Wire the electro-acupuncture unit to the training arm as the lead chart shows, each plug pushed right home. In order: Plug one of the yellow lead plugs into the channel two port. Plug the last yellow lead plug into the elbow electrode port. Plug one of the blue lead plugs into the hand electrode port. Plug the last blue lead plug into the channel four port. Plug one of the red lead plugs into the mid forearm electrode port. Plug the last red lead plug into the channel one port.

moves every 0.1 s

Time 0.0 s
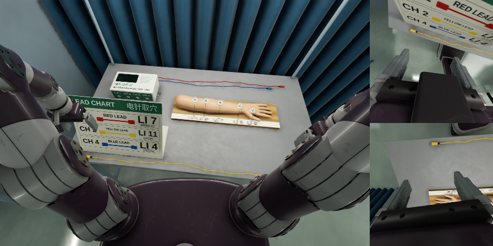C559 R616653319500600500400500498094e580545288 L401651334499600501600501502094e429544294

R500499499 L500499499
B495500496
B482501487
B466503476
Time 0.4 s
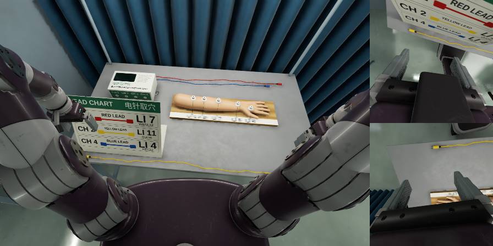C559 R616654317500600499400500498094e580545287 L402651333499600500600501502094e429544291

B456504469
B453504467
B459503471
B472502480
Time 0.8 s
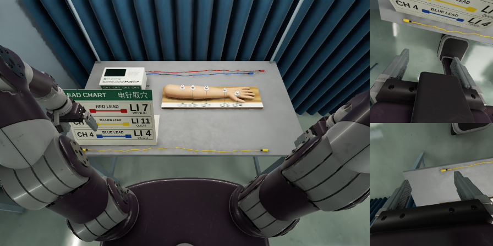C559 R616653320500600501400500498094e579545293 L401650335499600502600501502094e429544298

hold
hold
hold
hold
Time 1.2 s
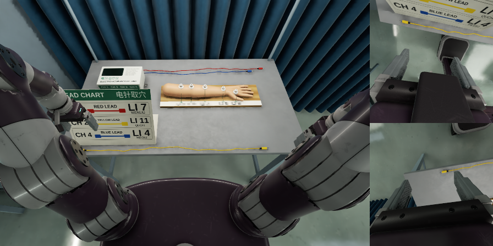C559 R616654318500600500400500498094e580545287 L402651334499600500600501502094e429544292

hold
hold
hold
hold
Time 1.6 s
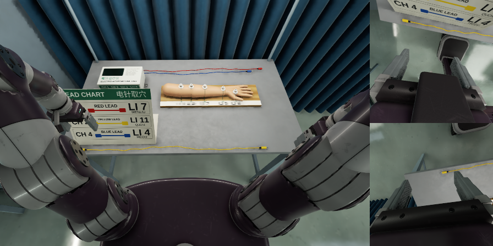C559 R616653319500600500400500498094e580545289 L401651334499600501600501502094e429544294

R497504503499504500460 L497505501500496500460
R494509504498509500460 L494509501500491500460
R491514505497513500460 L491513500500487500460
R489516506496516500474 L489515501500485500482
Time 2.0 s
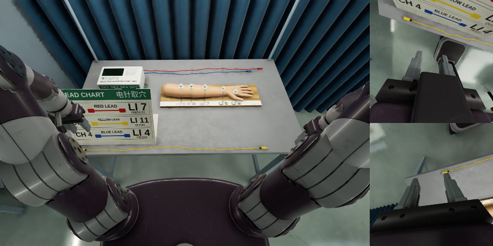C559 R614658321499600497401500512040e581547291 L399655335499600500599500516035e427546296

R489518508496518500500 L488517501500483500500
R489520509496519499500 L488518502500482500500
R488521509497519497500 L487519502500481500500
R488520509498518495500 L487519501501481501500
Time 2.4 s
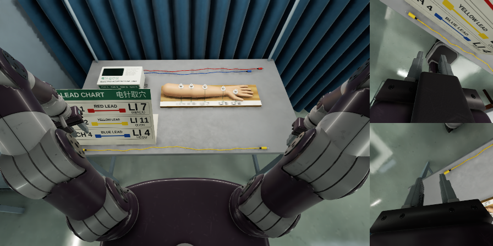C559 R609667324501600491408504539036e582553298 L393663336500600500591500542036e421552300

R489519509499518493500 L488518500501482501500
R490519508499518492500 L488518500500482500500
R490519509501517491500 L488519501500482500500
R490518509502516490500 L488519502500482500500
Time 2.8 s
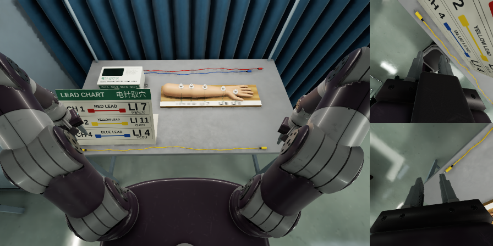C559 R605676329510599488422515561036e579558306 L388672336500600500576500564036e416558304

R491517509503516489500 L487518502500481501500
R492517509504516489500 L487518501500481501500
R493516508506516489500 L488518501501482500500
R493515508507515488500 L488518502501482500500
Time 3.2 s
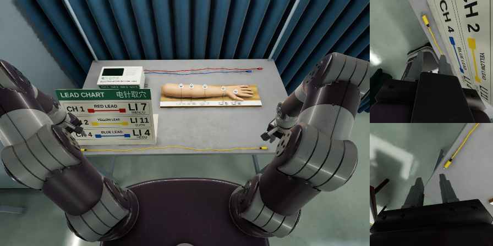C559 R601683332524597490441522578036e574564310 L383680337500600500556500583036e411565306

R493514508507514488500 L488518502500482501500
R494513508508514488500 L488518501500482501500
R495513508509513488500 L488518501501482500500
R494513507509513488500 L488518501501481500500
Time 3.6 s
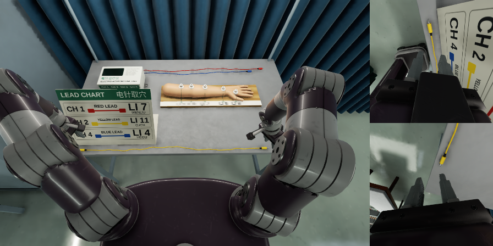C559 R599689336539592494462522590036e567572311 L378688338500600500531500595036e406573309

R494512507510513488500 L488518501500481501500
R495511507511513488500 L488519502500482501500
R496511506511513488500 L489524502500483500500
R496512506511513489500 L490528501500485500500
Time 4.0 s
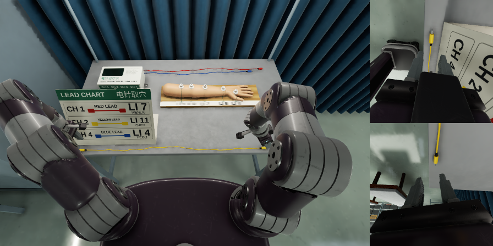C559 R597694339554584498483513598036e559582311 L373698339501600499505501600036e402582311

R496515507511512489500 L493530500500490501500
R497519506510511490500 L496528500501495501500
R501524504508508493500 L498523499
R505528501505505496500 L500516499
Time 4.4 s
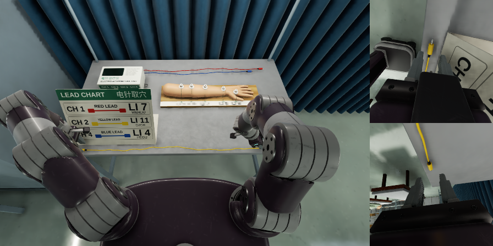C559 R596703342564577500498501600036e555595312 L371709339500600500498500600036e399593312

R505525499 L501507499
R505518499
R503509499
hold
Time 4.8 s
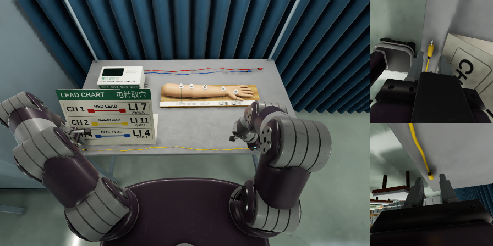C559 R597710342565576500499501600036e555603314 L371711339500600500498500600036e398595312

hold
hold
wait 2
R502499499 L501498499
R502499498
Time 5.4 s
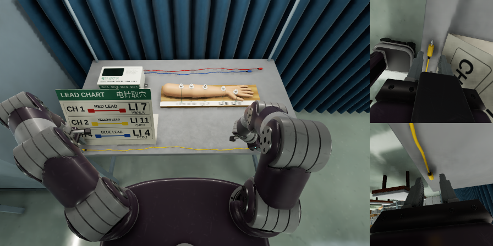C559 R597710342565576500499500600036e556603314 L371711339500600500498500600036e398595312

hold
hold
L501498499
hold
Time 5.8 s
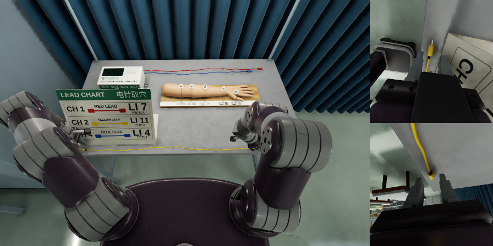C559 R597710342565576500499500600036e556602314 L371710339500600500498500600036e398595312

L501500498500500500490
L501503498
L501504498
L501504498
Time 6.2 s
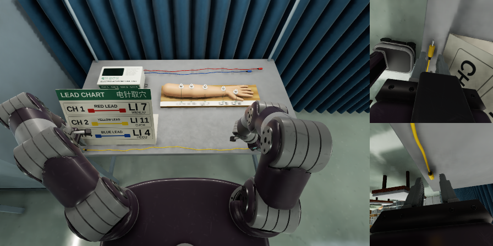C559 R597710342565576500499500600036e556602314 L371712339500600500499500600026e398596312

L501504498
L500504498
L500504499
L500504499
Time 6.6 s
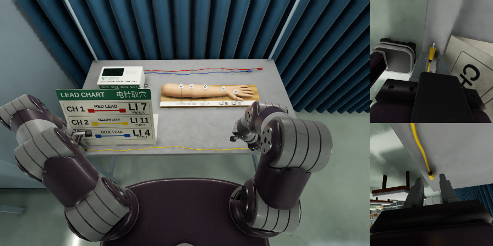C559 R597710342565576500499500600036e556602314 L371714339500600500498500600026e398598312

L500504499
L500504499
L500503499
L500502499
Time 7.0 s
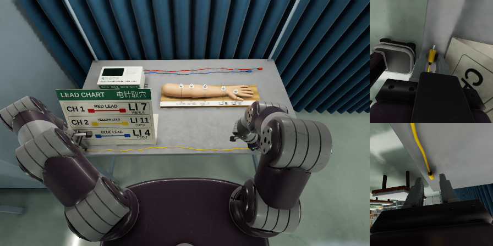C559 R597710342565576500499500600036e556602314 L371716338500600500498500600026e397600312

L500502500
L500502500
L501499499
hold
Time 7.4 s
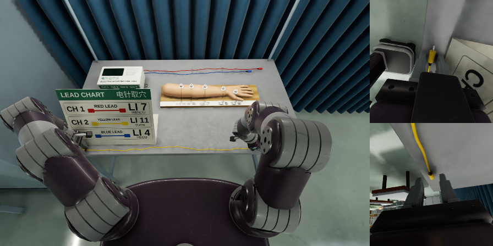C559 R597710342565576500499500600036e556603314 L370716339500600500498500600026e397600313

hold
hold
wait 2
L501499499500500500474
hold
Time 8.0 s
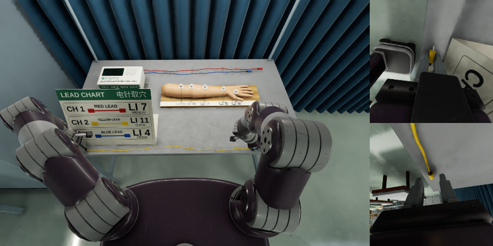C559 R597710342565576500499500600036e556602314 L371716339500600500498500600011e397600312

hold
hold
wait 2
R501500499500500500489
R503501499
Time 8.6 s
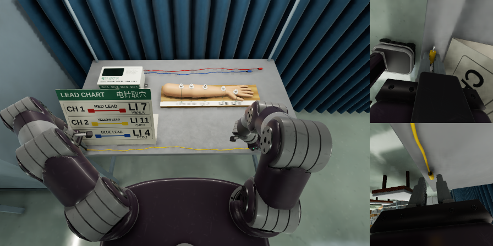C559 R598710341565576500499501600025e556603314 L371716339500600500498500600011e397600312

R505502500
R505502500
R505502500
R505502499
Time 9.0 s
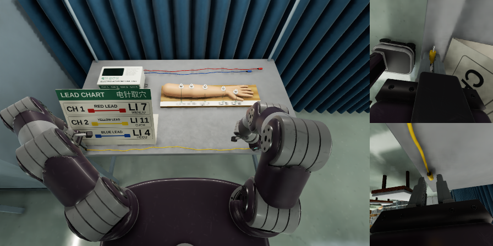C559 R600711342565576500499501600025e557604314 L371716339500600500498500600011e397600312

R505502499
R505502499
R506502500
R505503500
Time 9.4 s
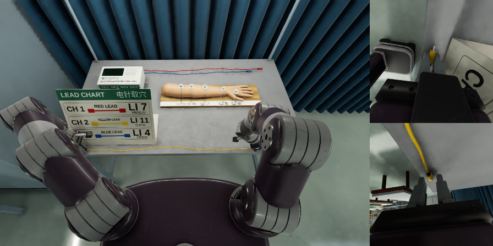C559 R602712342565576500499501600025e558605314 L371716339500600500498500600011e397600312

R505503499
R504503499
R504503499
R504502499
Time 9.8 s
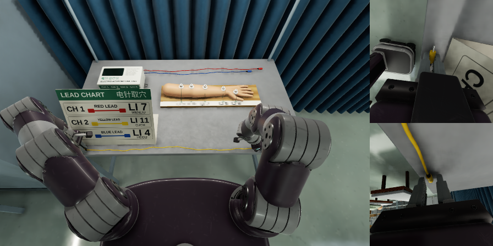C559 R603714342565576500499501600025e559606314 L371716339500600500498500600011e397600312

R503502499
R503502499
R503502499
R503502499
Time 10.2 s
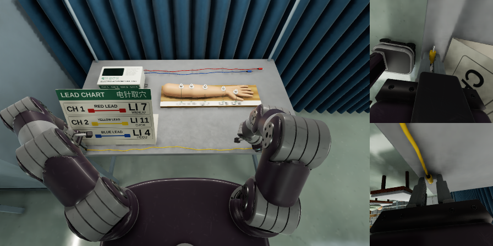C559 R604715342565576500499500600025e560607314 L371717339500600500499500600011e398600313

R501500499
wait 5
R501500499500500500475
hold
hold
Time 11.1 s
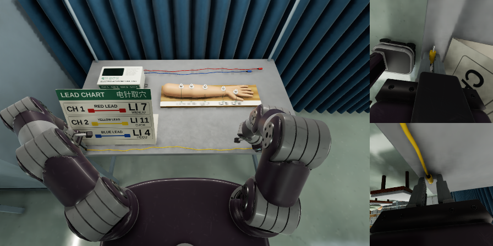C559 R604715342565576500499500600025e560607314 L371716339500600500498500600011e397600313

hold
hold
hold
R500500499
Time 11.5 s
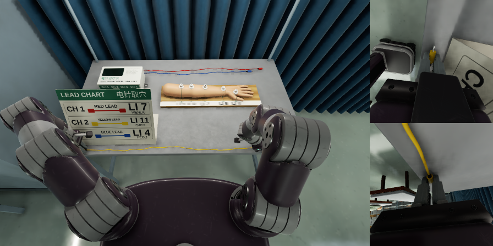C559 R604714342565576501499500600011e560607314 L371716339500600500498500600011e397600312

hold
hold
R501488499 L501487499
R501474499 L501473499
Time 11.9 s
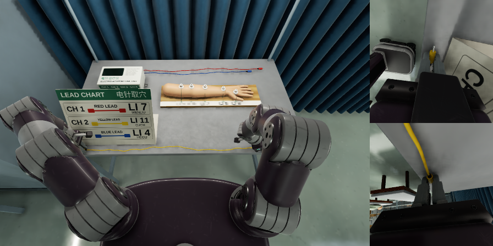C559 R604713342565576500499500600011e560606313 L371715338500600500498500600011e398599312

R501461499 L501460499501500500500
R502454498 L502453498502500500500
R502448498 L502448498503500500500
R502446498 L503446498504500499500
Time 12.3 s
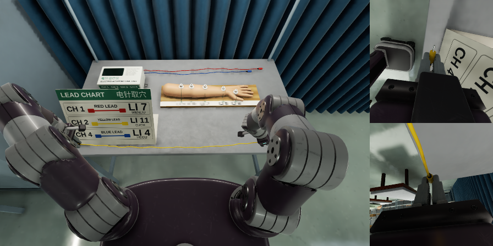C559 R604695342565576501498500600011e559590309 L371696338499600503498497600011e400582309

R502445498 L504445498505500499500
R503445498 L504444497506500500500
R503445498 L504444497506500500500
R503445498500500500500e497459482 L504445497506500499500e509479488
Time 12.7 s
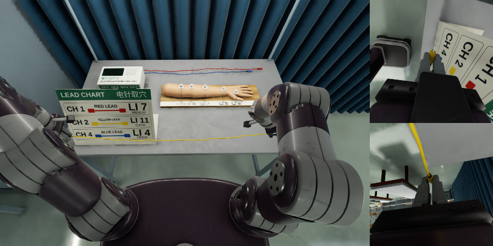C559 R604672341564576501498500600011e557572301 L373674337499599512498488599011e407563300

R503444498e498477491 L504445497506500499500e518465477
R502445498 L504445497507500500500
R502448498 L504448497506500500500
R502454497 L504454497505500500500
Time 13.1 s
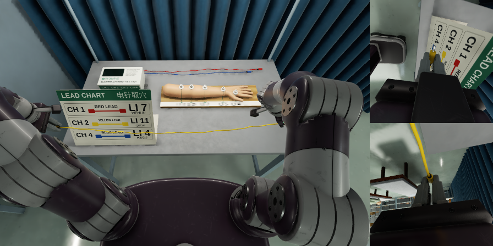C559 R604650341564577502498499600011e555559291 L374652337499598521498479598011e415551291

R502464498 L503464498504500500500
R502474499 L501474499503500499500
R502486500 L501485500
R501495499
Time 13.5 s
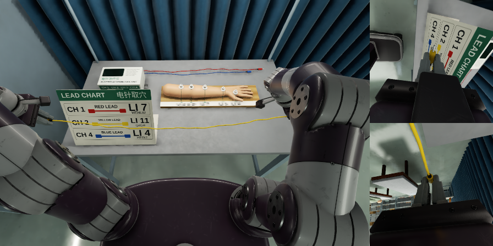C559 R605639341564577501498500600011e554553287 L375641336500597525498475597011e419545287

hold
L500499499
hold
hold
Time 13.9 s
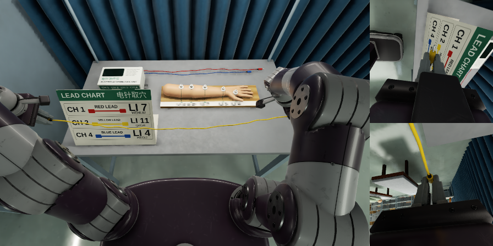C559 R605639341564577501498500600011e554553287 L375641336500597525498475597011e419545286

hold
L500499498
hold
hold
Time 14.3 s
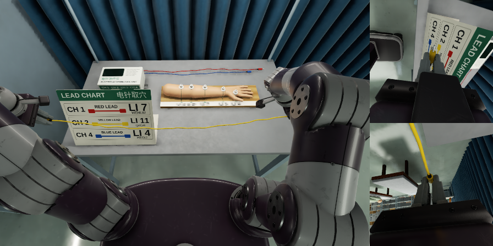C559 R605639341564577501498500600011e554553287 L375641336500597525498475597011e419545286

hold
hold
hold
R501496499e500496500 L501496499e501496500
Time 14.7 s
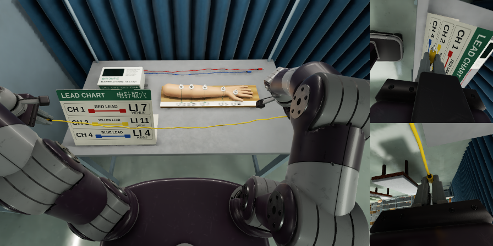C559 R605639341564577501498500600011e554553287 L375641336500597525498475597011e419545286

R501488499e500488500 L501488499e501488500
R501480499e500481500 L500479499e501481500
R500475499e500477499 L500474499e501477499
R500473499e500476498 L501473499e502476499
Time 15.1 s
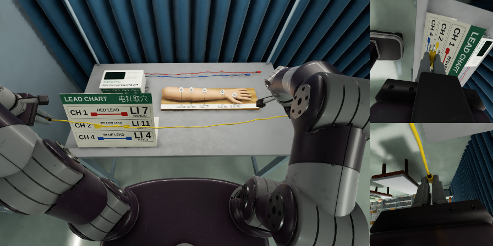C559 R605638341564577501498500600011e554554286 L375640336500597525498475597011e419546286

R501475499e500477499 L501475499e501477499
R501480499e501480501 L501480499e500479500
R501489499e501486503 L500488499e498485502
hold
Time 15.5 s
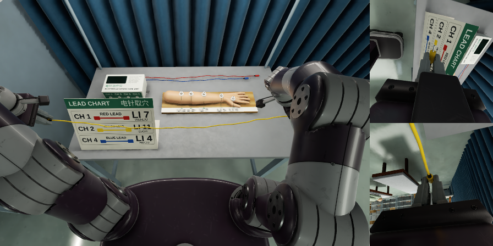C559 R605639341564577501498500600011e554553287 L375641336500597525498475597011e419546286

hold
L501499499
hold
hold
hold
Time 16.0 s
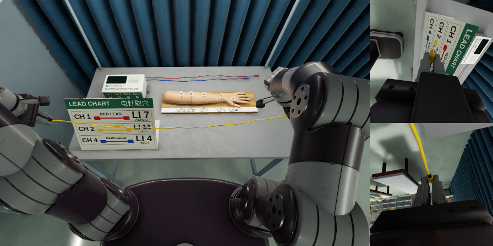C559 R605639341564577501498500600011e554553287 L375641336500597525498475597011e419545286

B502499500
B508496500
B516492500
B525487500
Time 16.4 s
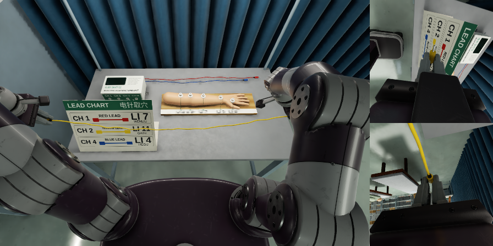C559 R605638341565576502498499600011e554553287 L375641337500597525498475597011e419545287

B533483500
B540479500
B546476500
B552473500
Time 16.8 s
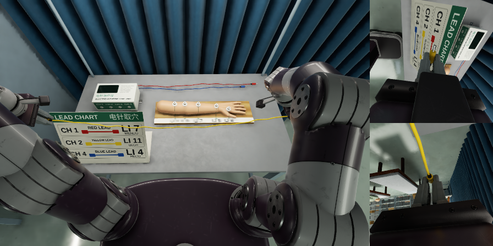C559 R605639341564577501498500600011e553553284 L375641336500597525498475597011e418545284

B556471499
B559469499
B562468500
B564468500
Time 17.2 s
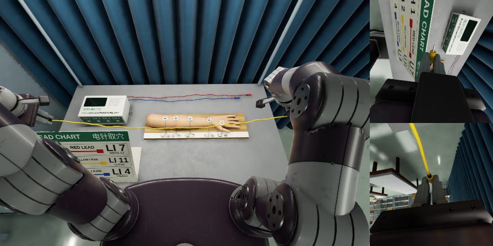C559 R605639341564577501498500600011e552553284 L375641336500597525498475597011e418545283

B564467500
B562468500
B560469500
B557471499
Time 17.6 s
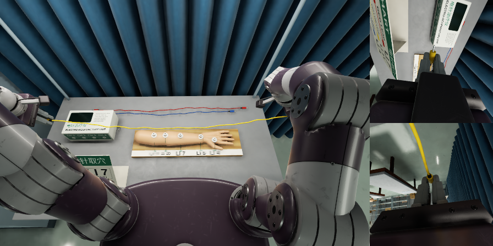C559 R605639341564577501498500600011e552553283 L375641336500597525498475597011e417545283

B553473499
B547475500
B541478500
B534482500
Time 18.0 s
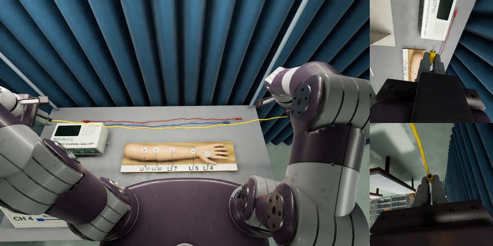C559 R605639340564577501498500600011e552553283 L375641335500597525498475597011e418545283

B526487500
B518491500
B510495500
hold
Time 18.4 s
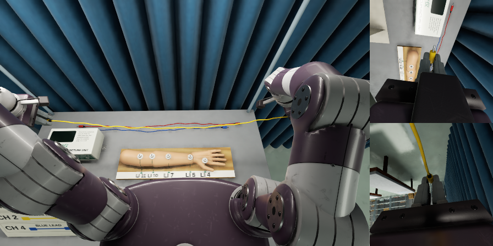C559 R605639340564577501498500600011e553553285 L375641335500597525498475597011e419545285

hold
hold
hold
hold
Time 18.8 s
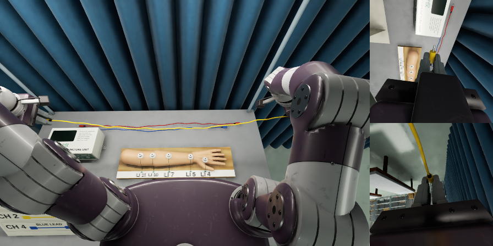C559 R605639341564577501498500600011e554553287 L375641336500597525498475597011e419545287

hold
hold
hold
hold
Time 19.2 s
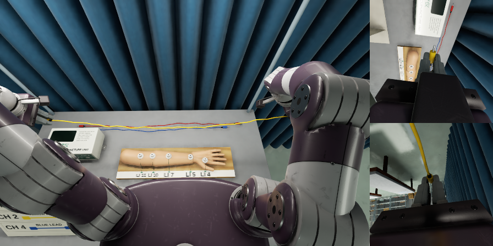C559 R605639341564577501498500600011e554553287 L375641336500597525498475597011e419545286

hold
hold
R488503498500500503500e498494501 L500505497500504501500e500501500
R474507496500500507500e496489502 L499512495499509501500e498503500
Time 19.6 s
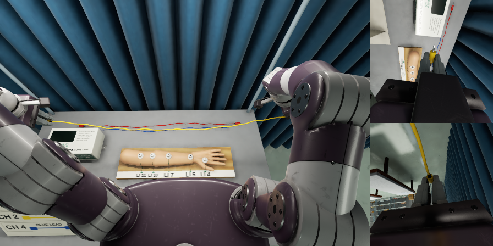C559 R601640340562578501498500600011e553552287 L375643335500597525502475597011e419546286

R461510494500501511500 L498518493498513501500e490509505
R453513493501501514500 L497523492498515502500
R447514493501501515500 L497525491498517502500
R444515492500501516500 L497526490498518502500
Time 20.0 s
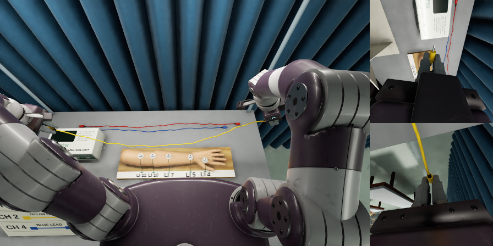C559 R581646338547588502499499600011e550550285 L373653333503598521525479594011e414551289

R443515492500500517500 L497526490498518503500
R443515492500500517500 L497526491498518503500
R443514493500501517500 L498525491498518503500
R443514493500501517500 L498526490498518503500
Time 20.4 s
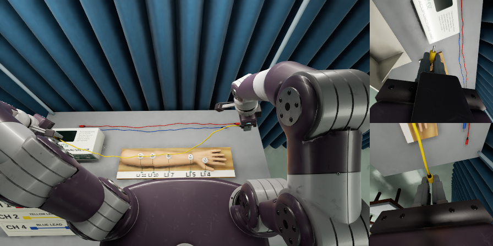C559 R557652335527596501500498600011e546549284 L372665329505598517550483585011e409557291

R443514492500501517500 L497526490498518503500
R443514492501501517500 L497526490498518502500
R442514492501501517500 L497525491498518502500
R442513492500500517500 L497525491498518503500
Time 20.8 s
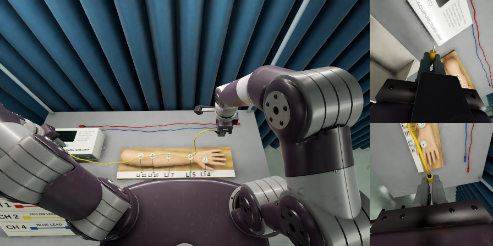C559 R532658332505600502502498600011e542549285 L370676325506599512572487569011e404565293

R443513493500500517500 L497526491498518503500
R443513493501501517500 L497526490498518503500
R443513492501501518500 L497526490498518503500
R443511492500501518500 L497526490498518503500
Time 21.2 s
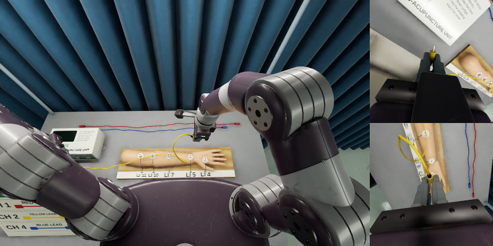C559 R508664329483598502503498600011e537552288 L368688322505600507588492547011e399573295

R443511492500501517500 L497525491498518503500
R443511493501500517500 L497525491498518503500
R443511493501500517500 L497526491498518503500
R443510493501501517500 L497527491498518503500
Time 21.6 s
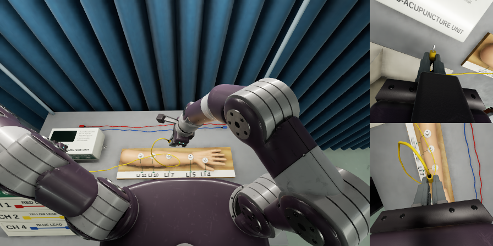C559 R484669326462592503504499600011e531560289 L367700318503600503597496522011e396582296

R443510492501501517500 L497529492498518503500
R444509492501501518500e483524503 L496532494498516503500
R444509493501501518500e481524505 L498532498498511502500e495517503
R444509494501500517500 L499529502499505501500
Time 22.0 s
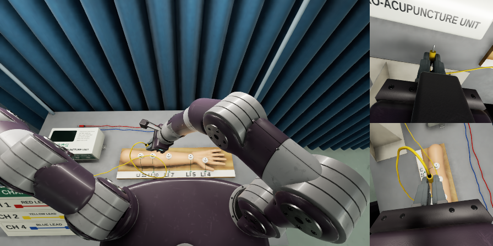C559 R460673323442581504506499600011e523569290 L365713317501600500600499502011e392592299

R444509493501500517500e480531501 L501523504500502501500e496515504
R448510492501501516500 L501515503
R464518492501501515500e482533504 L501508501e497507502
R485527492501501512500
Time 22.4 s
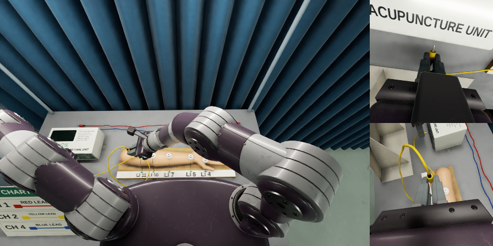C559 R442680320427568505506500600011e515582291 L365719318500600500600500501011e391598301

R509531494501501508500e492526512 Le502503499
R526532495e497517516 L502498499
R532529497500500501500e500515517
R529527497e502515516
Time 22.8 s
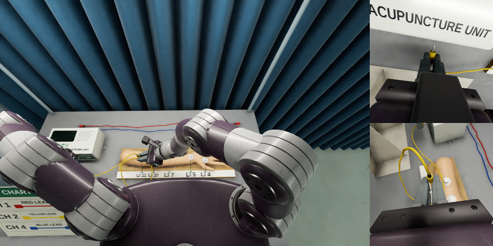C559 R451694319424564505507500600011e513592297 L365719318500600500600500501011e391599301

R522520497e502513512
R516515497e502511508
R509507498
hold
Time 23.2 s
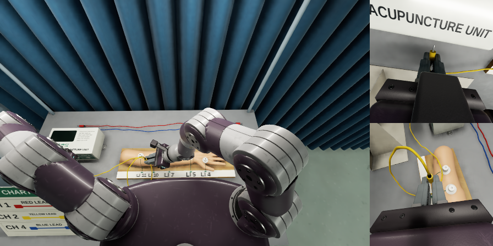C559 R456699318424565505507500600011e514596301 L365719318500600500600500501011e391599300

R502499499
hold
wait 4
L501499500
hold
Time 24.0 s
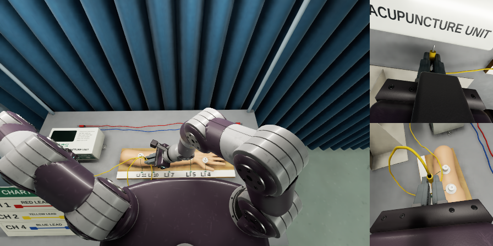C559 R456699318424565505507500600011e514596301 L365719318500600500600500501011e391599301

hold
L501498499
R498500502 L496499499
R493500508 L487502498
R487500514 L476506498
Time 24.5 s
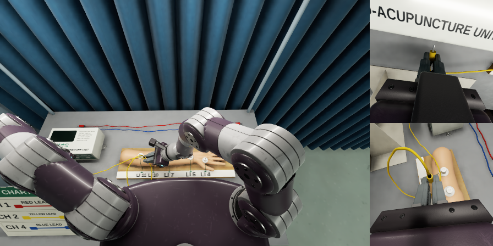C559 R454700321424565505507500600011e513597302 L361720318500600500600500501011e390601300

R482500518 L467508498
R481500519 L466508499
R484501517 L471506502
R490503512 L481503505
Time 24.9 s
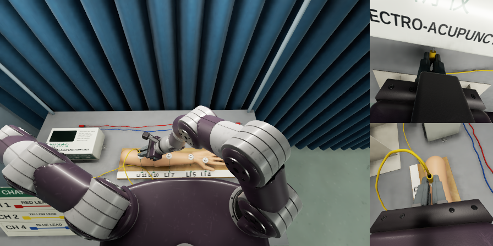C559 R447701328424565505507500600011e511599305 L349724318500600500600500501011e387610297

R496503506 L492500507
R500502501 L499499506
hold
hold
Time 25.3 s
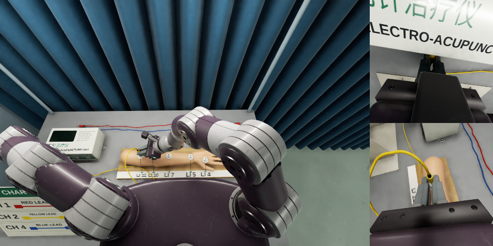C559 R446702329424565505507500600011e509601305 L347724320500600500600500501011e386613298

L501498499
hold
hold
L501499500
L501499502
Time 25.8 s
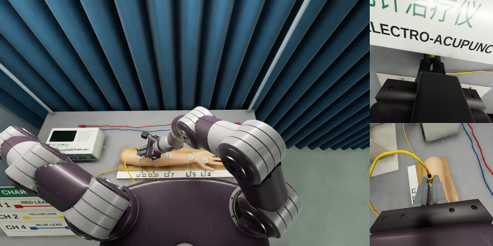C559 R446702329424565505507500600011e510601306 L347724321500600500600500501011e386613298

L501498504
L500498504
L501498504
L501499504
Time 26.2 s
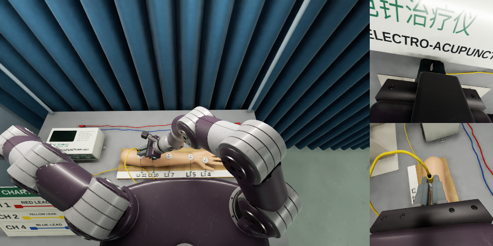C559 R446702329424565505507500600011e510601306 L347724322500600500600500501011e387614299

L501498505
L501498505
L501498505
L501498505
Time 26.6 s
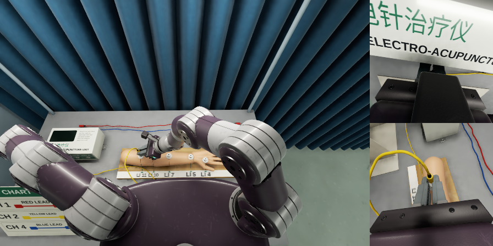C559 R446702330424565505507500600011e510601306 L347724324500600500600500502011e387615300

L500498506
L500498507
L500498508
L500498509501500500500
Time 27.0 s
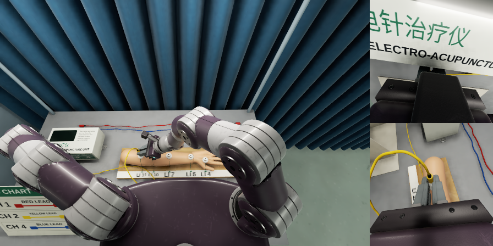C559 R446702330424565505507500600011e510601306 L347724326500600499600500501011e388616301

L500498508
L501499500500500500500
L501498500501500501500
hold
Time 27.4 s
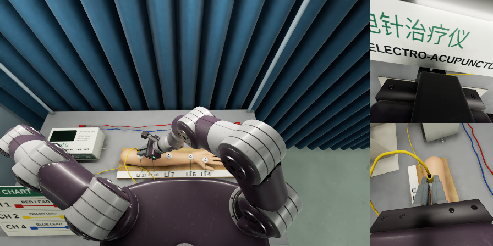C559 R446702330424565505507500600011e510601306 L347724326500600499600500502011e388616301

hold
hold
hold
L501498500502501500500
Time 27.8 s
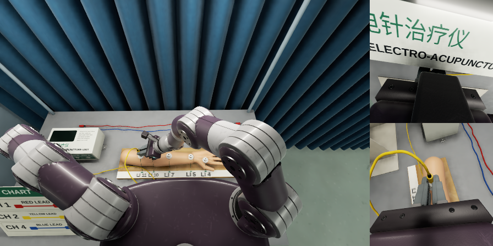C559 R446702330424565505507500600011e510601306 L347724326500600499600500502011e388616301

L501498498
hold
hold
hold
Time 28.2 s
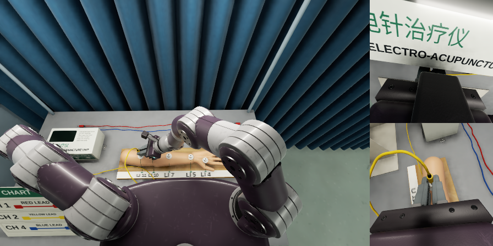C559 R446702329424565505507500600011e510601305 L347724325500600500600500501011e387615300

hold
R501501498
R501503499
R501503499
R502503499
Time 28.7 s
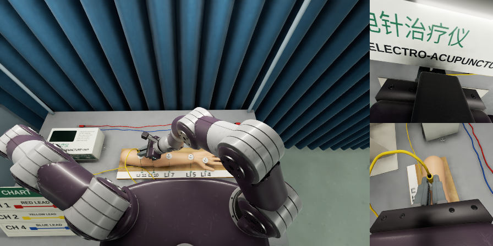C559 R446703329424565505507500600011e510602305 L347724325500600501600500501011e387615300

R502503498
R501504499
R501504499
R501504499
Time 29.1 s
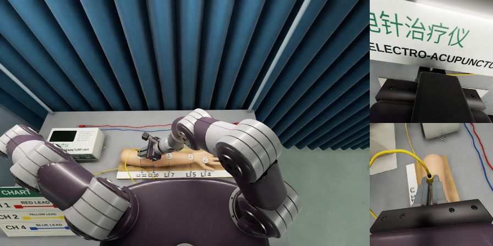C559 R446705329424565505507500600011e509604306 L347724325500600501600500501011e387615300

R501504499
R501505499
R501505499
R501505499
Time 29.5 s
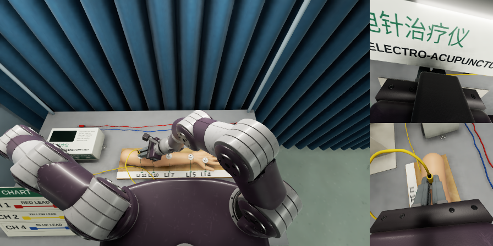C559 R446707329423564505507500600011e509606306 L347724325500600501600500501011e387615300

R501506499
R501508499
R501508499
R501499499500500500500 L501499499
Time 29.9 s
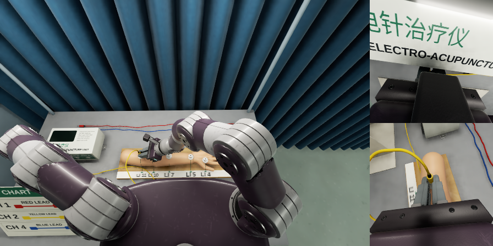C559 R446708329423563505506500600011e509608307 L347724326500600501600500501011e387616300

R501499499500500499500
hold
hold
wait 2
R501499498500500499500
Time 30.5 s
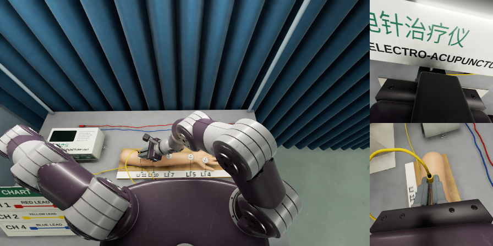C559 R446708329423564505507500600011e509607306 L347724326500600501600500501011e387616300

hold
hold
R501498498500500500500
hold
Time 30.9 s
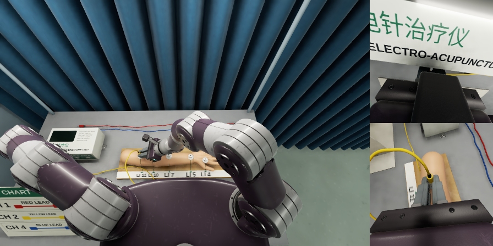C559 R446708329424565506507500600011e509607306 L347724325500600501600500501011e387615300

R501498499500500500517 L501499499500500500517
hold
R501499499
hold
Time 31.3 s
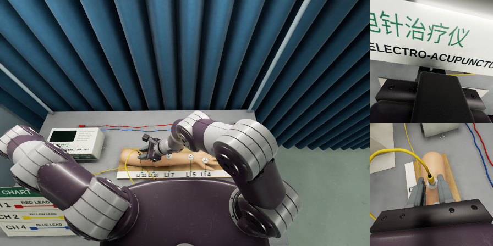C559 R446708329424565506507500600028e509607306 L347724326500600501600500501022e387616300

hold
hold
R506495498 L501493498
R515487498 L501484495
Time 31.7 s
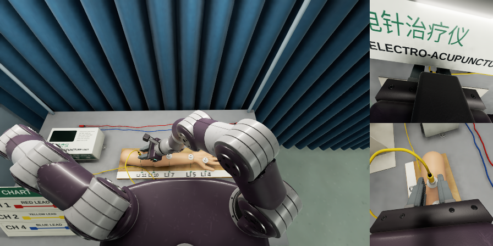C559 R447707329424565506507500600028e510606306 L347723325500600501600500501028e387615300

R526483500499500498508 L501473493
R536485504497499493500 L502465491
R540491509496499488500 L502459491500500500508
R540499515495499484500 L501455493
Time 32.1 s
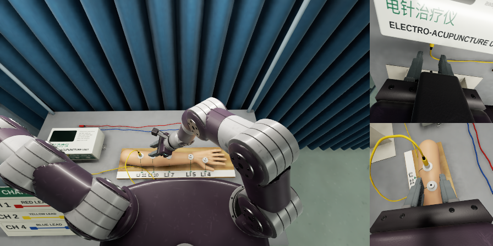C559 R461702332432573502506503600036e515596309 L347708322500600501600500501036e387601298

R539505518494498482500 L501455495
R539507519494498481500 L501458498
R540507519494498480500 L501465499
R541507519494497480500 L501473499
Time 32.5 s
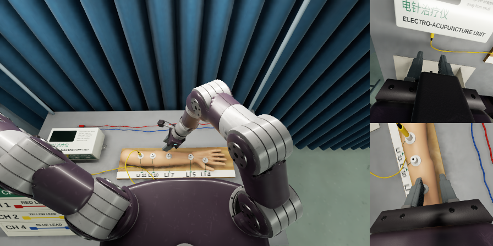C559 R478705340454589493505511599036e518590319 L347692321500600501600500501036e390586296

R542507520495497480500 L501481498
R543507521496497480500
R544506521497496480500 L501497499
R545506522498496480500
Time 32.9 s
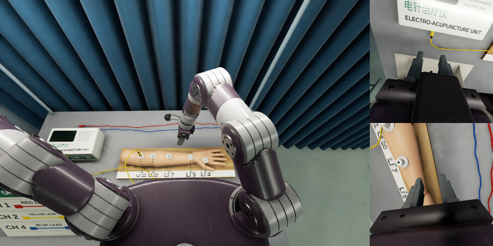C559 R495708349480597485503516599036e519589329 L347689321500600501600500501036e391583295

R547506523499496480500
R548506524500496479500
R549506525501496479500
R550505526502495479500
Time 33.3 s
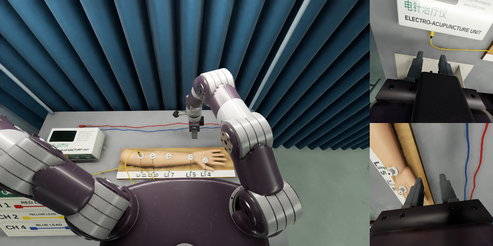C559 R515710359509598484502516599036e522594333 L347689321500600501600500501036e391583295

R551505528504495479500
R551505529505496480500
R551505528506496480500
R551504528507496480500
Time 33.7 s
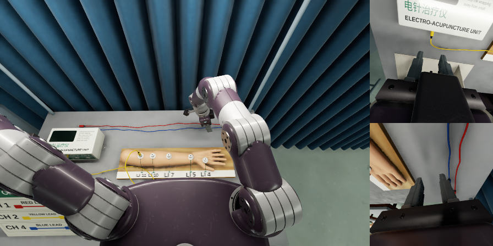C559 R536713371536593491499510599036e526602336 L347689321500600501600500501036e390583295

R550505529508497481500
R548509527508497482500
R541515522507498485500
R527522512505499491500
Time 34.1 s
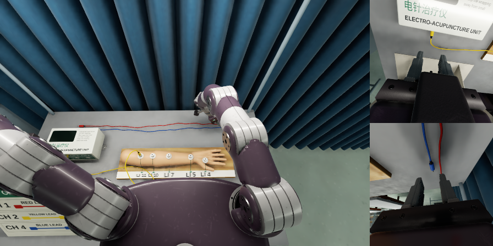C559 R554718381556583500498502600036e531615338 L347689321500600501600500501036e390583295

R515524505503499495500
R508521501
R504514500
R502506500
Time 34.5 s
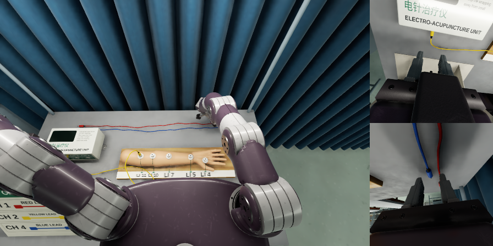C559 R557726382558581501497501600036e532626337 L347689321500600501600500501036e390583295

hold
hold
R500500499500500500482
R500502499
R501504498
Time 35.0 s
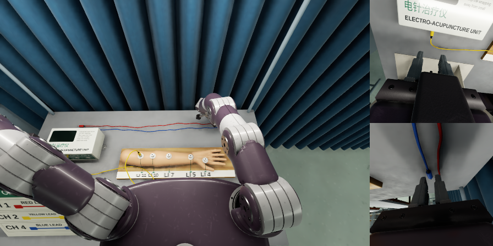C559 R557726382558581501497500600018e532627337 L347689321500600501600500501036e390583295

R502505497
R502505497
R502504498
R502504499
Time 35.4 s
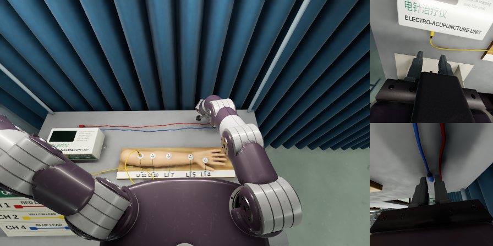C559 R557729382559581501497500600018e533629336 L347689321500600501600500501036e390583295

R503504499
R504504498
R504503499
R504502499
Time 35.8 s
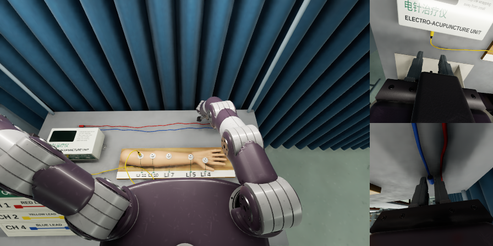C559 R558731381558581501497501600018e533632336 L347689321500600501600500501036e390583295

R503502499
R503502499
R503502499
R501499499
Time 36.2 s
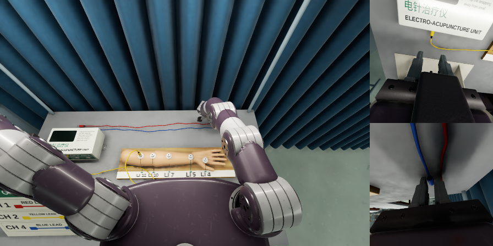C559 R559731382558581501497500600018e534633336 L347689321500600501600500501036e391583295

hold
hold
hold
hold
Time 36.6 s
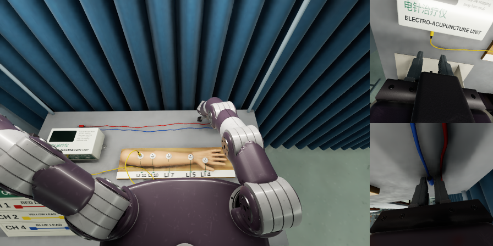C559 R559731382558581501497500600018e534632336 L347689321500600501600500501036e390583295

hold
R501499499500500500482
hold
hold
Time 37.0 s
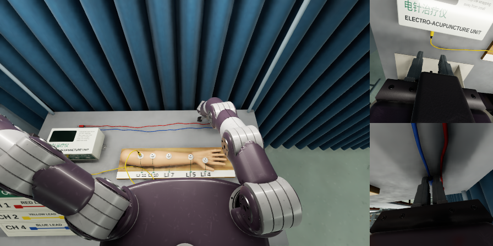C559 R559731382559581501497501600011e534632336 L347689321500600501600500501036e390583295

hold
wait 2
R501486499
R503474498
R514467492500500501500
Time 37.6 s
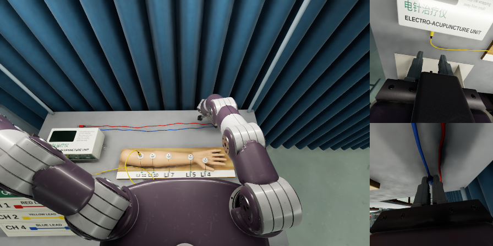C559 R559726382558581502497500600011e534626337 L347689321500600501600500501036e390583295

R528468485
R541473481
R549480477
R551484476
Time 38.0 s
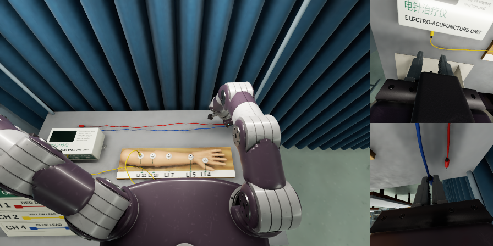C559 R574715375558582502497500600011e543609338 L347689321500600501600500501036e390583295

R551485476
R551484476
R551484476
R551484476
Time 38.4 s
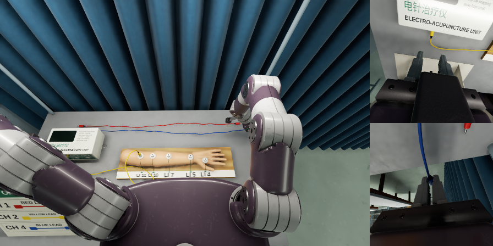C559 R596709365558582502497500600011e558599335 L347689321500600501600500501036e390583295

R551484476
R551484477
R551485476
R548484476499501501500
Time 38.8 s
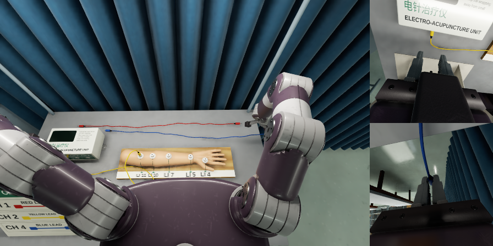C559 R617703356558582502497500600011e573592328 L347689321500600501600500501036e390583295

R540485476498501504500
R512489481497501510500
R482493487496501515500
R463495492494502518500
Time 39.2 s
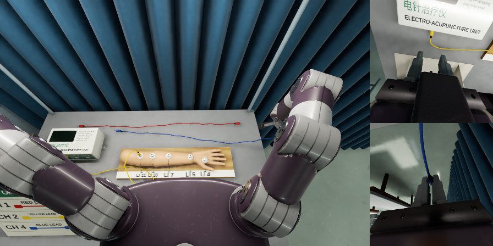C559 R623698349547588498498504600011e581584323 L346689321500600501600500501036e389583296

R456497495494502519500
R455498495495502520500
R455498494495503520500
R454498494495504520500
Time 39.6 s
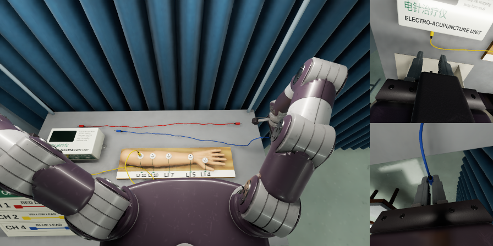C559 R605697346522597489499511599011e579578325 L347689321500600501600500501036e390583295

R452497495496504521500
R451496495497504521500
R450495495498504521500
R450495496499504521500
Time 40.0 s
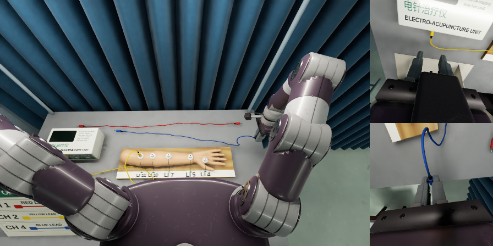C559 R585695344494599484501516599011e577575326 L347689321500600501600500501036e390583295

R449495496500505521500
R448494496501505521500
R448493496502505521500
R448493496503504521500
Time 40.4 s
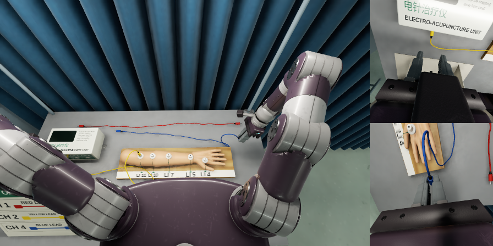C559 R563693343466593486503516599011e574575326 L347689321500600501600500501036e390583295

R447493496504504521500
R447492497505504521500
R448491497506504520500
R448491497507504520500e491510508 Le500501500
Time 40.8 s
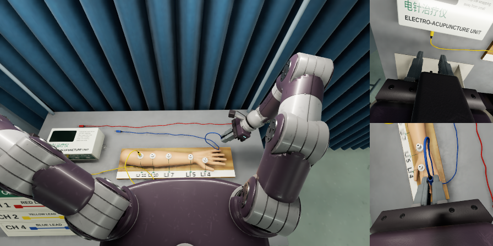C559 R542690342441580494504510599011e571577327 L347689321500600501600500501036e390583295

R449492497507504520500
R454497498508503520500
R463505498508502518500
R488519499505502512500
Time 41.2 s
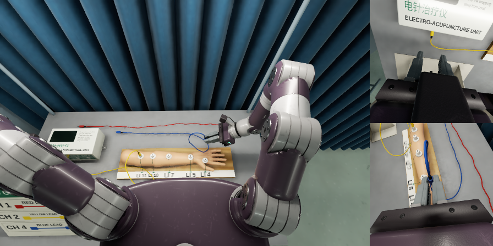C559 R523690341422562504506501600011e568586331 L347690321500600501600500501036e390584295

R513531500502501506500
R525535500
R525532501
R519525500
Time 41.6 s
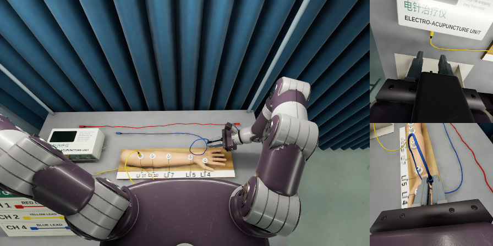C559 R530704341418557505507500600011e576602332 L347690321500600501600500501036e390584295

R513517500
R507509500
hold
R500500499501500500500
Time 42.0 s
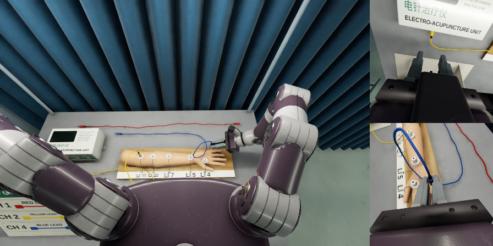C559 R534709342419558506507500600011e579606331 L347690321500600501600500501036e390584295

R500499499
hold
hold
hold
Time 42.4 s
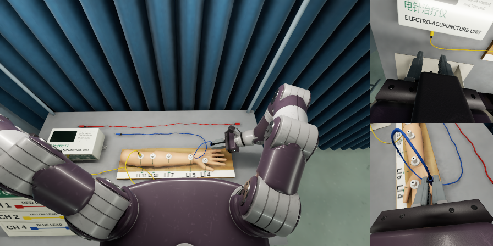C559 R533709342419558506507499600011e579606331 L347690321500600501600500501036e390584295

hold
hold
hold
hold
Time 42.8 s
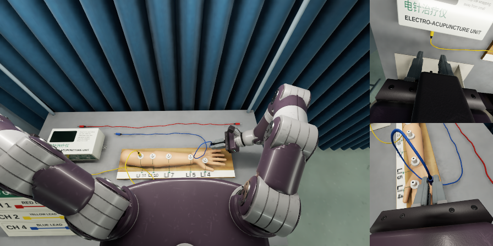C559 R533709342419558506507499600011e579606331 L347690321500600501600500501036e390584295

R497499492
R494499484
R490499477
R488499474
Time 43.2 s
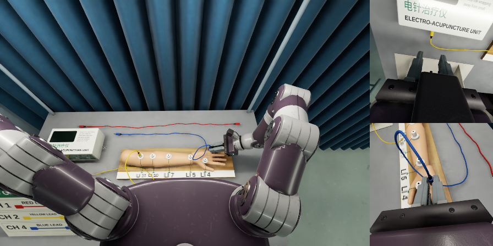C559 R531708336419558506507499600011e578606331 L347690321500600501600500501036e390584295

R489499475
R491501479
R495503487
R498504494
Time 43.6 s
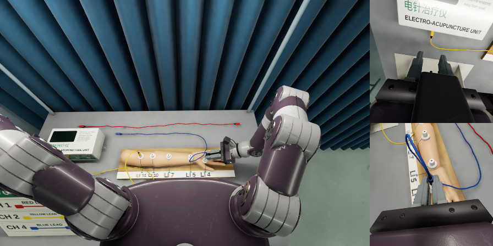C559 R527709328419558506507499600011e578607330 L347690321500600501600500501036e390584296

hold
hold
hold
hold
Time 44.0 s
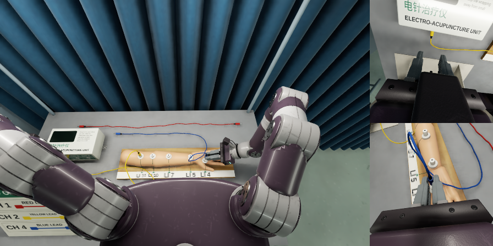C559 R527710328419558506507499600011e578608330 L347690321500600501600500501036e390584295

hold
R501501499
R501503499
R501504500
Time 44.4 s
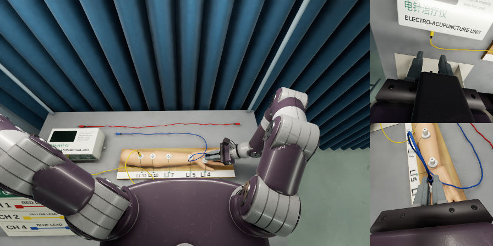C559 R527711328419558506507499600011e578609330 L347690321500600501600500501036e390584295

R501504500
R501504499
R501504499
R501504499
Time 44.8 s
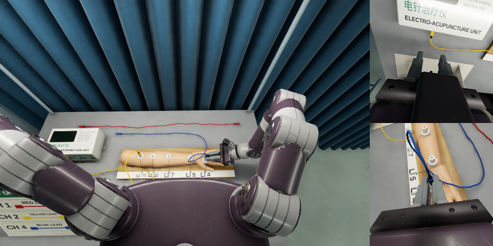C559 R527713328419558506507500600011e578611330 L347690321500600501600500501036e390585295

R501505500
R501505500
R501505500500501500500
R501505500
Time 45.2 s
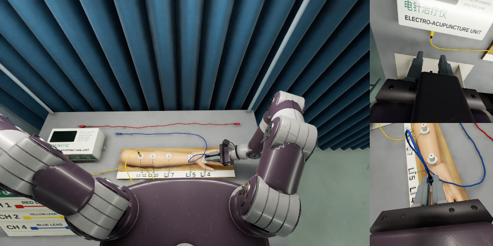C559 R527714328418557506507500600011e578613330 L347690321500600501600500501036e390585296

R501506500
R501507500
R501507500
R501508500
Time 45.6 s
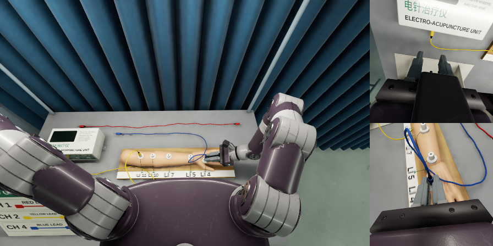C559 R527716328418556506507500600012e578615330 L347690322500600501600500501036e390585296

R501509500
R501499500500500500500
R501498500500500499500
hold
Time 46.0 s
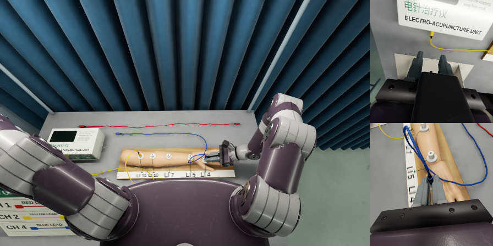C559 R527716328418557506507500600011e578615330 L347690321500600501600500501036e390585295

hold
hold
hold
R501498500500500499500
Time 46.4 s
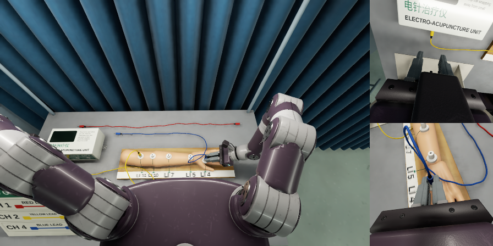C559 R527717328418557506507500600011e578615330 L347690321500600501600500501036e390584295

hold
hold
hold
R501499499500500500500
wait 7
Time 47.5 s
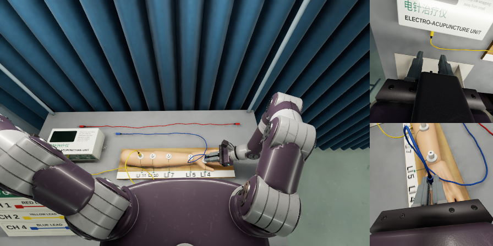C559 R526717328419558506507500600011e577614330 L347690321500600501600500501036e390584295

R501499499500500500517 L507501504500496500500
R502498499 L514503510500491500500
R512491499501500501500 L521505516500486500500
R522485499501500500508 L524506520500483500500
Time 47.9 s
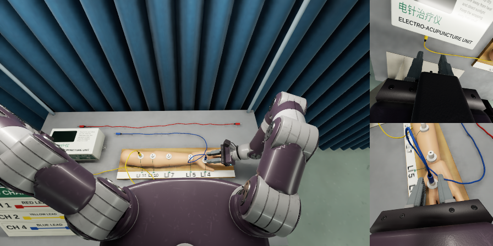C559 R530714328419558506507499600037e579613329 L353692326500600500599500516036e393584298

R528485504499500496500 L527506521500482500500
R529488510496499490500 L528507522500481500500
R523495516494497485500 L528507523500481500500
R517501521494496482500 L528508523500480500500
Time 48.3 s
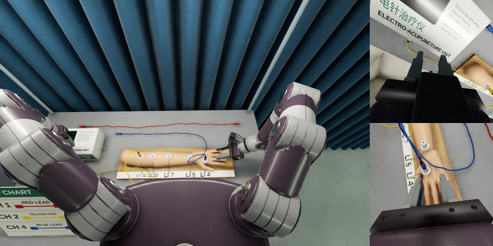C559 R540711333429570501505504600036e582602329 L364695337500600500590500543036e397585306

R514504523494496481500 L528508523500480500500
R515505522495496481500 L528508523501481500500
R516504522496496481500 L528507523501481500500
R516503522496495481500 L529507522500480500500
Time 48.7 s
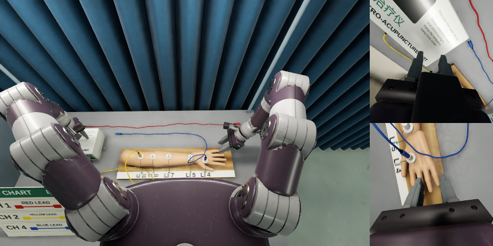C559 R546713343451587491501511599036e572595333 L376699347500600500574500567036e404587312

R516503523497495481500 L529508522500480500500
R516504523498495481500 L528508522501481500500
R516503524499495481500 L527508523501481500500
R516502524500494481500 L527509523500480500500
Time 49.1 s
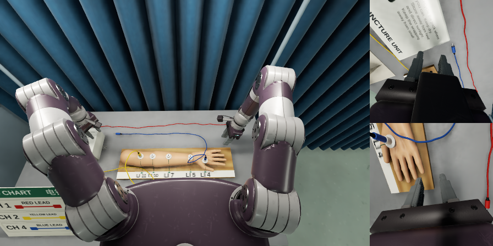C559 R552714353477596486497514599036e563593337 L388703356499600500552500586036e411590319

R516502524501494481500 L528510522500480499500
R516502524502494480500 L527510522501481500500
R516502523502494480500 L526511521501481500500
R516501523503495481500 L525515520501481500500
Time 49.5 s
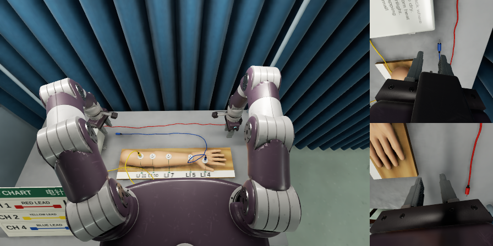C559 R559715363505599487493513599036e555595339 L399708366500600500525500597036e418596326

R516501523504495481500 L522523518501481500500
R516501524505495481500 L519530515501483500500
R515501524506495480500 L511532509501489500500
R515500524506496480500 L504531503501495500500
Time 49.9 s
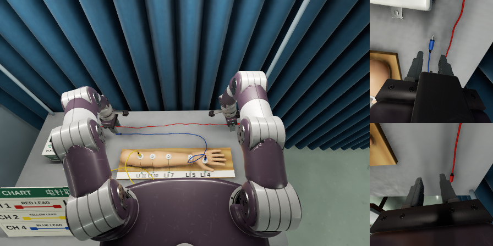C559 R565716374532595496489508599036e548601340 L405721371500600500505500600036e423609330

R515499523507496481500 L500524501
R515499523507496481500 L499517499
R516502523508497481500 L499508499
R516506521507498482500 L500502499
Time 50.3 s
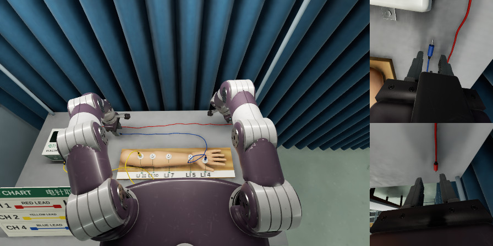C559 R571716384555583507486501599036e543610340 L405728372500600500505500600036e423617330

R514516515505498487500 L500499500500500500500
R511524508503499492500
R509524501
R506518499
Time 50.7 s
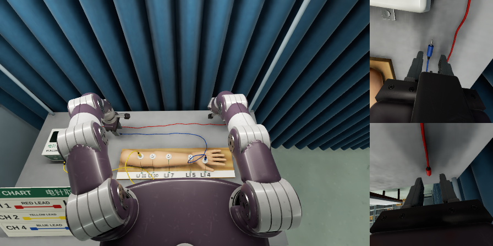C559 R575725388563577510485499599036e542626339 L405728372500600500504500600036e423617330

R504509498
hold
R501500498
hold
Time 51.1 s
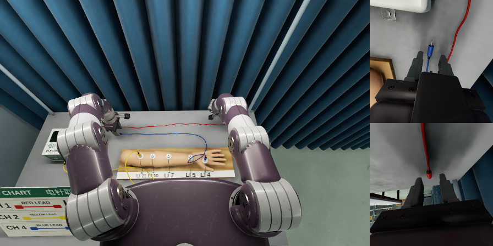C559 R575727388563577510485499599036e542629338 L405728372500600500505500600036e423617330

L501499498500500500489
L501501498
L501503498
L501504497
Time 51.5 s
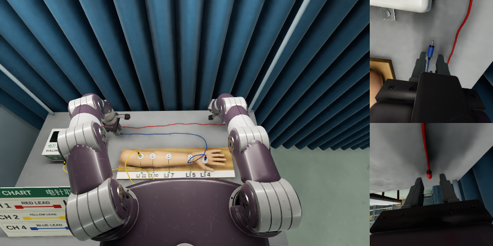C559 R575727388563577510485499599036e542629338 L405729372500600500505500600025e423618330

L501504496
L501505497
L500505498
L500504499
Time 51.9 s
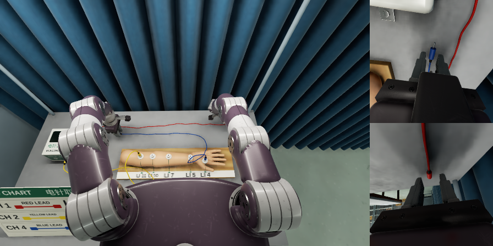C559 R575727388563577510485499599036e542629338 L405731371500600500504500600025e423620329

L500504499
L500504498
L500503498
L500503499
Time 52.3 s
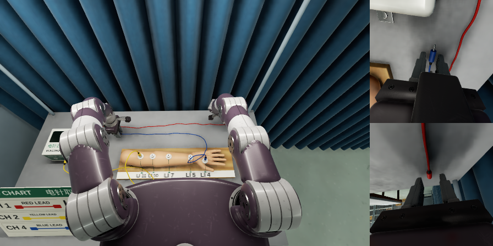C559 R575727388563577510485499599036e542629338 L405733371500600500504500600025e422622329

L500503499
L499502499
L500499499
hold
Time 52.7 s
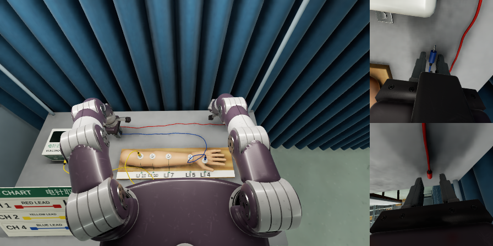C559 R575727388563577510485499599036e542629339 L405734371500600500505500600025e422623329

hold
hold
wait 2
L500499499500500500475
hold
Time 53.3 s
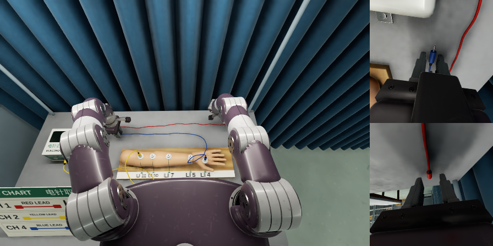C559 R575727388563577510485499599036e542629338 L405734371500600500505500600018e422623329

hold
hold
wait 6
R501499499500500500489
R502501498
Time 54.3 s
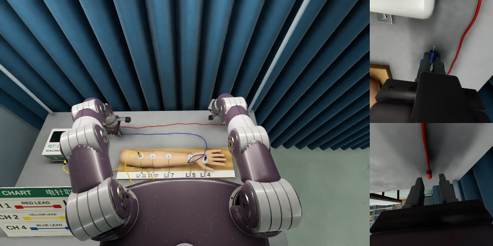C559 R575727388563577510485499599025e542629338 L405734371500600500505500600011e422623329

R503503498
R504503498
R504503497
R504504497
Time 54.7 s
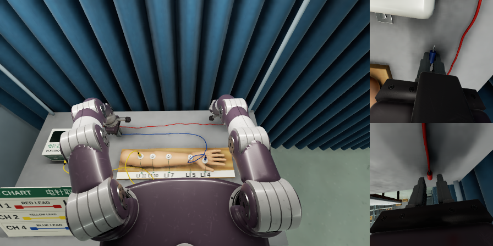C559 R577729388563577510485499599025e543630338 L405734371500600500505500600011e422623329

R503504498
R503503498
R504502499
R504503499
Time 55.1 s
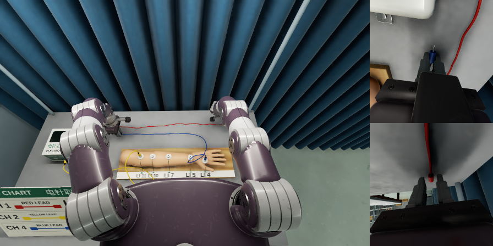C559 R578730388563577510485500599025e544632337 L405734371500600500505500600011e422623329

R504503499
R504502499
R503501500
R503502499
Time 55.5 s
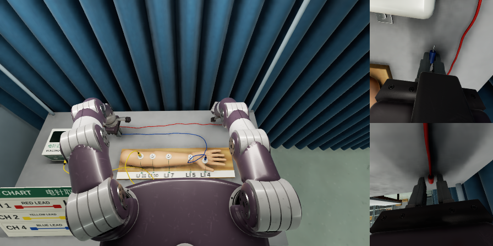C559 R579732388563577510485500599025e545634337 L405734371500600500505500600011e422623329

R503502499
R500499499
R500499498
R501499499
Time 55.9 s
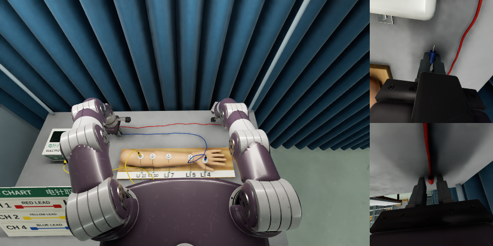C559 R579732388563577510485500599025e545635337 L405734371500600500504500600011e422623329

hold
hold
hold
R500499499500500500475
hold
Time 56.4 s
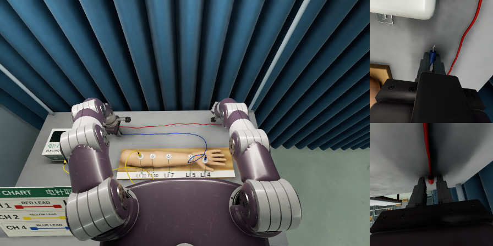C559 R580732388563577510485500599014e545635337 L405734371500600500505500600011e422623329

hold
hold
R501499498
hold
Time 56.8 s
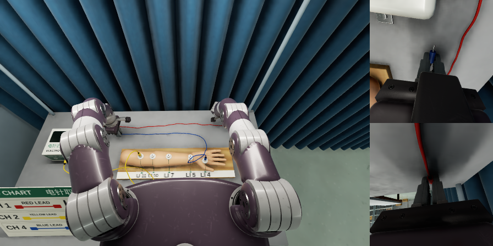C559 R579732388563577510485500599011e545635337 L405734371500600500505500600011e422623329

R501499499
hold
hold
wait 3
R500499498
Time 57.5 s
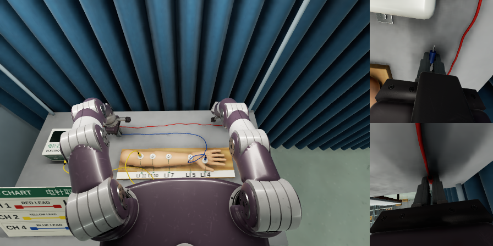C559 R579732388563577510485500599011e545635337 L405734371500600500505500600011e422623329

hold
hold
R501486499 L501486499
R503473497 L500472499500501500500
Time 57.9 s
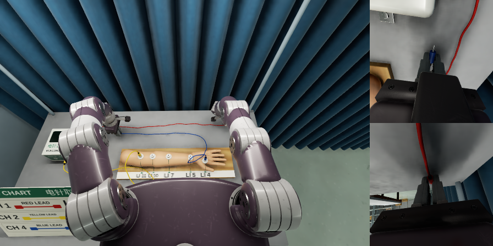C559 R580728388563577510485499599011e545632337 L405730371500600500505500600011e422621329

R512465490 L498461496500505500500
R524466480 L496456492500510500500
R535470472 L494455489499515500500
R542476468 L493459487499518500500
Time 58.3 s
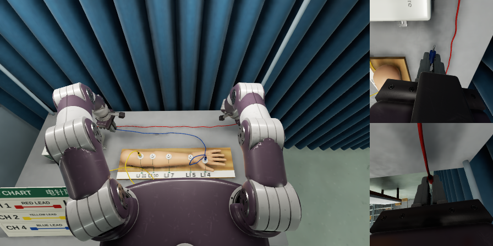C559 R590716380563577511484499599011e551612340 L402713368499600501521499598011e421603328

R544480466 L490466484499519499500
R544481466 L487472482499519499500
R544480466 L484479478499519500500
R544480466 L482484475499520500500
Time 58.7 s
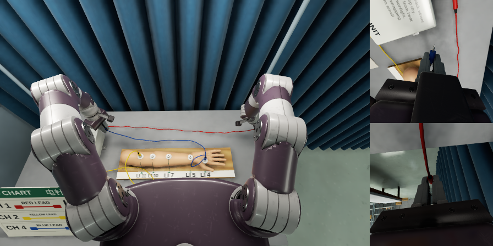C559 R609708366563577510485499599011e564600335 L396703360500600500548500588011e418591323

R544480466 L480488473500519500500
R541481466499500501500 L478490471500519500500
R530481466498500503500 L477493470500519500500
R513482469496501507500 L477496469499519500500
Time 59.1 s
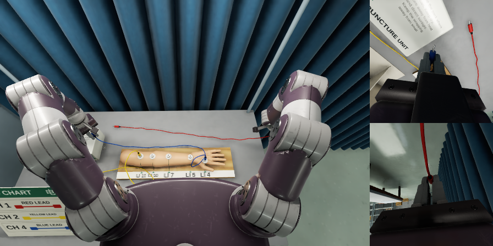C559 R623700353560579509484500599011e578590327 L387699349500600501570499571011e411585317

R481487479494501511500 L476498468499519500500
R454492489492501515500 L474499468500519500500
R440494494491502516500 L474501468500519500500
R438495495491502517500 L475502468500519501500
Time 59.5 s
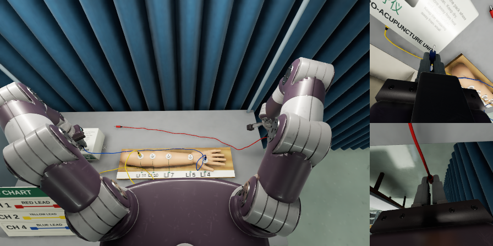C559 R605696348543590499486508599011e574580327 L377699335501600501587499549011e404583309

R438496495491502518500 L476502468500519501500
R438496495492502519500 L477503469500519501500
R438496495493502518500 L478506470499519500500
R438495495494503518500 L479510471499519500500
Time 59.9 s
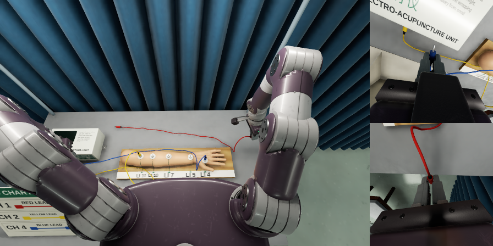C559 R580694346520597488485515598011e564573330 L367702323501600500597499522011e397585301

R437495495494503518500 L481520475500519501500
R437494495495503519500 L485529481500517501500
R437494496496503519500 L491533491500511501500
R437494497497504518500 L496530499500505501500
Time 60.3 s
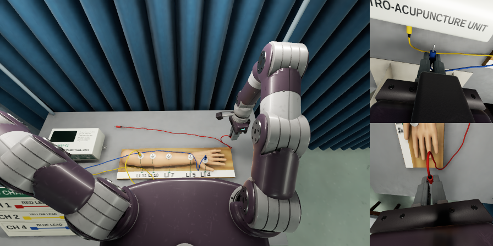C559 R554692345496598481486518597011e556571330 L361714317501600500600499502011e391595298

R438493497497504518500 L499523503
R438492497498503519500 L500516503
R437492497499503519500 L501508501
R438492497500503519500
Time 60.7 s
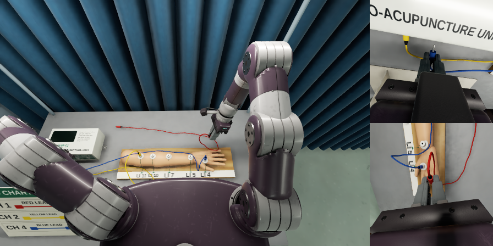C559 R528689343472594479486518597011e547570330 L361720318500600500600500502011e390602299

R438491497501503519500
R438491498502503519500
R438491498503503518500
R438490499503503518500
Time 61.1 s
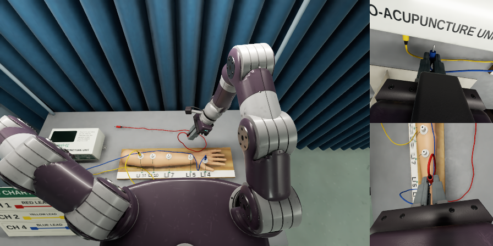C559 R502686342450585482486512598011e538571330 L361720318500600500600500502011e390602299

R438490499504502518500
R439491498504502518500
R442495499504502519500
R451502501504501518500
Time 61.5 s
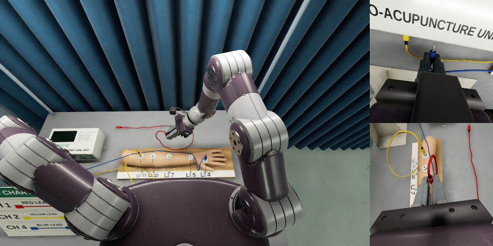C559 R478683342430570487486504599011e527576329 L361720318500600500600500502011e390602299

R479517504504501513500
R508531506
R522535507501501503500
R524531506
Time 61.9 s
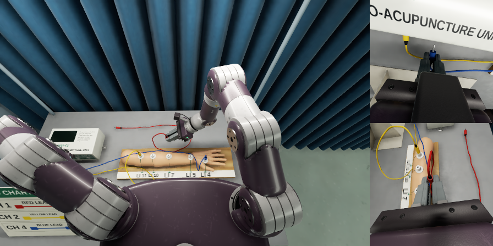C559 R480696344424564489486500599011e529590334 L361720318500600500600500502011e390602299

R519524504
R513517503 L500499499
R507509501
hold
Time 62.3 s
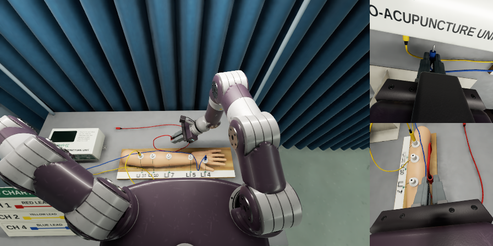C559 R485702346424564490486500599011e533598336 L361720318500600500600500502011e390602299

hold
hold
hold
hold
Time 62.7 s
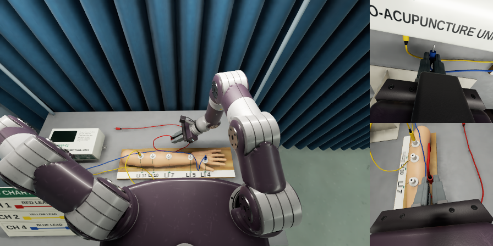C559 R485702346424564490486500599011e533597336 L361720318500600500600500502011e390602299

hold
hold
hold
hold
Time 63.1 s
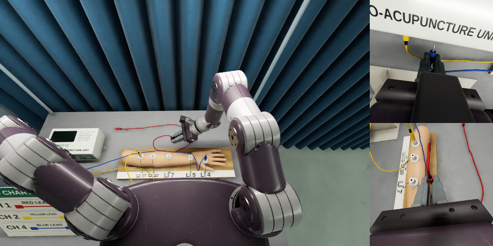C559 R485702346424564490486500599011e533597336 L361720318500600500600500502011e390602299

hold
hold
hold
hold
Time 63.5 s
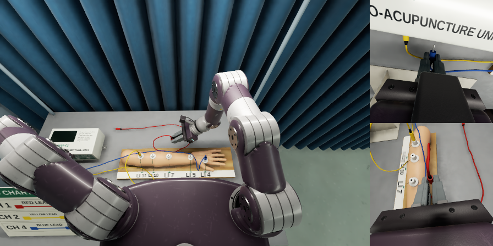C559 R485702346424564490486500599011e533597336 L361720318500600500600500502011e390602299

hold
hold
hold
R500499498 L502499499
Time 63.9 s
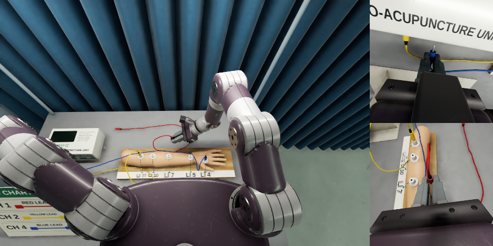C559 R485702346424564490486500599011e533597336 L361720318500600500600500502011e390602299

R499499491 L508501499
R497499483 L516504498
R494499475 L524506497
R493499471 L528507498
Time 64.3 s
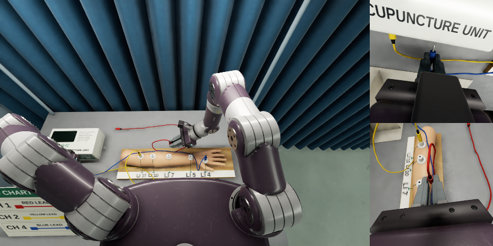C559 R482702338424565490487500599011e531596335 L368723317500600500600500502011e392602300

R494501471 L525506501
R495502475 L518504504
R497503485 L509502506
R499503494 L504500506
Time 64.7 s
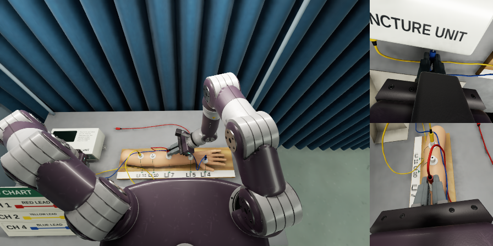C559 R480703330424564490486500599011e527597333 L375725320500600500600500502011e395602303

hold
R501500499 L501498501
R501500499
hold
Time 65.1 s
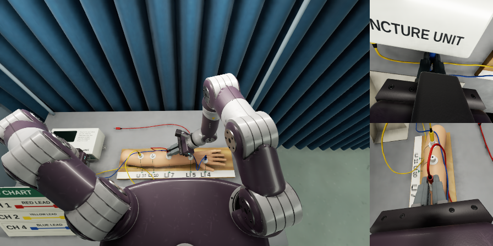C559 R480704330424564490486500599011e526598333 L375725320500600500600500502011e395602304

hold
hold
hold
hold
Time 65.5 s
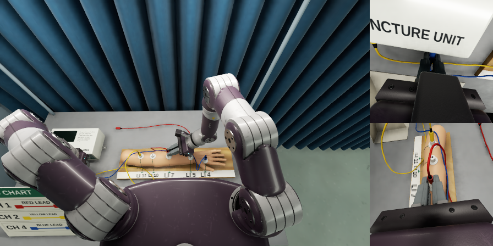C559 R480704330424564490486500599011e526598333 L375725320500600500600500502011e395602304

hold
hold
hold
hold
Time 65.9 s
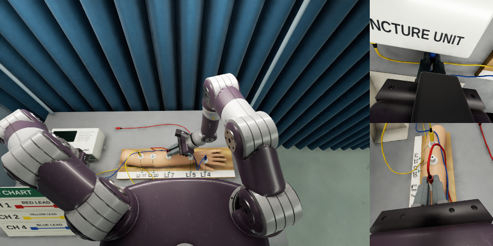C559 R480704330424564490486500599011e526598333 L375725320500600500600500502011e395602304

hold
hold
L501499500
L501499502
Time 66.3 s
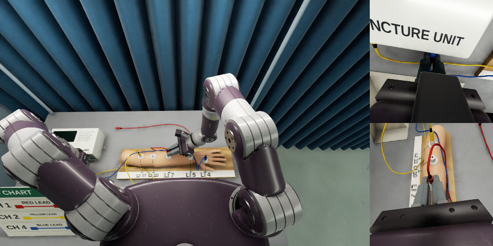C559 R480704330424564490486500599011e526598333 L375725321500600500600500502011e395602304

L500499504
L501499505
L501499504
L501499504
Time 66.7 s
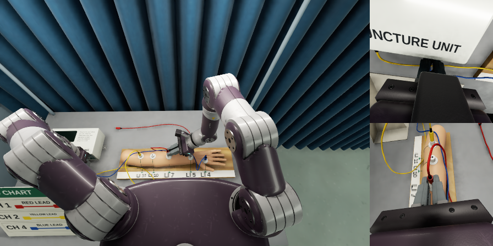C559 R480704330424564490486500599011e526598333 L375725323500600500600500502011e396603305

L501498504
L500498505
L500498506
L500498507
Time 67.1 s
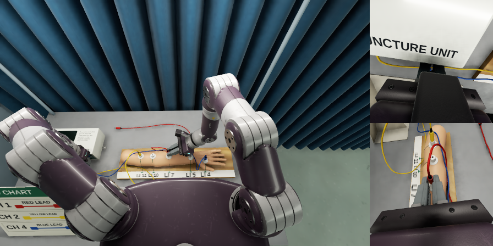C559 R480704330424564490486500599011e526598333 L375725325500600499600500502011e396604306

L500498507
L500498507
L500498508
L500498509
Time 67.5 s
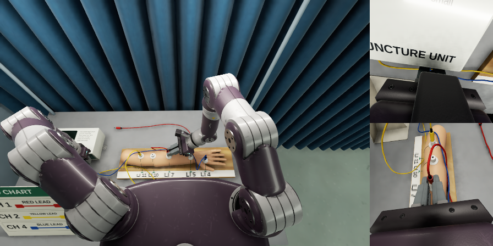C559 R480704331424564490486500599011e526598334 L375725327500600499600500502011e397604308

L500498509
L501499500501500500500
L500498499
hold
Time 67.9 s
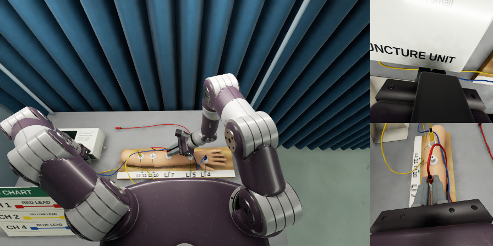C559 R480704330424564490486500599011e527598333 L375725326501600499600499502011e397604307

hold
hold
hold
L500497499502500501500
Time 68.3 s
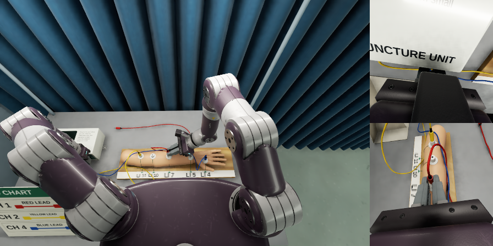C559 R480704330424564490486500599011e527598333 L375725326501600499600499502011e397604307

L500497498
L500497497501500500500
hold
hold
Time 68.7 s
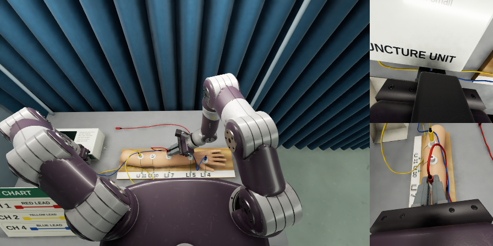C559 R480704330424564490487500599011e526598333 L375725325501600500600499501011e397604306

hold
R501501498
R501503497
R501504497
R501503498
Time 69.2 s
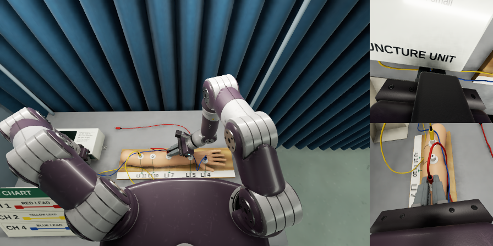C559 R480705329424564490486500599011e526599333 L375725325501600501600499501011e397604306

R501503498
R501504499
R501505499
R500505498
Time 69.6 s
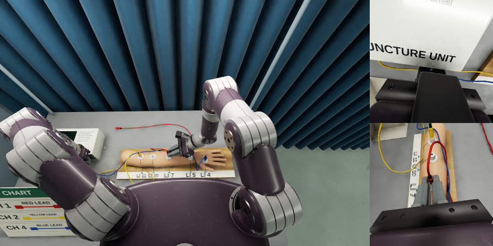C559 R480707330424564490486500599011e526601333 L374725326500600501600499501011e396604306

R500505498
R500505498
R500505498
R500506498
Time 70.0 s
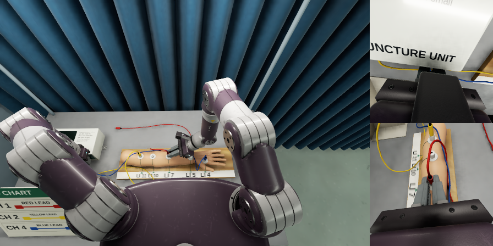C559 R480709330424564490486500599011e526603333 L374725326500600501600500501011e396604306

R500507498
R500507498
R500499498 L501499499500500500500
hold
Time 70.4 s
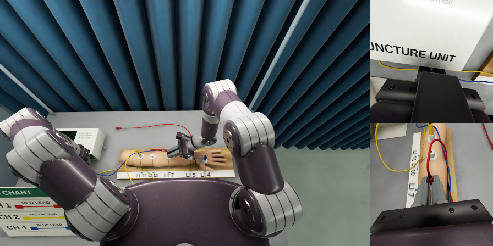C559 R480709330423564490487499599011e526604334 L374725326501600501600499501011e396604306

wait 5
R500498498
hold
hold
R501499499500500500500
hold
hold
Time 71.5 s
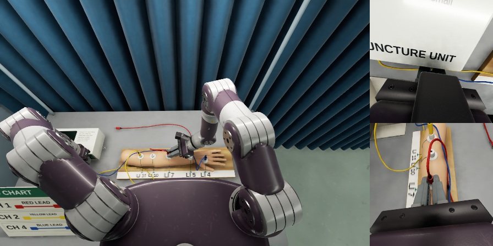C559 R480709330424565490487499599011e526603334 L375725326501600501600499501011e397604307

hold
R501499499500500500517 L501499499500500500517
hold
hold
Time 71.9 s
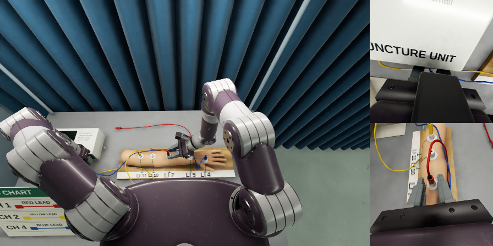C559 R480709330424565490487500599028e526603334 L375725326501600501600499501028e397604307

hold
R503497499 L501494498
R510490499 L501482495
R518483500500500501500 L501469493
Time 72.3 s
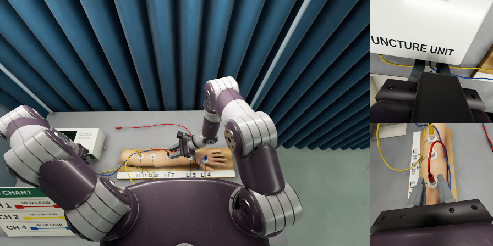C559 R483707330424565490487499599028e528601333 L375720325501600501600499501028e397601306

R524477501 L502457492500498500500
R525472502500499500508 L506454497500493500500
R524467502 L510460509500487500500
R522465502 L513470522499482500500
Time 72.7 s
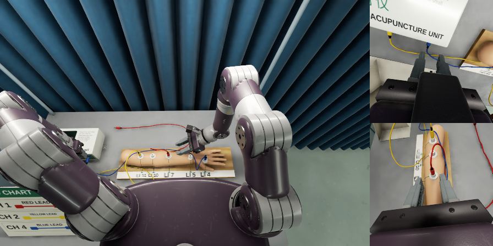C559 R493695332424565490487499599036e537590334 L377703327500600501599500514028e400585304

R519467502 L515481530499480500500
R515471502 L517489533500480499500
R512478501 L518493534500481499500
R508485500 L518495535500481500500
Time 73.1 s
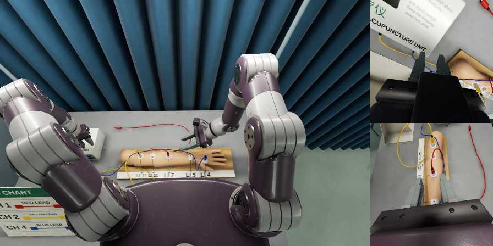C559 R499684332424565490486499599036e544578330 L384699341500600500591500542028e407583311

R505492499 L519497535500480500500
L519498536501480500500
L519499536501480500500
L519501535501480500500
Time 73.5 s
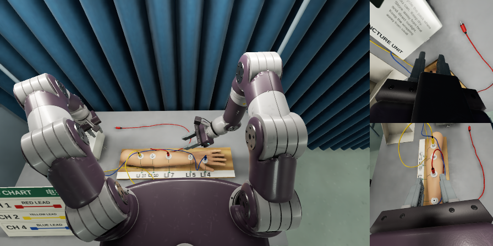C559 R499683332424565490486500599036e544577330 L392699356500600500574500567028e414586319

L518502535501480500500
L518504534500480500500
L517507532500481500500
L515512529501481500508
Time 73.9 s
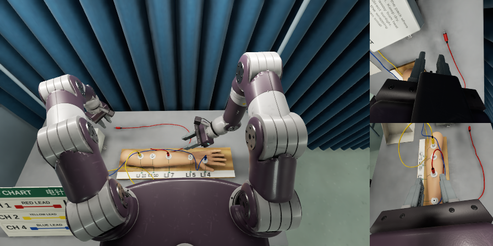C559 R499683332424565490486500599036e544577330 L399702371500600499552501585028e419593326

L513518526501480500500
R500499499 L511525522501481500500
L509534517501482500500
L506539512501485501500
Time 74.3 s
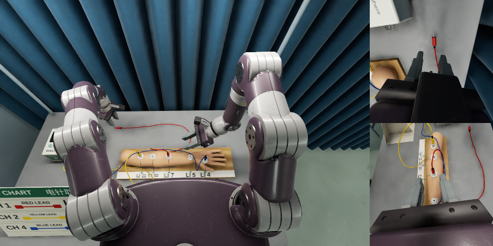C559 R499683332424565490486500599036e544577330 L403714379500600499527501596036e423608331

L503538506501492501500
L500532502501497500500
L499524500
L499515499
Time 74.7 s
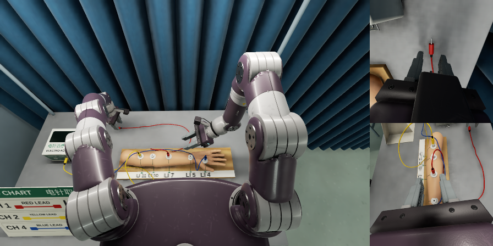C559 R499683332424565490486500599036e544577330 L404726381500600499522501598036e424625331

L499506499
hold
hold
L500499498501500500489
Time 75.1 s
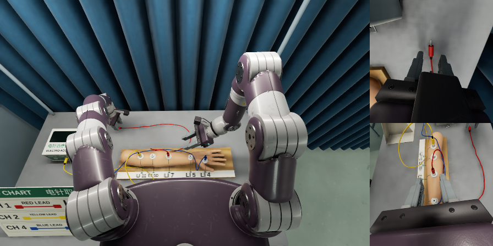C559 R499683332424565490486500599036e544577330 L403727381500600500522500598036e424627330

L501501498
L501503498
L501504498
L501504498
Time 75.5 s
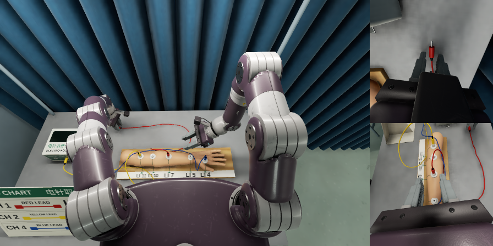C559 R499683332424565490486500599036e544577330 L403729381500600500522500598025e424628330

L500504498
L500504498
L501504498
L501503499
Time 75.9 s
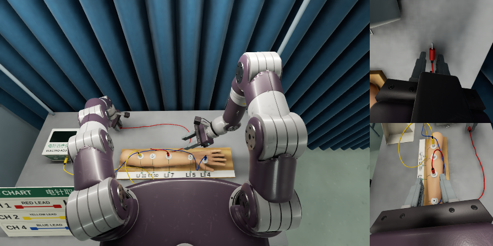C559 R499683332424565490486500599036e544577330 L403732380500600500522500598025e424631330

L500504499
L499504499
L500503499
L500502499
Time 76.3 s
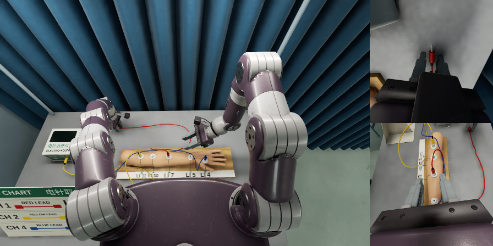C559 R499683332424565490486500599036e544577330 L403733381500600500522500598025e424634329

L500502498
L500502499
L501498499
hold
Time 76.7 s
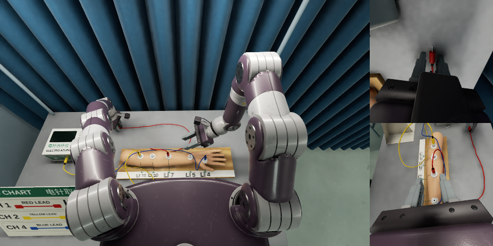C559 R499683332424565490486500599036e544577330 L403734381500600501522499598025e424635329

hold
hold
hold
hold
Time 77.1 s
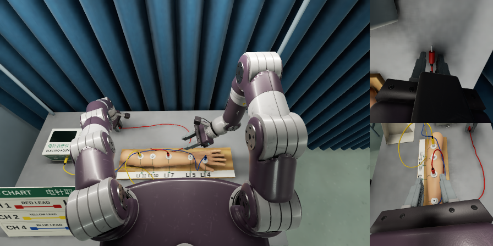C559 R499683332424565490486500599036e544577330 L403734380500600500522500598025e424634329

L501499498500500500475
hold
hold
hold
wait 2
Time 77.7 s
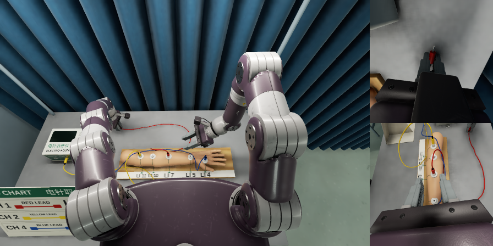C559 R499683332424565490486500599036e544577330 L403734380500600500522500598011e424634329

L500486499
L500472498500501501500
L498459496500504500500
L496453491499509500500
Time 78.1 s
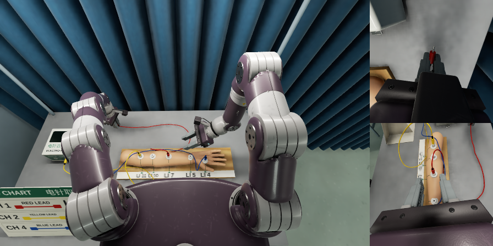C559 R499683332424565489486500599036e544577329 L402722379500600501526499597011e423621330

L491451487499514500500
L488454482499517500500
L484462477499519499500
L480470472499519499500
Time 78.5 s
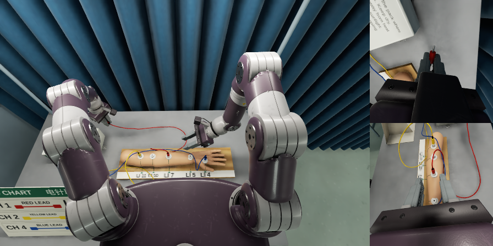C559 R499683332424564489486500599036e544577330 L396705372500600501549499587011e419600328

L476479468499519500500
L474485465499519500500
L472489464499519500500
L471492462499519500500
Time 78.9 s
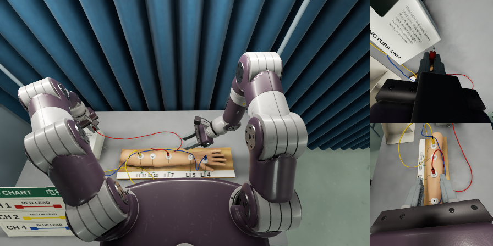C559 R499683332424565490486500599036e544577330 L385699358500600500571500570011e412591320

L470495460500520501500
L469497459500520501500
L469498459499519500500
L469499459499519500500
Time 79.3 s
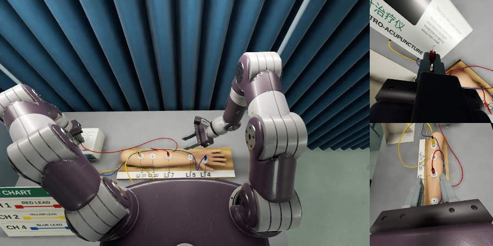C559 R499683332424565490486500599036e544577330 L372699341500600500588500547011e403587311

L469501460500519501500
L469503460500519501500
L470505461499519501500
L472510462499519500500
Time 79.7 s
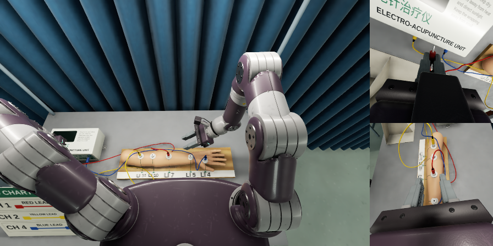C559 R499683332424565490486500599036e545577330 L359701325500600500598500521011e395588301

L475520468500518500500
L480530476500516501500
L488533487500510502500
L495530497500505501500
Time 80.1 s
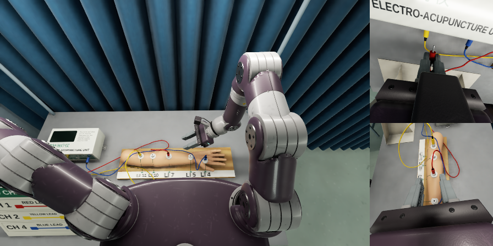C559 R499683333424565490486500599036e545577330 L352714317500600500600500503011e388599296

L499523502500502501500
L500516503
L501508501
hold
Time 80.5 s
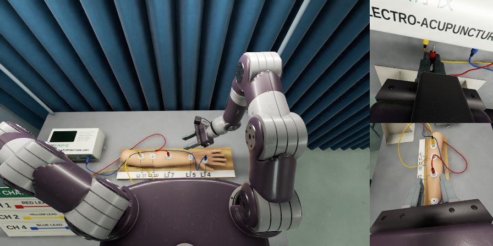C559 R499683332424565490486500599036e545577330 L351720318500600500600500501011e387606297

hold
hold
L493501499
L485503499
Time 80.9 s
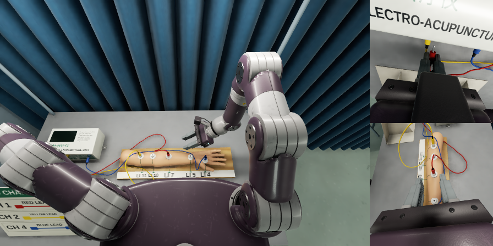C559 R499683332424565490486500599036e544577330 L349720318500600500600500501011e387607297

L479505498
L475506498
L472507498
L472507499
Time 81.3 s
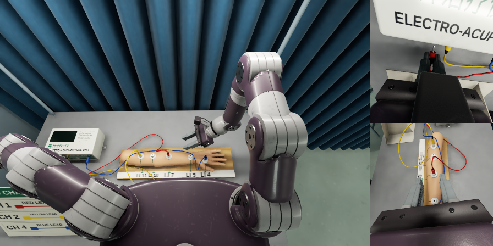C559 R499683332424565490486500599036e545577330 L338723317500600500600500501011e384617294

L478505502
L486503505
L493501507
L499499506
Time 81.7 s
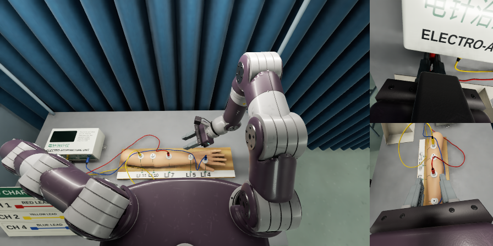C559 R499683332424565490486500599036e545577330 L333725320500600500600500501011e384629294

L501498503
hold
L501499499
hold
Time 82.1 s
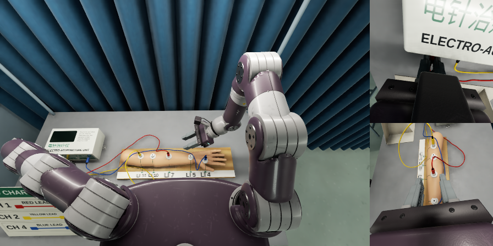C559 R499683332424565490486500599036e545577330 L333725320499600500600501501011e385629294

hold
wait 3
L502498499
hold
hold
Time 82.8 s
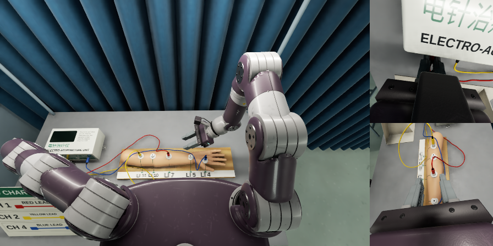C559 R499683332424565490486500599036e545577330 L333725320500600500600501501011e385629294

hold
L501498500
L501498502
L501499504
L501499505
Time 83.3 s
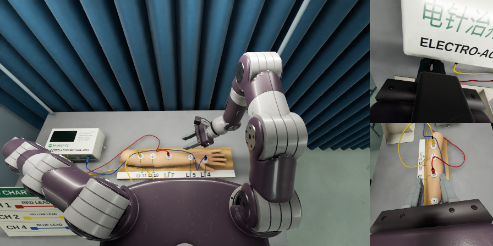C559 R499683332424565490486500599036e545577330 L333725322500600500600500501011e385630294

L501498505
L502498504e501503502
Re499500500 L501498505e501504503
L501499506
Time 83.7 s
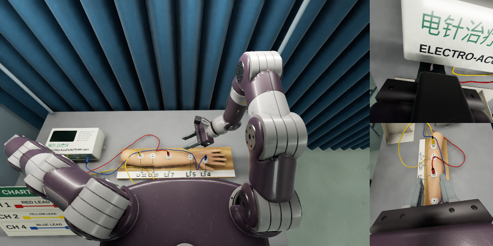C559 R499682333424565490486499599036e545576330 L333724324500600500600500501011e385631296

L500499506
L500499506
L501499505
L501499505
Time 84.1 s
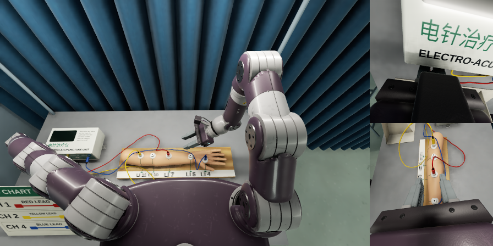C559 R499682333424565490486499599036e545576331 L333724326500600499600500501011e386634297

hold
hold
hold
L502499502
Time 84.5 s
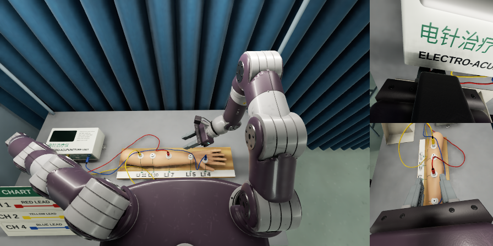C559 R499682333424565490486500599036e545576331 L333724326500600499600500501011e386634297

hold
hold
L501499499500500500500
hold
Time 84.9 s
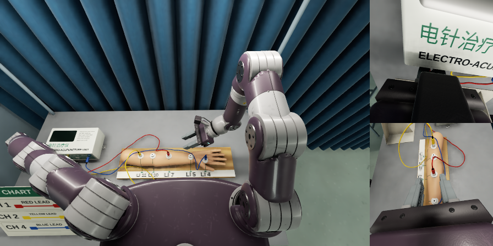C559 R499682333424565490486500599036e545576330 L333724326500600499600500502011e386634297

hold
hold
L501499499
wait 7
L501499499500500500517
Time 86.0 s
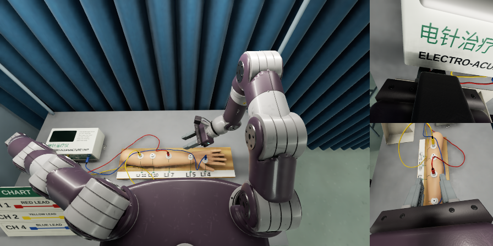C559 R499682332424565490486500599036e545576330 L333724325500600499600500501011e386634296

hold
hold
L501498499
L501496499
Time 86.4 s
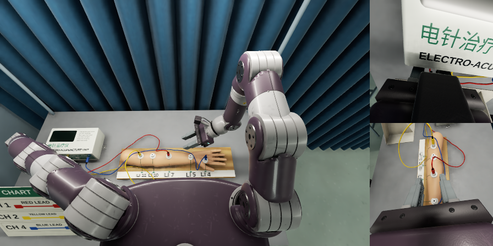C559 R499682332424565490486500599036e545576330 L333724325500600499600500501028e387634296

L502489498
L502479496501500500500e492461503
L502468493
L502461490500500500508
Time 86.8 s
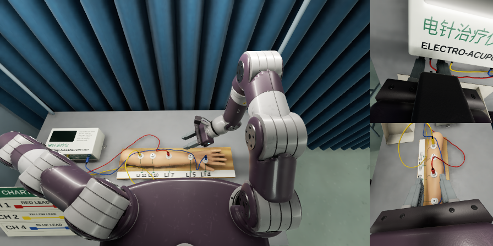C559 R499682332424565490486500599036e545576330 L333717324499600500600501501028e384620297

L502456491
L502453493
L501455496
L501460498
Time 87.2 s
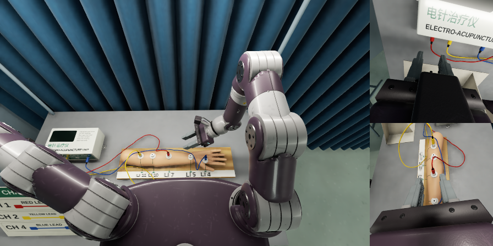C559 R499682332424565490486500599036e545576330 L333699322499600500600501501036e383600295

L501468499
L501476499
L501487499
L501494499
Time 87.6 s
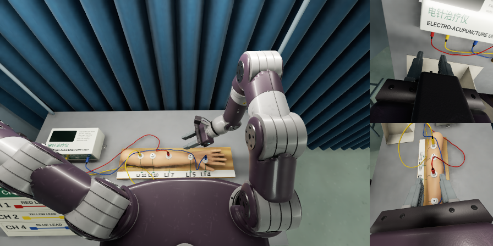C559 R499682333424565490486500599036e545576330 L333689322499600500600501501036e385593295

hold
hold
hold
hold
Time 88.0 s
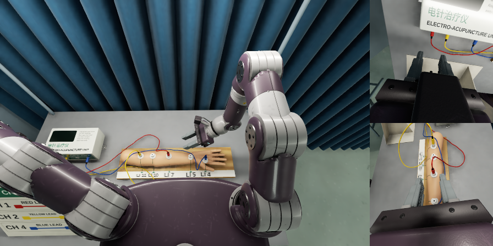C559 R499682332424565490486500599036e545576330 L333689322500600500600500501036e385593295

hold
hold
hold
hold
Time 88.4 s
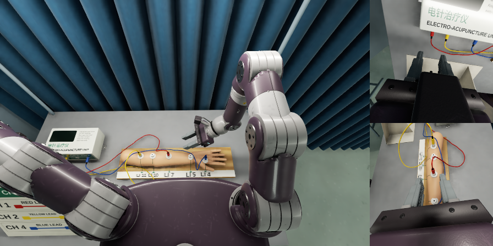C559 R499682332424565490486500599036e545576330 L333689322500600500600500501036e385593295

done
